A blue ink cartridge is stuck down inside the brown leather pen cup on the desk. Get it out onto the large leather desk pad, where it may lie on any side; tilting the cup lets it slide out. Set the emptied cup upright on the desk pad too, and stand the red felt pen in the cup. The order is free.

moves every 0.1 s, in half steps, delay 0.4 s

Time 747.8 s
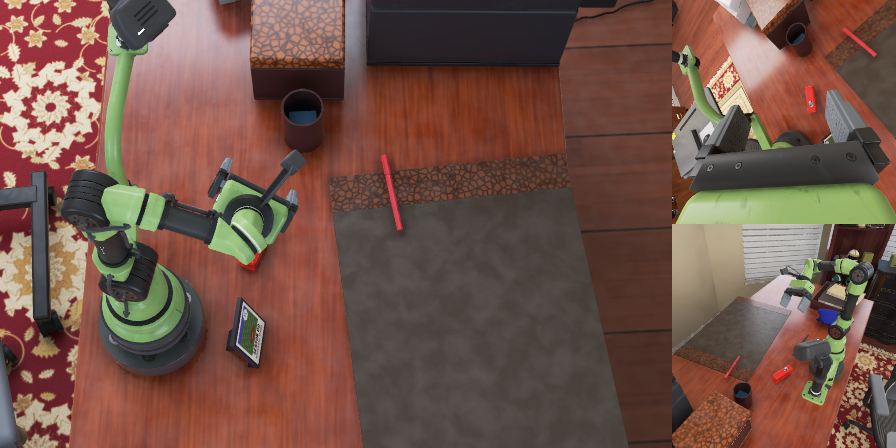C568 R474874417503568574589532467094

hold
R507522517505494497500
R521554539517486493500
R530586563524478490500
R535604575526478489500
R535612579526478489500
R536614581523478488500
R537616583522476489500
R538616584522474487500
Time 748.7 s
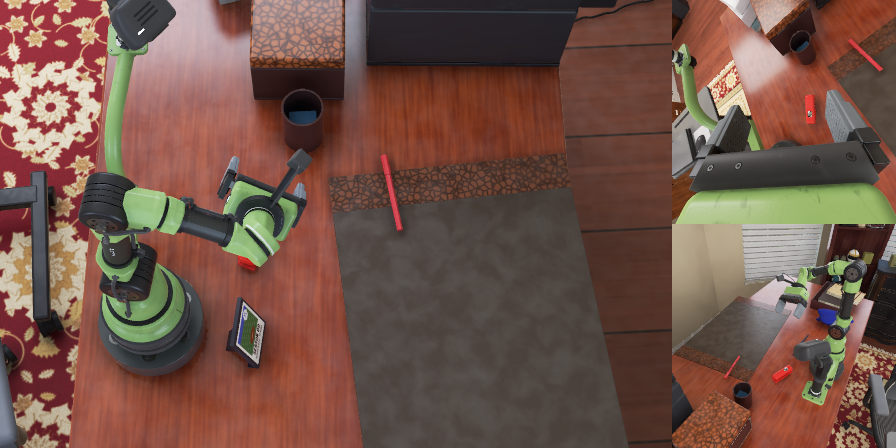C568 R477882423500561579592531476094

R537616585522474487500
R535614586523476484500
R533616587525478483500
R533616587527478482500
R530618587528480481500
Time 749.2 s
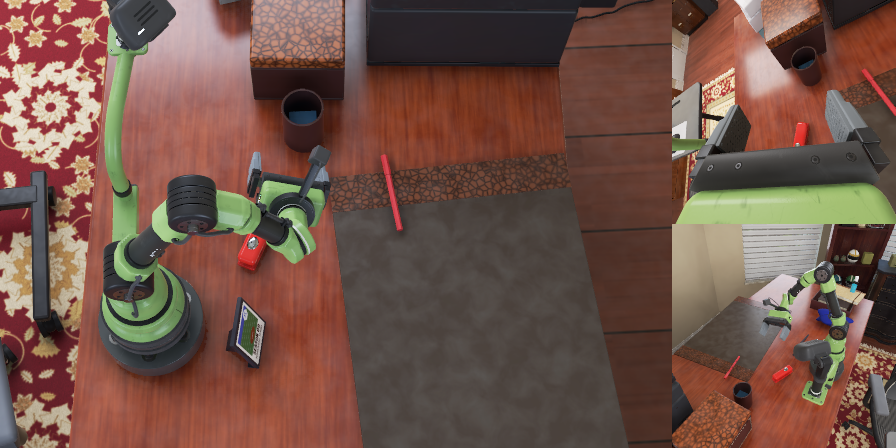C568 R485906441488547588597526499094

R528618586528480481500
R519620584530484480500
R513622581530486480500
R505602564525490483500
R500566539
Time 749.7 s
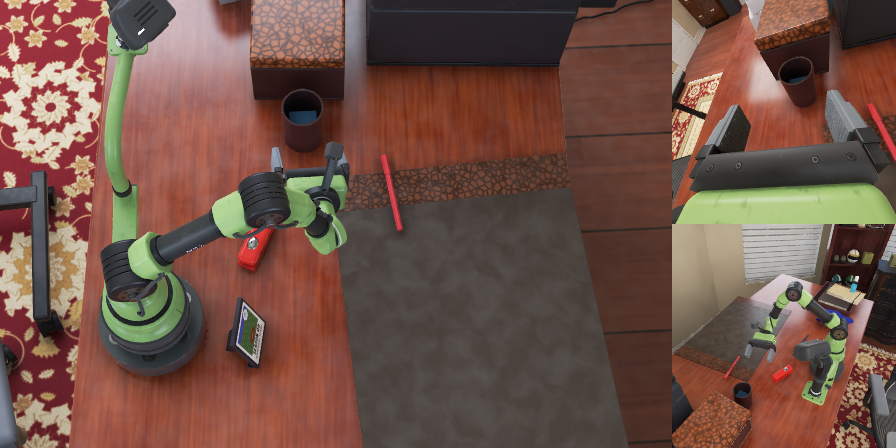C568 R492928458479533592597513518094

hold
R501510506503500498500
R501504502
hold
hold
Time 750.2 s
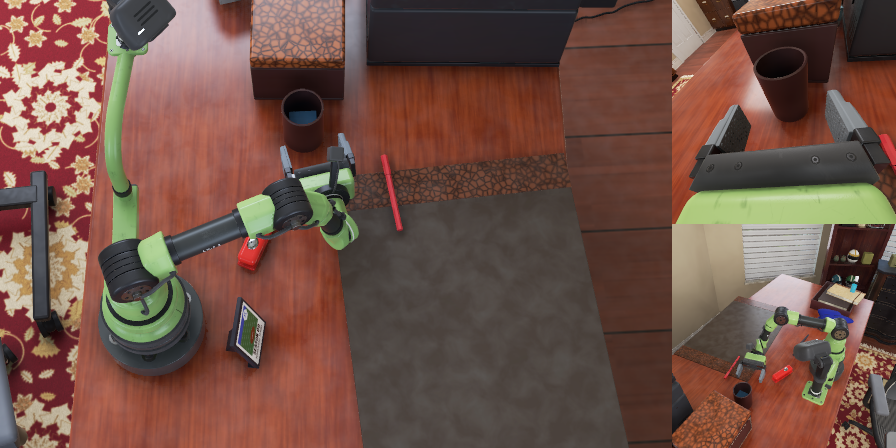C568 R493946469474521594597500526094

R500500504
R493506532
R486514559
R480518579
R477520583
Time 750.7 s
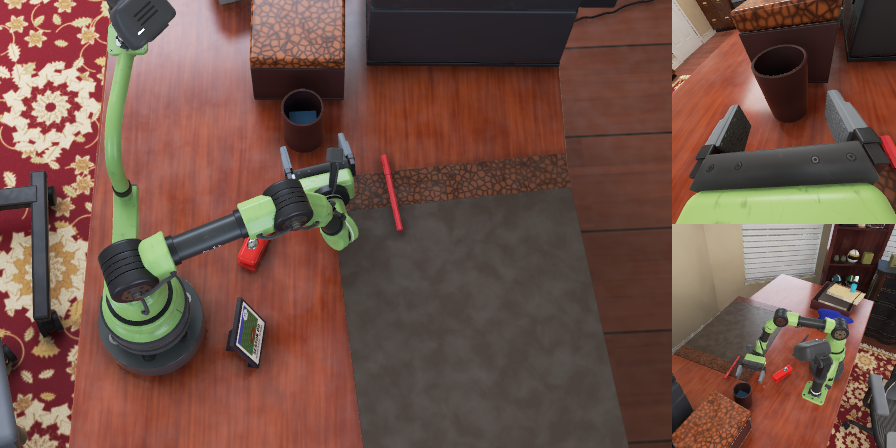C568 R493946470475521595597500526094

R479516578
R480514565
R487510545
hold
hold
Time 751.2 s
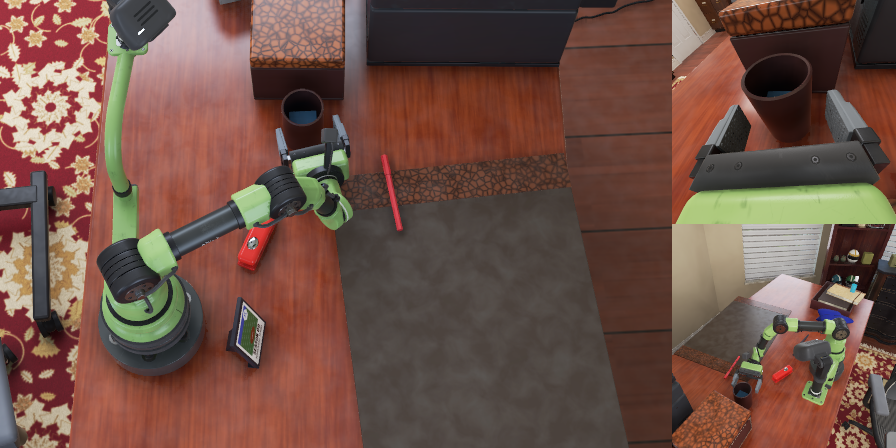C568 R490949483474521594596500526094

R499500503
hold
hold
R500500500500500500460
R500500500500500500460
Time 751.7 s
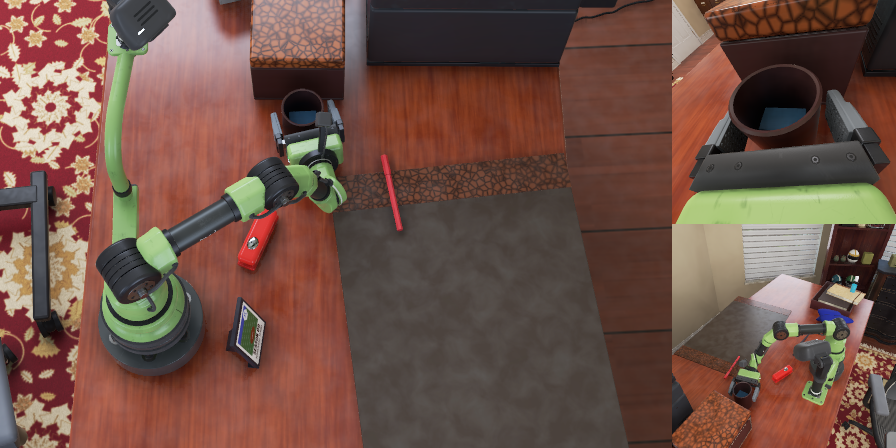C568 R488950489475521594597500526094

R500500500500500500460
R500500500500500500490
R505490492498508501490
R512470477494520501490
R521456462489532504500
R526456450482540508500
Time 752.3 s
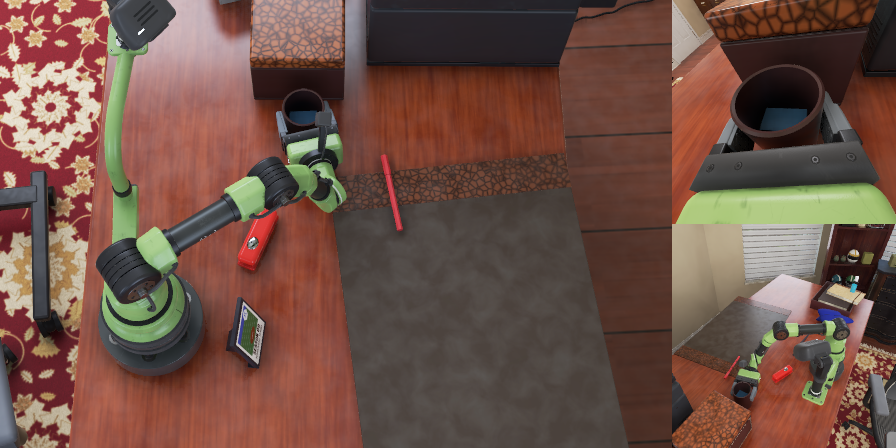C568 R488950489475521594597500526074

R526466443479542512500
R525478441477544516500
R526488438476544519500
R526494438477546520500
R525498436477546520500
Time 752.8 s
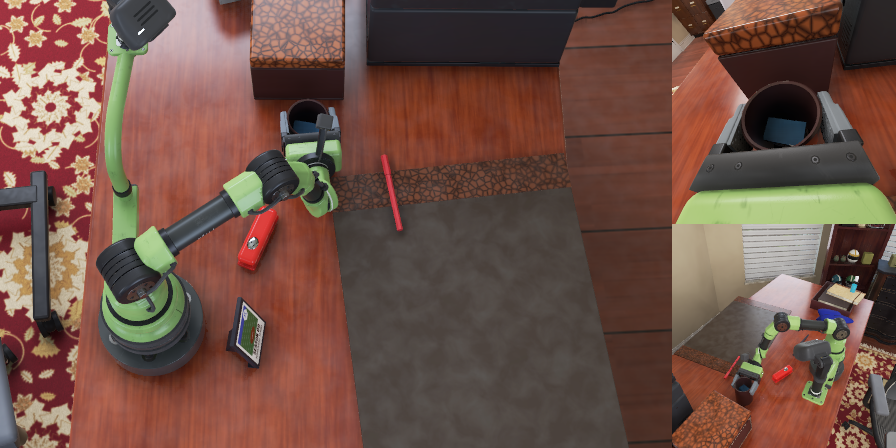C568 R492944482492527596600505507075

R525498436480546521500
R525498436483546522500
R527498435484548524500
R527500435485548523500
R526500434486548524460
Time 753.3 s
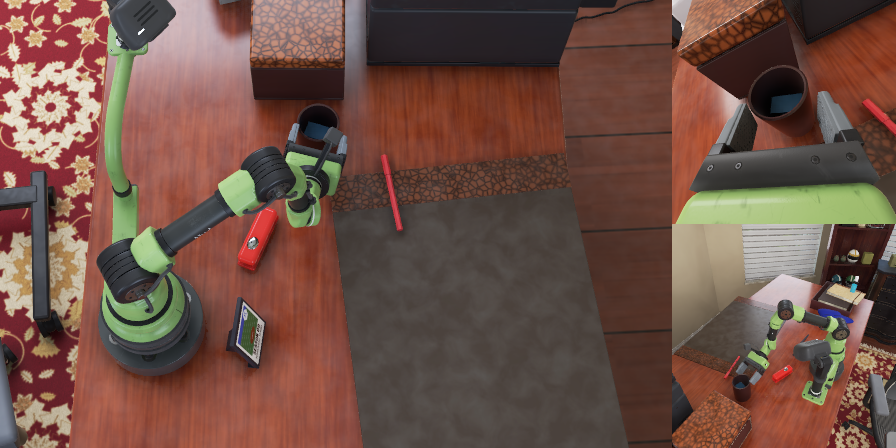C568 R497942470516542589595516475076

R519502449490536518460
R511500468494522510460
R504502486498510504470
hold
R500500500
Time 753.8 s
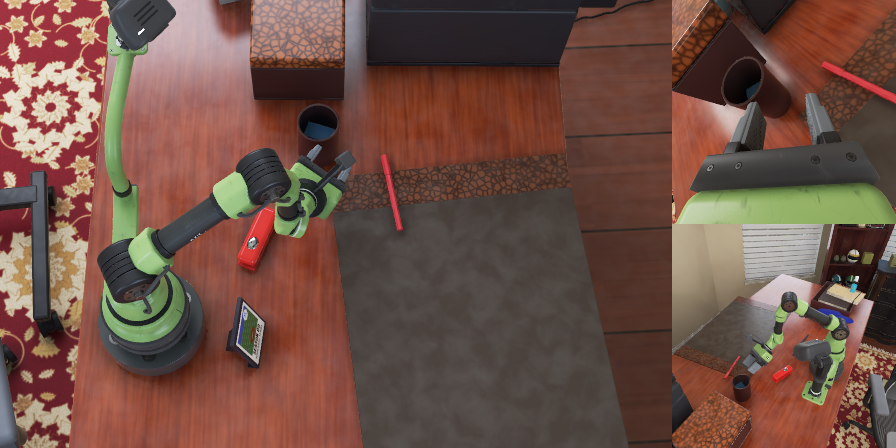C568 R502942457535554576579526445030

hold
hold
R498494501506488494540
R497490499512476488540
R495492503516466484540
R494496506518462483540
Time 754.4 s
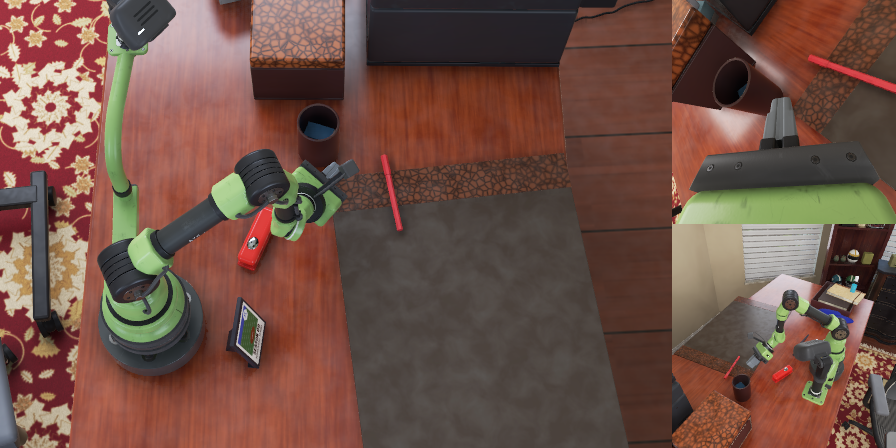C568 R502942455538556574576527441000

R494502510517460481540
R495504512518460480533
R494506513518460480500
R494508513518460480500
R495512515518460480500
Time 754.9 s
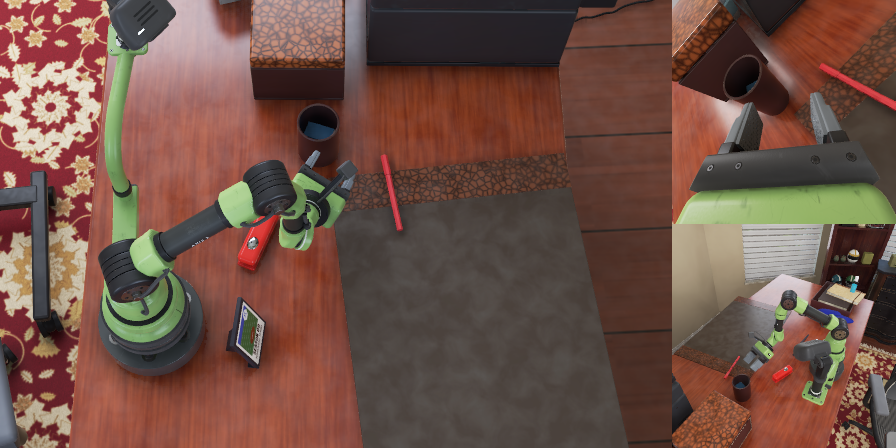C568 R501941456526545585589524460080

R496514516518460480500
R494516517518460483500
R493516516517460481500
R489516513517460481500
R490516511515462482500
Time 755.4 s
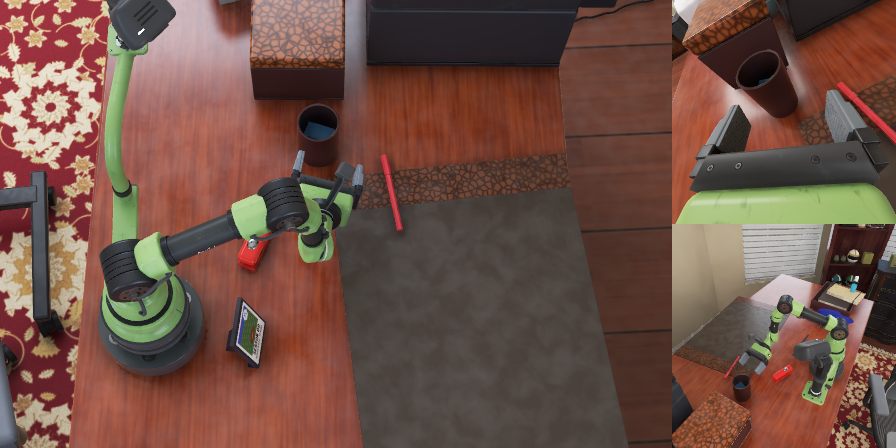C568 R500943459507532595598514488094

R491512508512472488500
hold
hold
hold
hold
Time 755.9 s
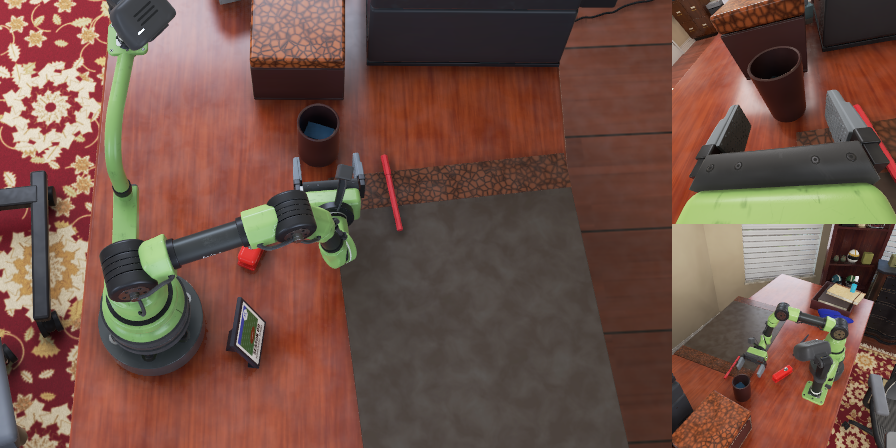C568 R499946462485522596599501515094

hold
R495508531
R489514560499502498500
R484520584
R483518585
R486516578
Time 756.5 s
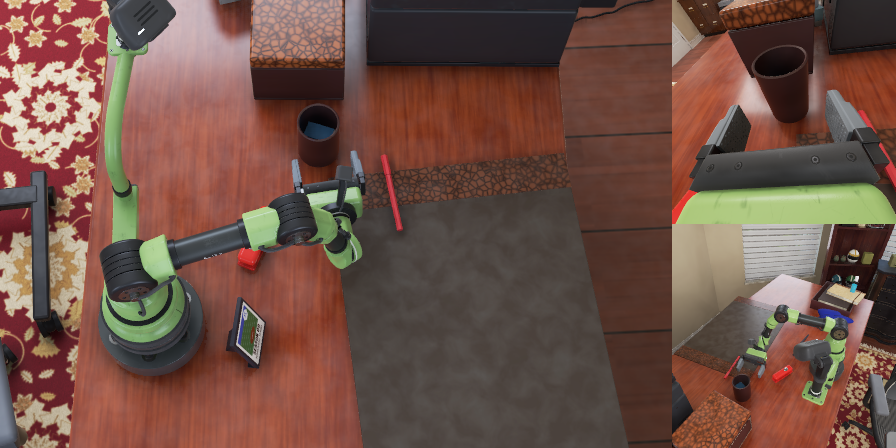C568 R498946463483521596598501518094

R488514565
R492510545
hold
hold
hold
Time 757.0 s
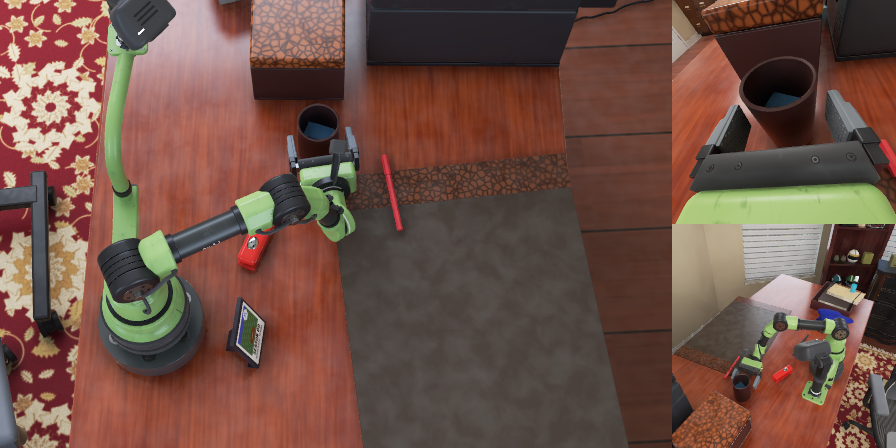C568 R496950478483521596598500517094

hold
R500500500502500499460
R500500500502500499460
R500500500500500500460
R500500500500500500500
hold
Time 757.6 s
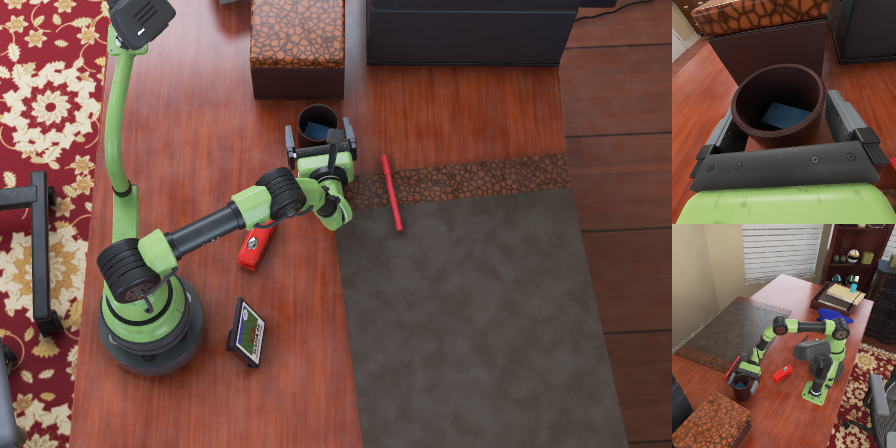C568 R495950481483521596599500517094

R500500500500500500460
R502496496500500500490
R512480470494504497490
R526460438485508495490
R536454407475514494500
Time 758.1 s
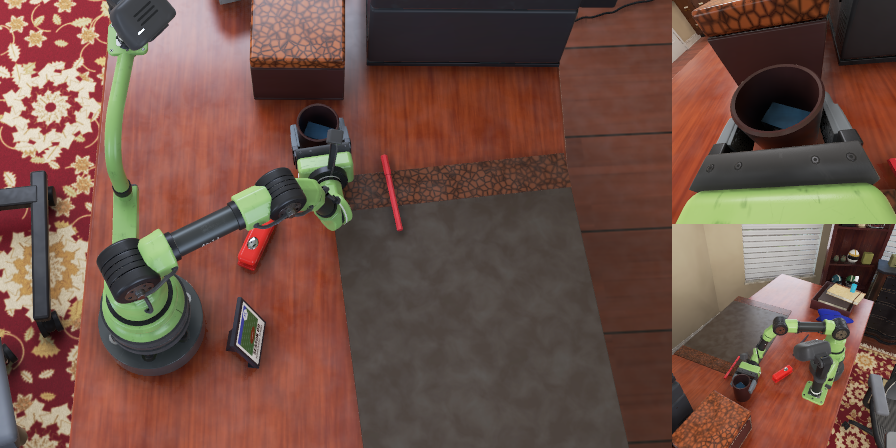C568 R495950481483521596599500517074

R539458386468516493500
R541472373463518492500
R543484365458518492500
R545492360456518493500
R545496357456518493500
R546500354457518495500
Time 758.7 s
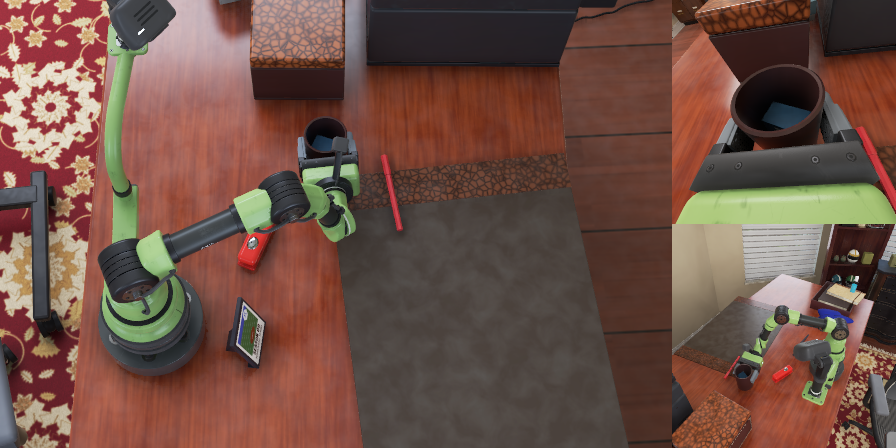C568 R500944467491534594599498510074

R546502354456518496500
R546506354457520498500
R548508353457520498500
R548512353455520499500
R548514353455520499500
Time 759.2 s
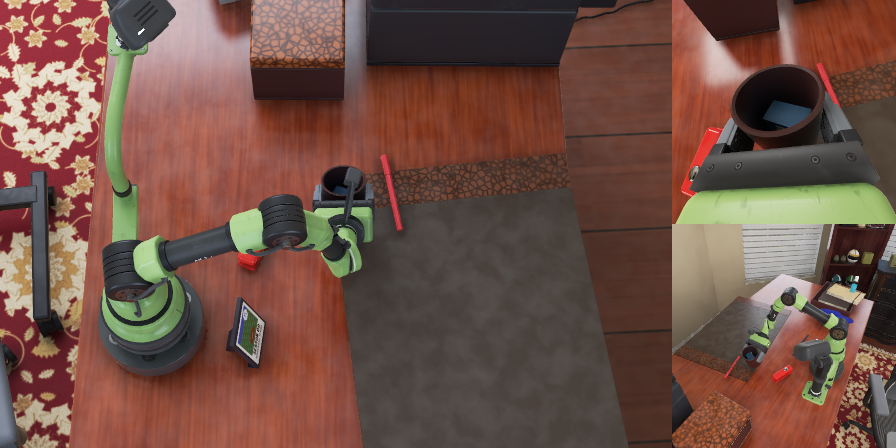C568 R509943440504559581600495499074

R546516354454520501500
R546516354453520502500
R543516356453520502500
R542514359451518503500
R539512365451518503500
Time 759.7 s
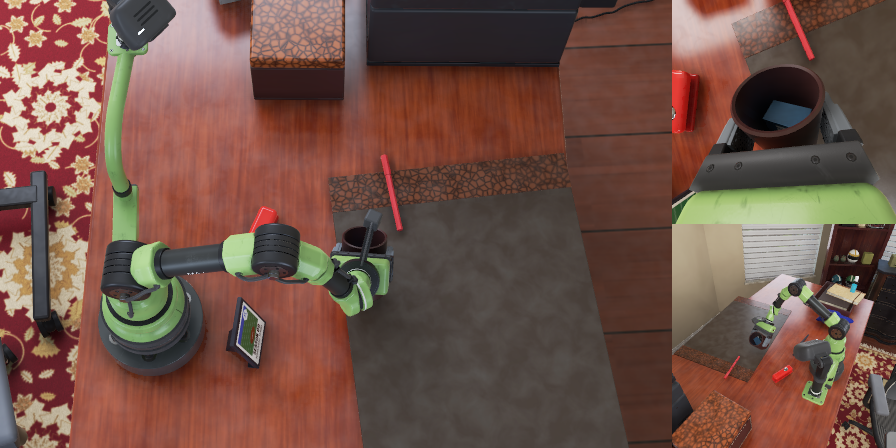C568 R518945411513579560599492488074

R536506376452518505500
R526502410464514503500
R516500449478508502500
hold
hold
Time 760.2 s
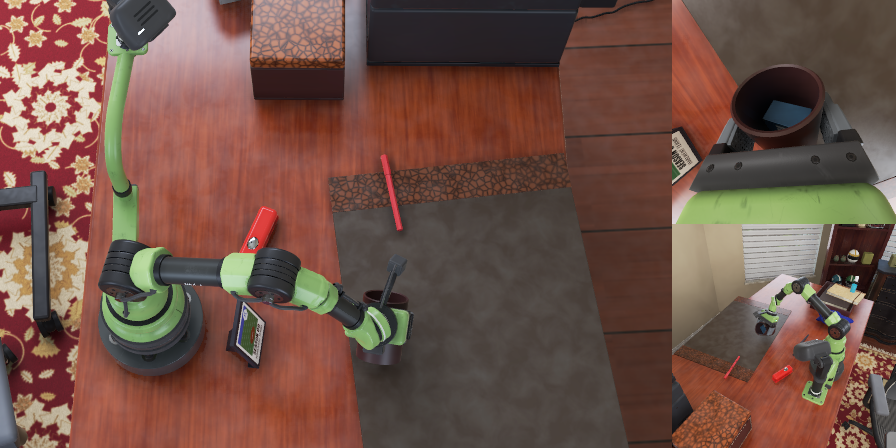C568 R525948385516594531597490479074

hold
hold
R499506503484500505500
R498516504468500509500
R498524508456500512500
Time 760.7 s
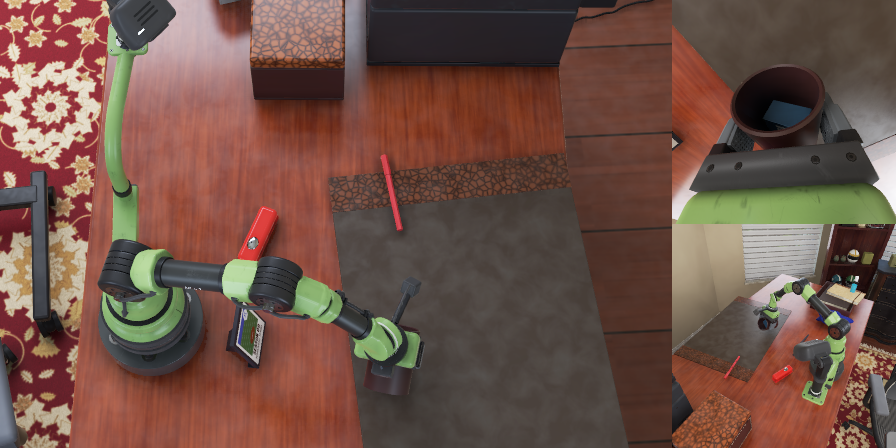C568 R528948376516597518596488476074

R501528509451500511500
R502526511450500509500
R504522511450500509500
R504514511451500508500
R504506511451500508500
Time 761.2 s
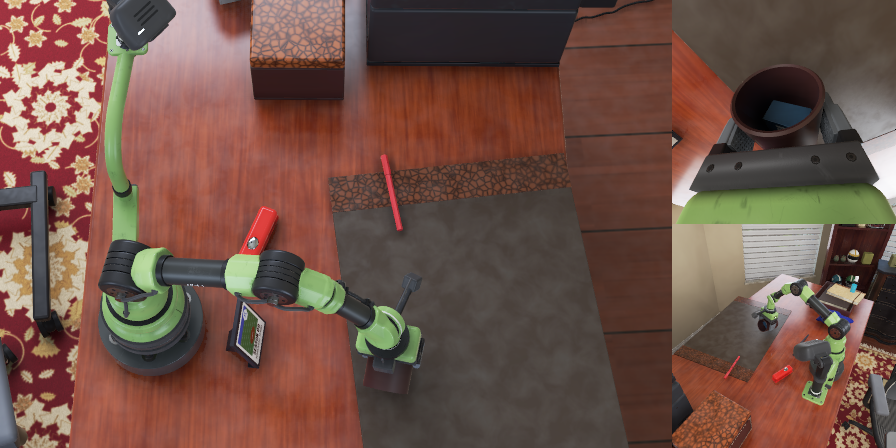C568 R528951376511599502597489478074

R504498511455500506500
R504494511459500506500
R506490510465498504500
R503490510470498504500
R502490508473500505500
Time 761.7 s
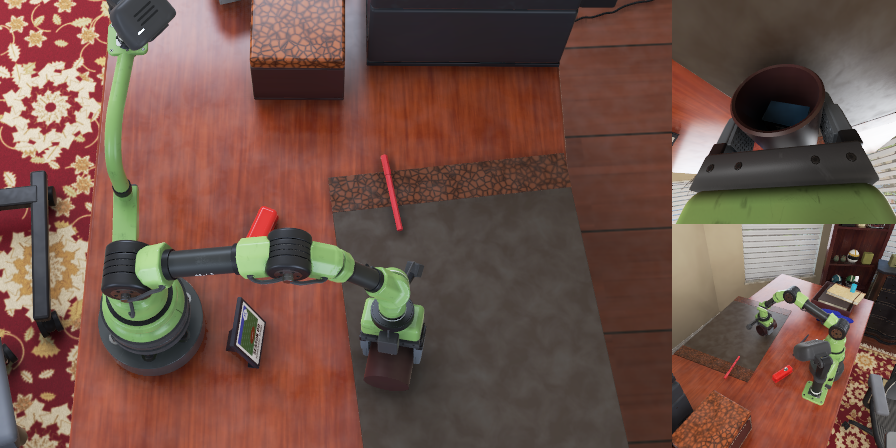C568 R528954379505595470598489482074

R501492509474500504500
R503494510475500505500
R502494511477500504500
R502494508481500504500
R500496504
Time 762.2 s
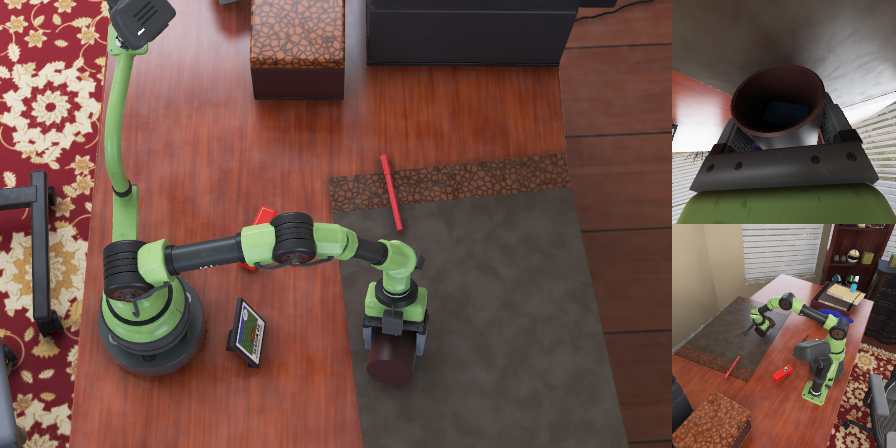C568 R529953381502586449598489485074

hold
hold
hold
hold
hold
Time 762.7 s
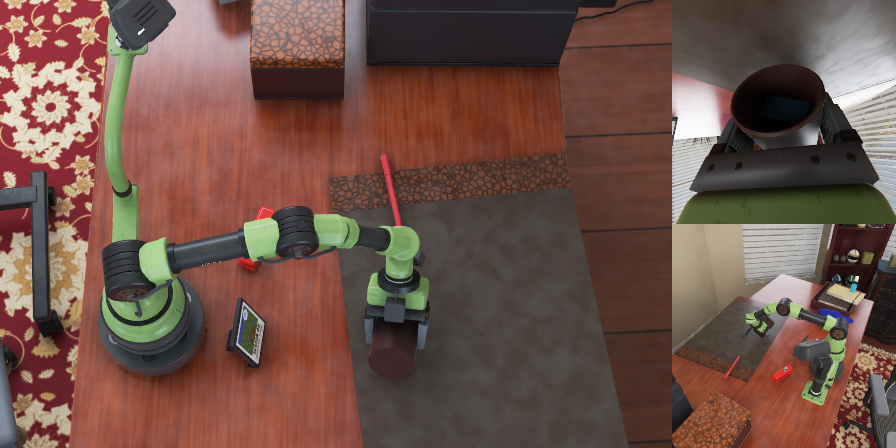C568 R529952382500579439598489486074

hold
hold
R496488477504500500500
R493478457508502498500
R492470451520504495500
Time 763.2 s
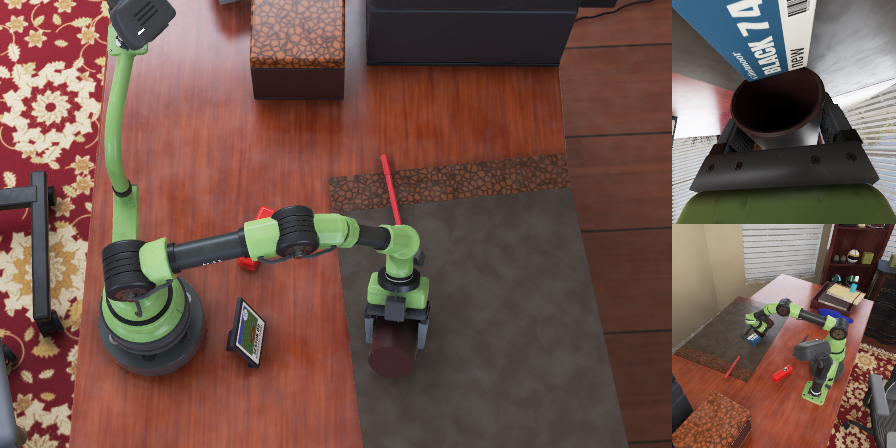C568 R529952382500579438598489486074

R495468461528506493500
R499470475537508492500
R502472487543510491500
R506472494547510489500
R508472498548510488500
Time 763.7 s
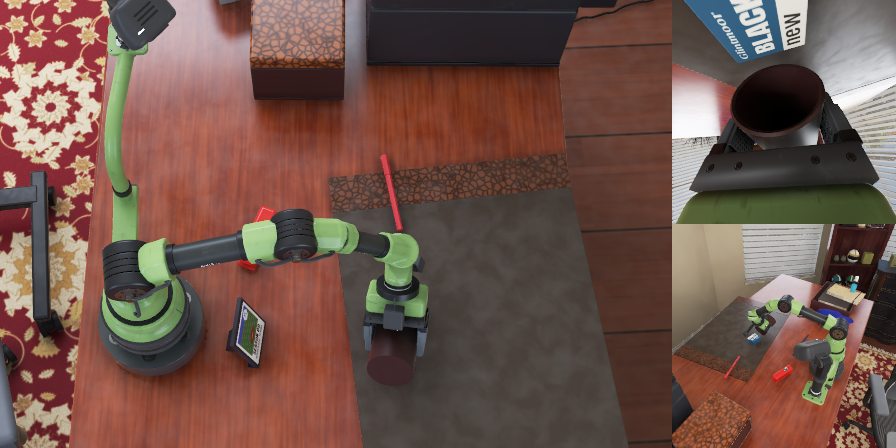C568 R528949377501583444598489485074

R508474498548508488500
R509476499547508486500
R509478499547508486500
R509478499547510486500
R511480498547510486500
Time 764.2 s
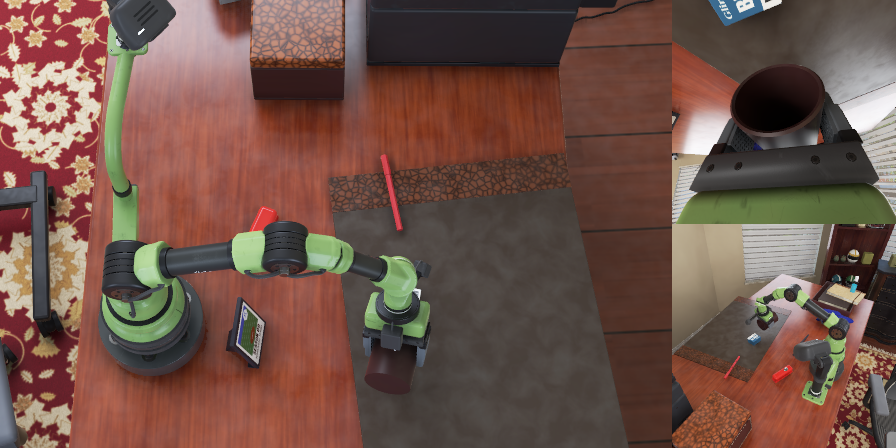C568 R529944374504595470596488475074

R511482498546510484500
R511486498547510481500
R511490498547510481500
R510492497547510481500
R510494497547510481500
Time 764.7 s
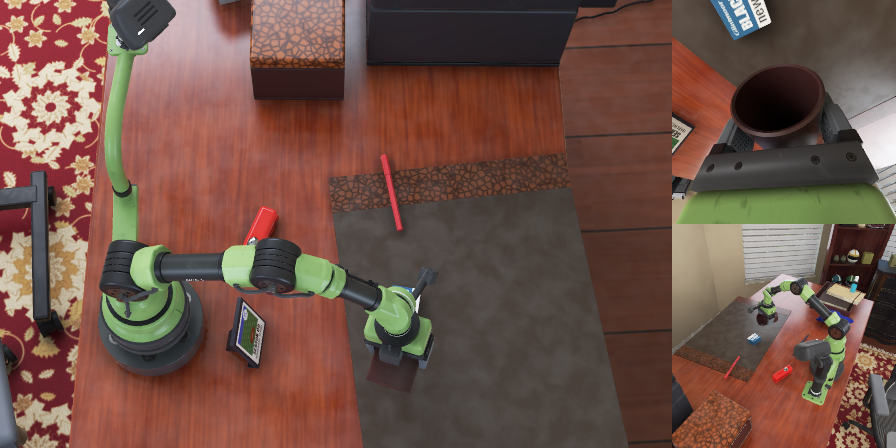C568 R531940374512599502593489465074

R511498496547510481500
R512502497546510480500
R511504496546508480500
R511506496545508478500
R511508496545510478500
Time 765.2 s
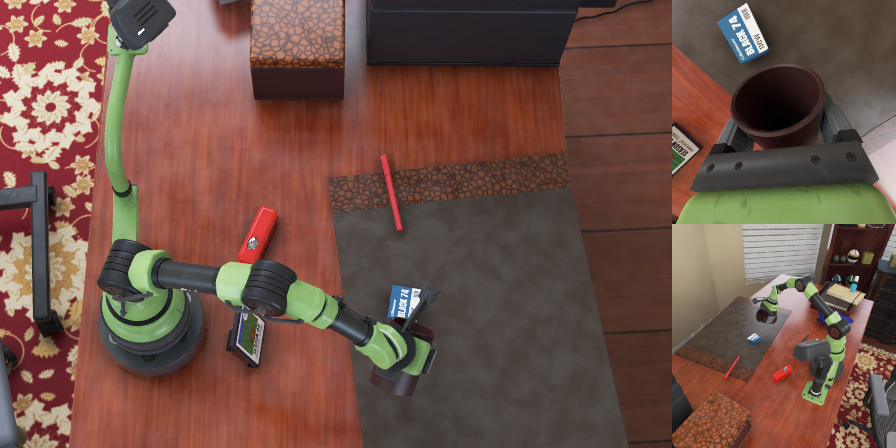C568 R533938374525592531589490456074

R511512496545510478500
R510514494545510478500
R511516491544510476500
R511518491544510476500
R511520491543510475500
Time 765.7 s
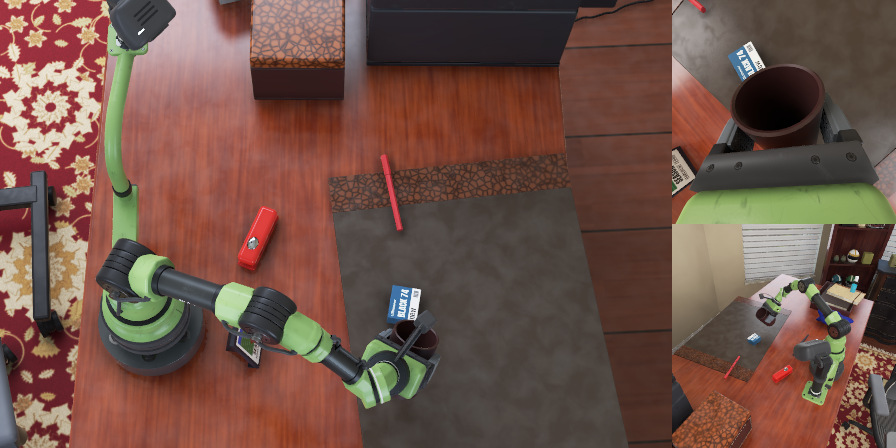C568 R535939373540573555585493448074

R511522491543510475500
R509522492541510476500
R508524490536508479500
R505524492529508483500
R503526494521506488500
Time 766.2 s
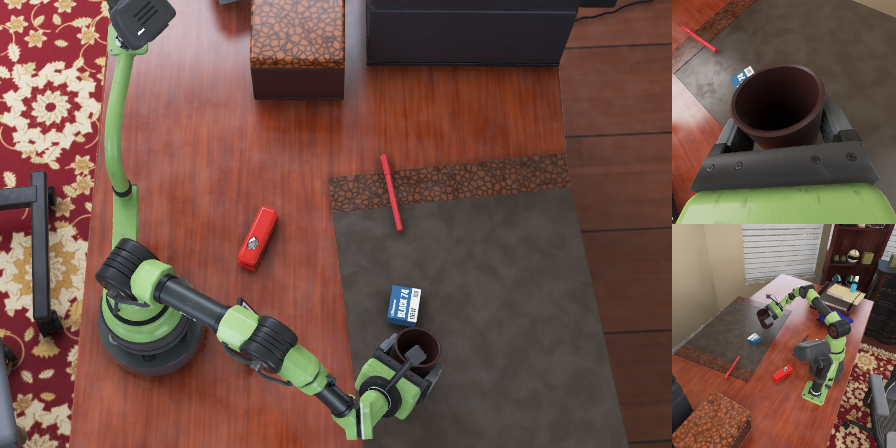C568 R537943372553546571581497441074

R501524497
R502518499
R500510500502500499500
hold
hold
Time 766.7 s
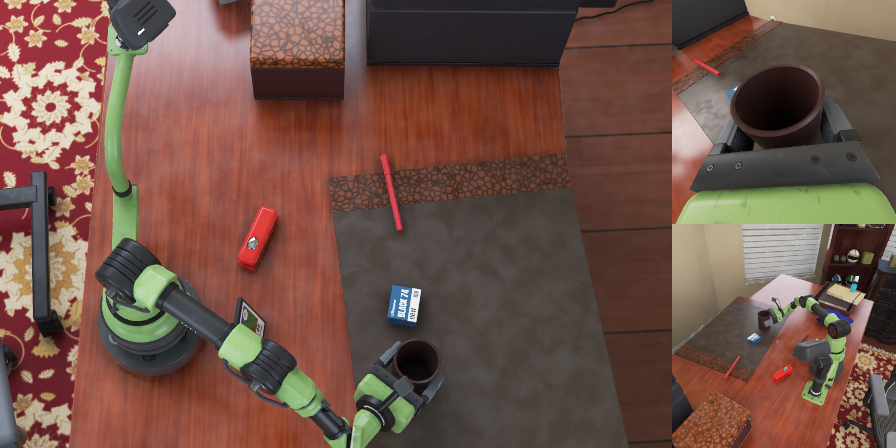C568 R538948370562523575577500436074

R500502500500500500500
hold
hold
R500502500500500500520
hold
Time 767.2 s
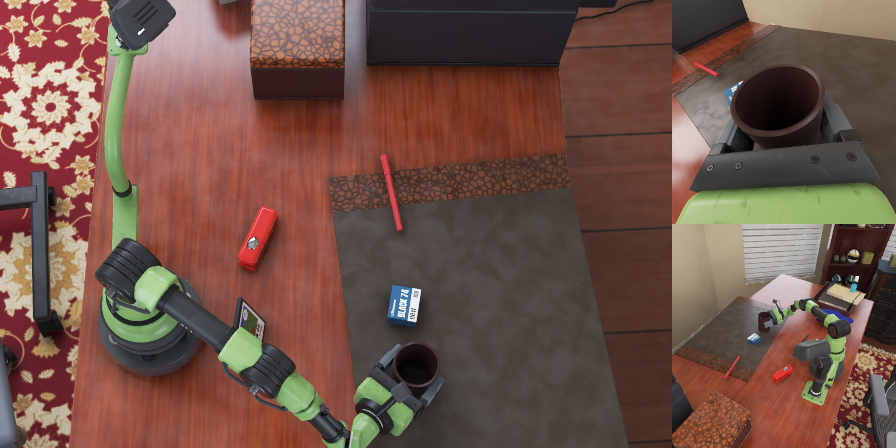C568 R538949370562521575577500436074

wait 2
R496498498
R480486475
R461470449497498499500
R453450437493496500500
R456432445488492500500
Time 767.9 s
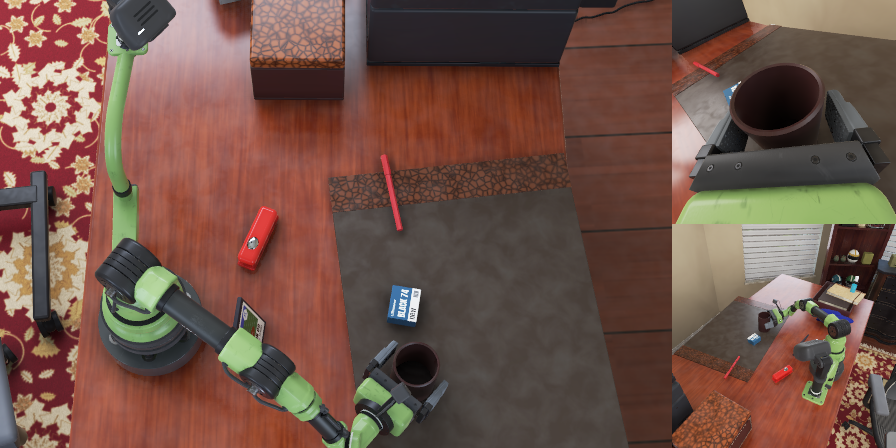C568 R538949370562521575577500436094

R473416474482484501500
R488408507474478504500
R503418549469472507500
R511436582468466509500
R513464613468464509500
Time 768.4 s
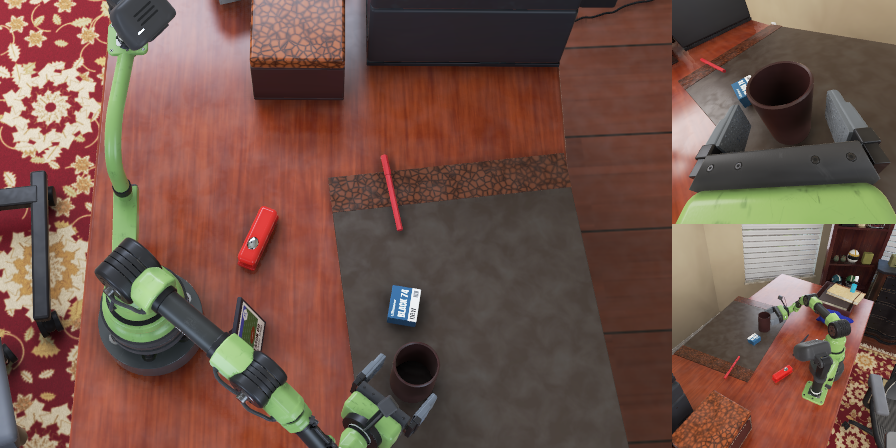C568 R532942361561524576578497438094

R512486630469462511500
R509504641470460508500
R507516645470460508500
R503526647471460506500
R501532646473462505500
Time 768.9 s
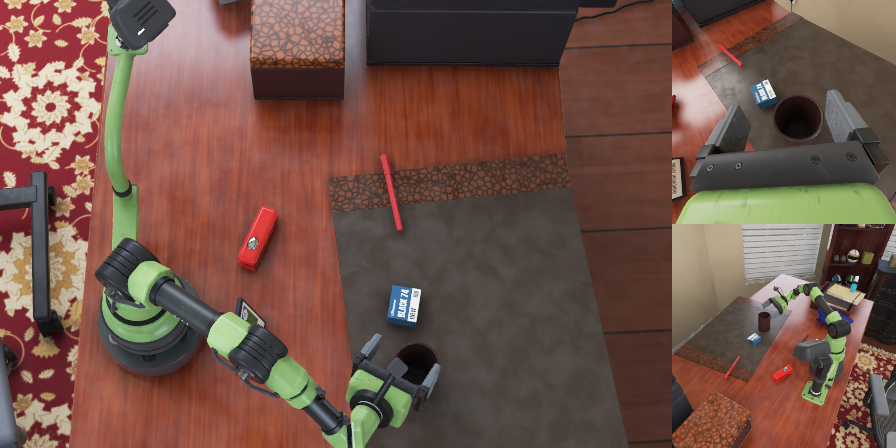C568 R532929374543542580589491456094

R497538644472462503500
R494542643472464500500
R490546641471464498500
R488548640472466496500
R485550639474466495500
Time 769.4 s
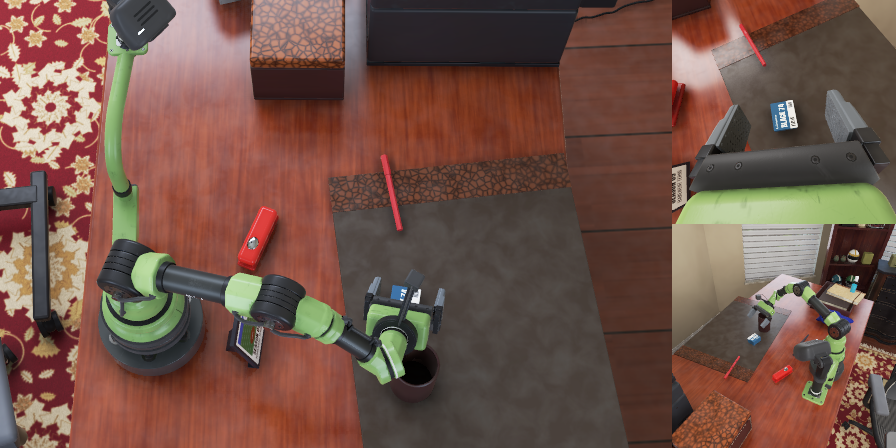C568 R534932402520560578598490483094

R483548633474468492500
R485536597
R491520556490488494500
R497508523496496498500
hold
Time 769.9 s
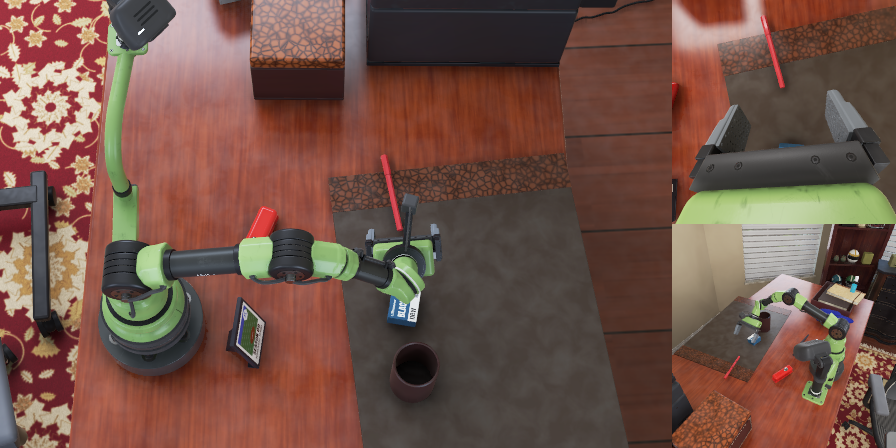C568 R532941429503574567599488510094

hold
hold
R502528508500500500460
R502556515500500500460
R503574521501500502460
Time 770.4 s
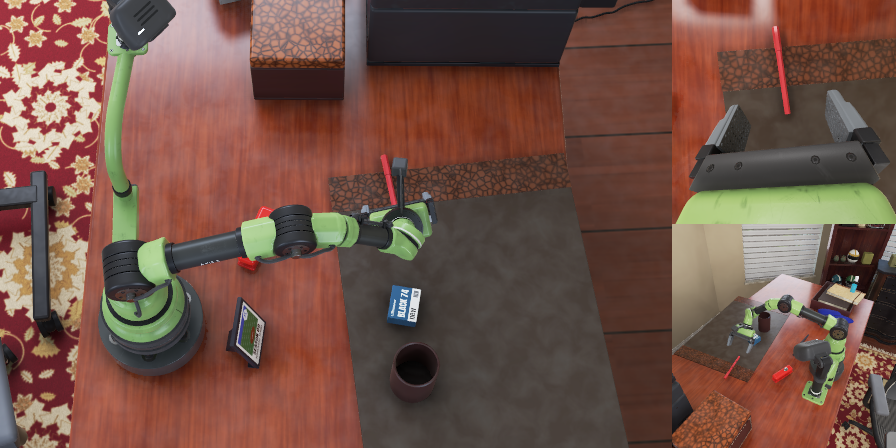C568 R530945439500578562597486518094

R503572521501500502480
R502562520
R502550515
R501534509
hold
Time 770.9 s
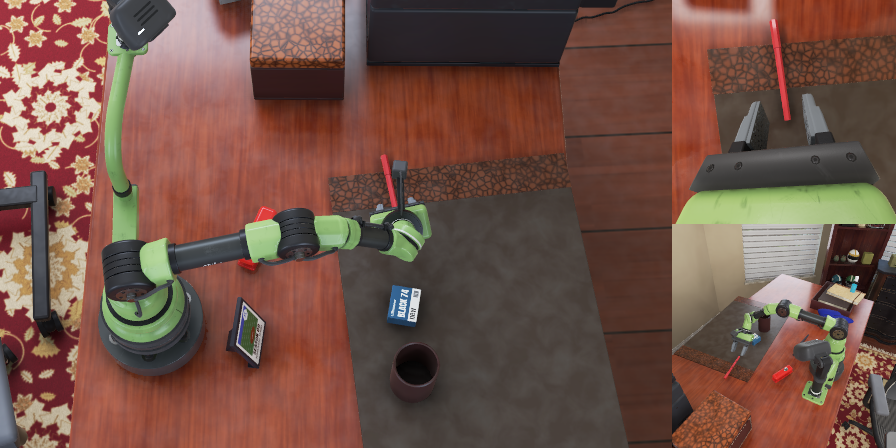C568 R531954442499578563597486518042

hold
hold
hold
R500500500500500500460
R500500500500500500460
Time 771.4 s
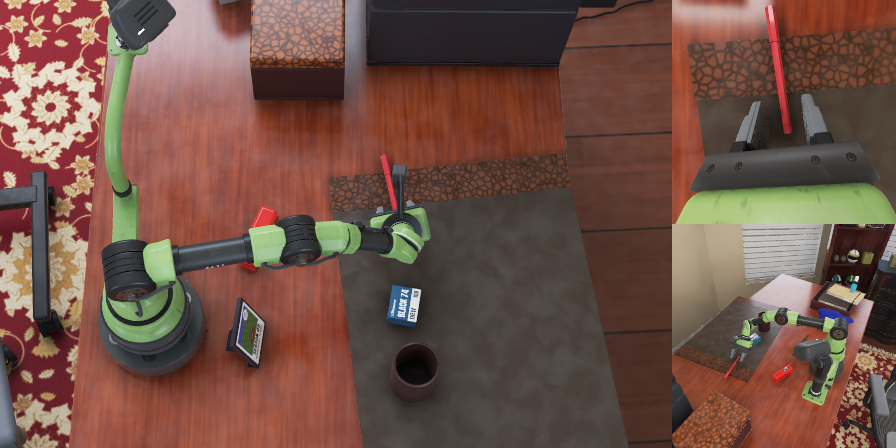C568 R531961444499578563597487518042

R500500500500500500462
hold
hold
hold
R500496500
R501472495496498498500
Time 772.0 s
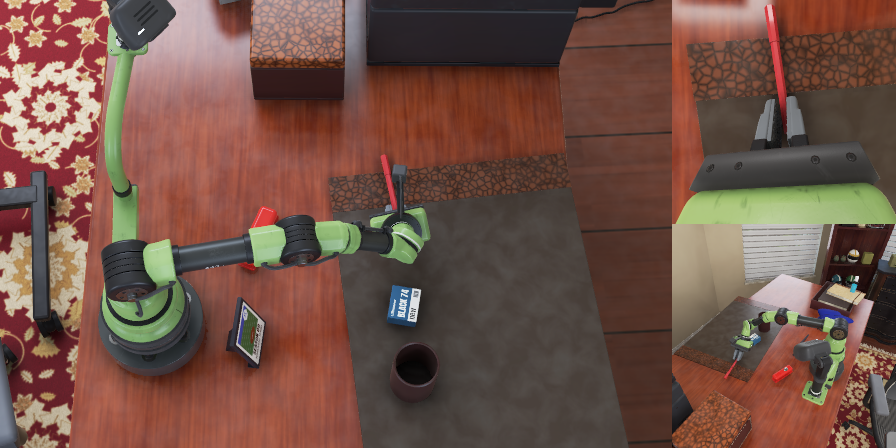C568 R531961444499578563597487518010

R504444484492498498500
R507424461481496495500
R510416438471496494500
R510416415462494490500
R513418400455494487500
R511420389450494486500
R511420384448494487500
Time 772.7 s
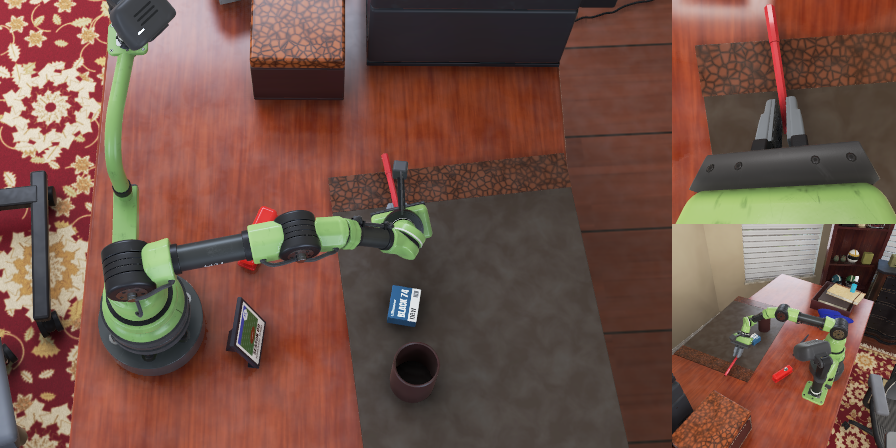C568 R532953440500581558597486520010

R510418383447494485500
R510416383447494485500
R509416381449494484500
R509418381449494484500
R509420378447494485500
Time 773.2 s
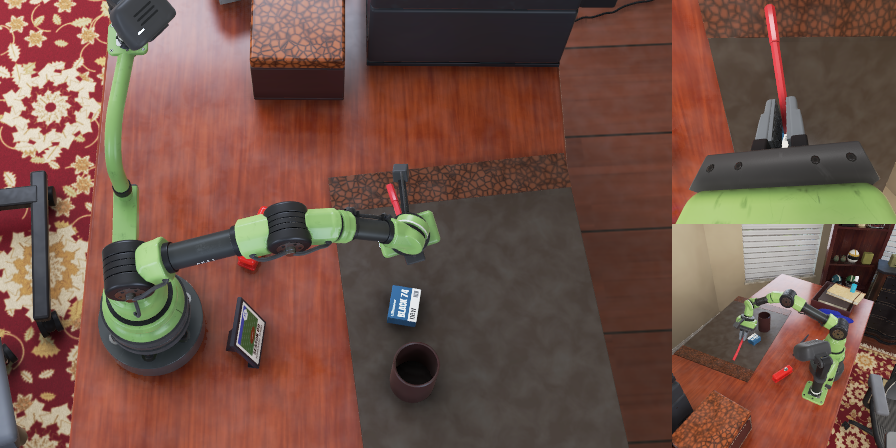C568 R534937421506595532595485528010

R510420380447494485500
R512416379447494485500
R512418386450494486500
R508438416462496490500
R505462450
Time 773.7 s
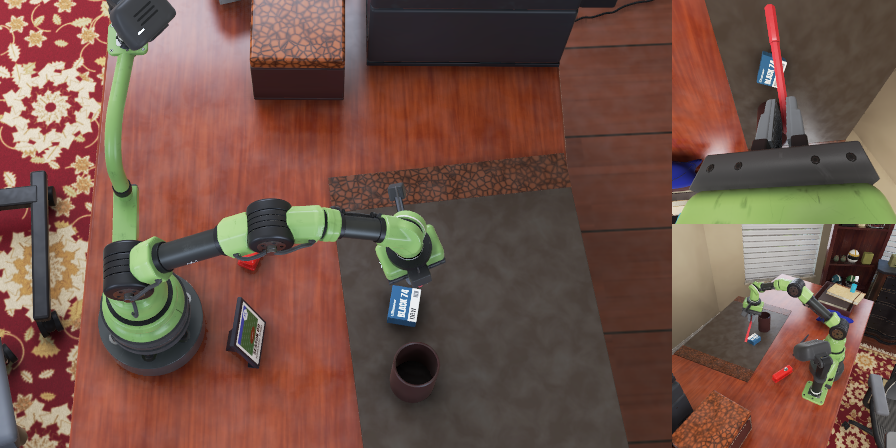C568 R535921398515599498592486537010

hold
hold
hold
hold
R505488465486498496500
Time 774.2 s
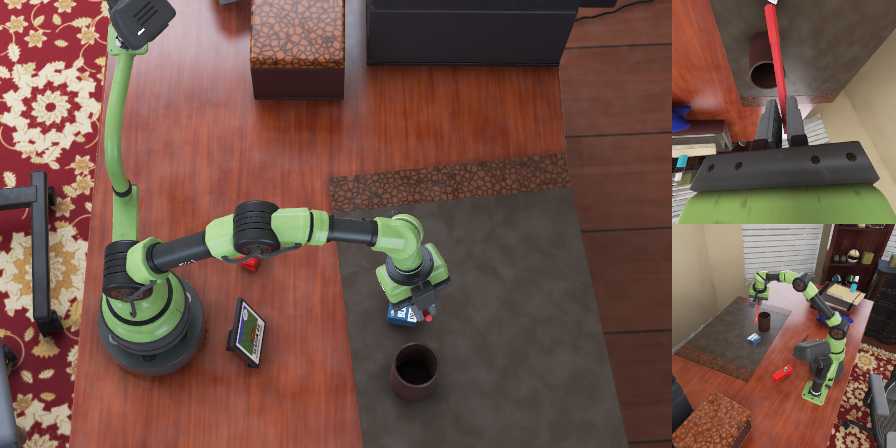C568 R537908381523594473590491543010

R510476434471498494500
R513472408461498493500
R515480407459498494500
R513506425465498495500
R510534446475498496500
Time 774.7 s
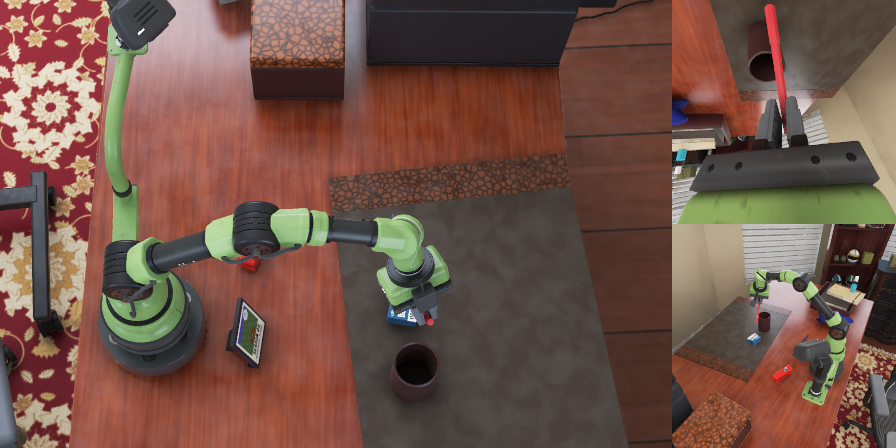C568 R538907376524592468589492544010

R504564472485498498500
R498582489
R497594502
R495594508
R494588510
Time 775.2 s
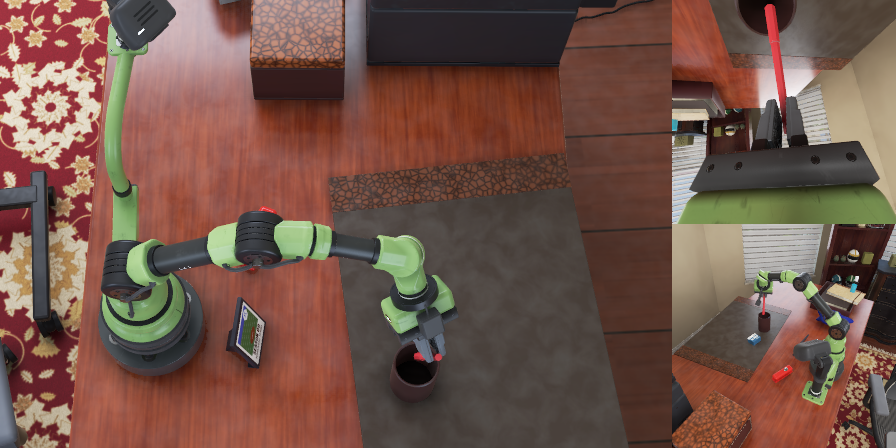C568 R540909362527582449589499546010

R494578510
R495566508
R497554506
R498536504
hold
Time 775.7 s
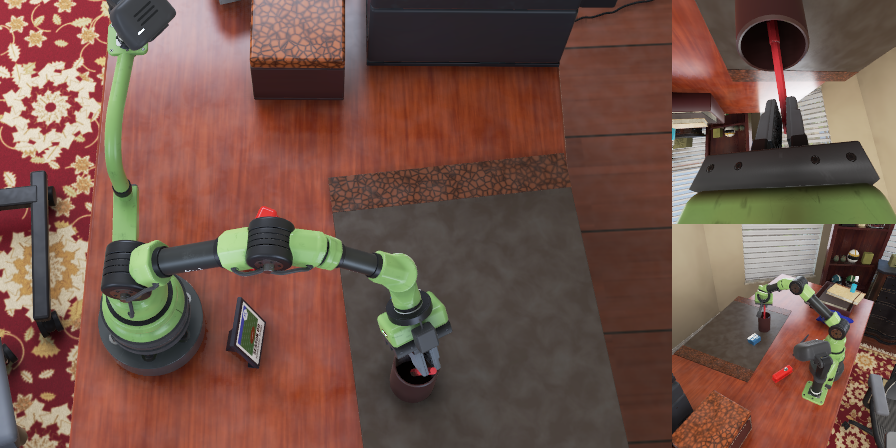C568 R539926363528581448589500547010

hold
hold
hold
R500500500500500500540
R500500500500500500540
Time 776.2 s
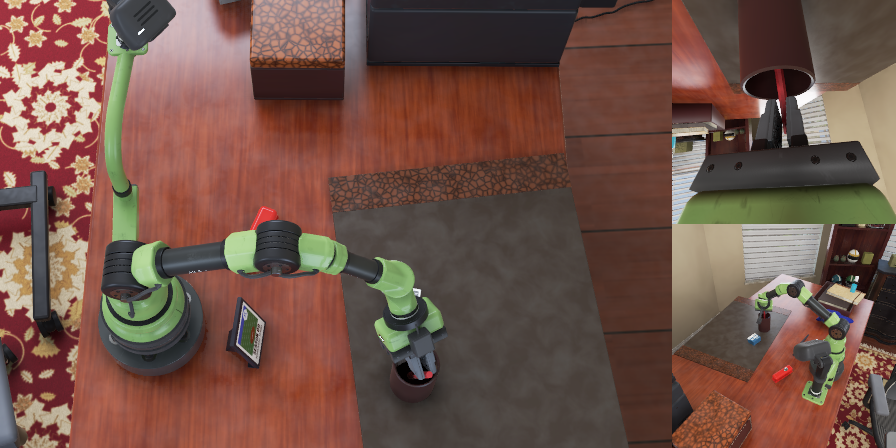C568 R539933364528581448588499547010

R500500500500500500540
R500500500500500500522
hold
hold
R499494503
R494468513
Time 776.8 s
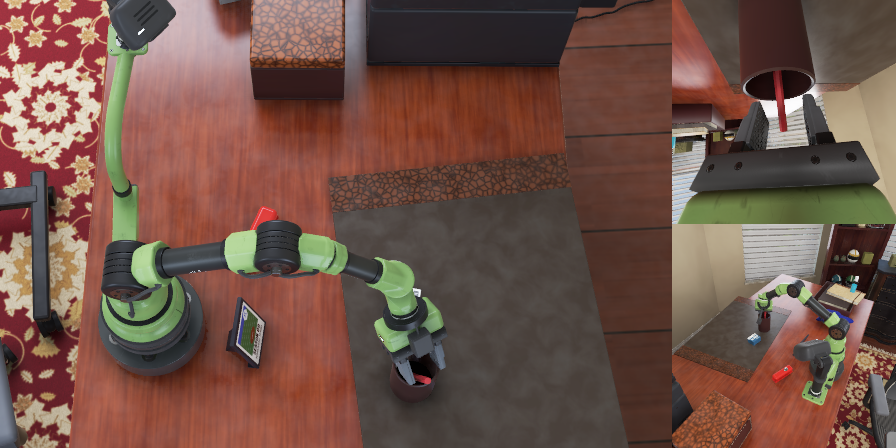C568 R539933364528581449588499547055

R487438526
R482414536
R478404541
R475402545
R476406542
R482430532
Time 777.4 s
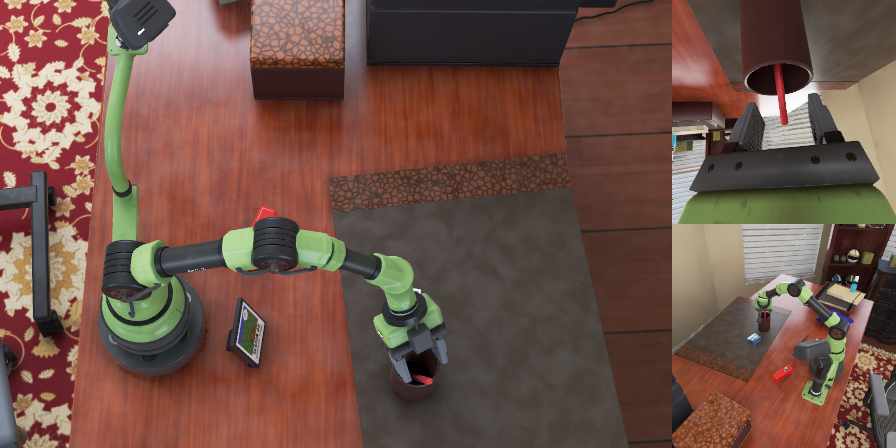C568 R538928366528581448588499547055

hold
hold
hold
hold
hold
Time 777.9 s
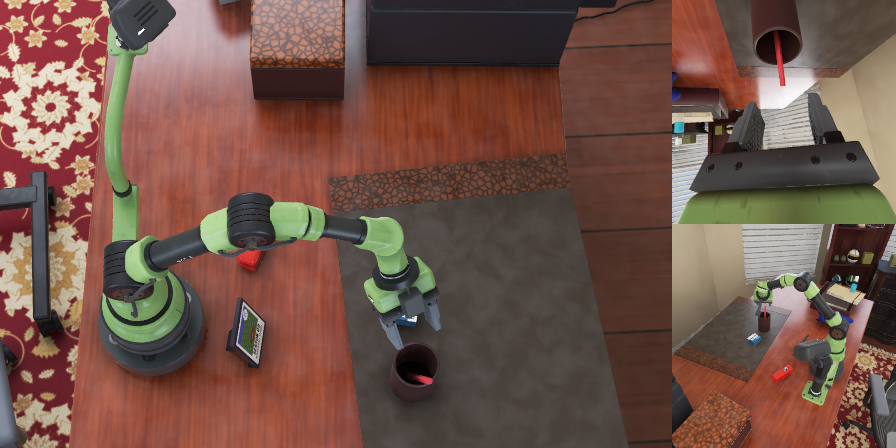C568 R533911374528581449588499547055

hold
hold
hold
hold
hold
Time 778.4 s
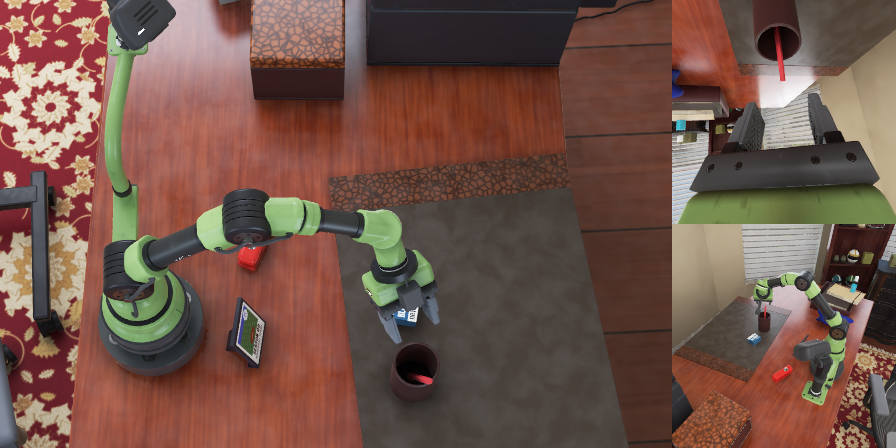C568 R533910374528581449588499547055

hold
hold
hold
hold
hold
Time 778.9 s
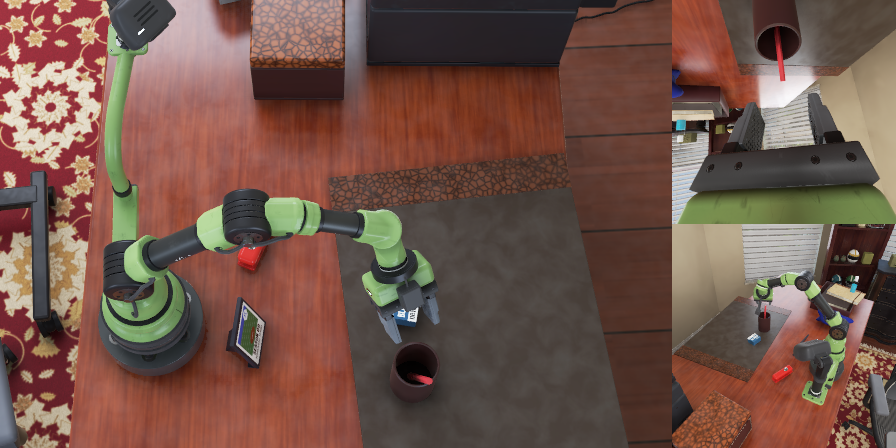C568 R533910374528581449588499547055

done
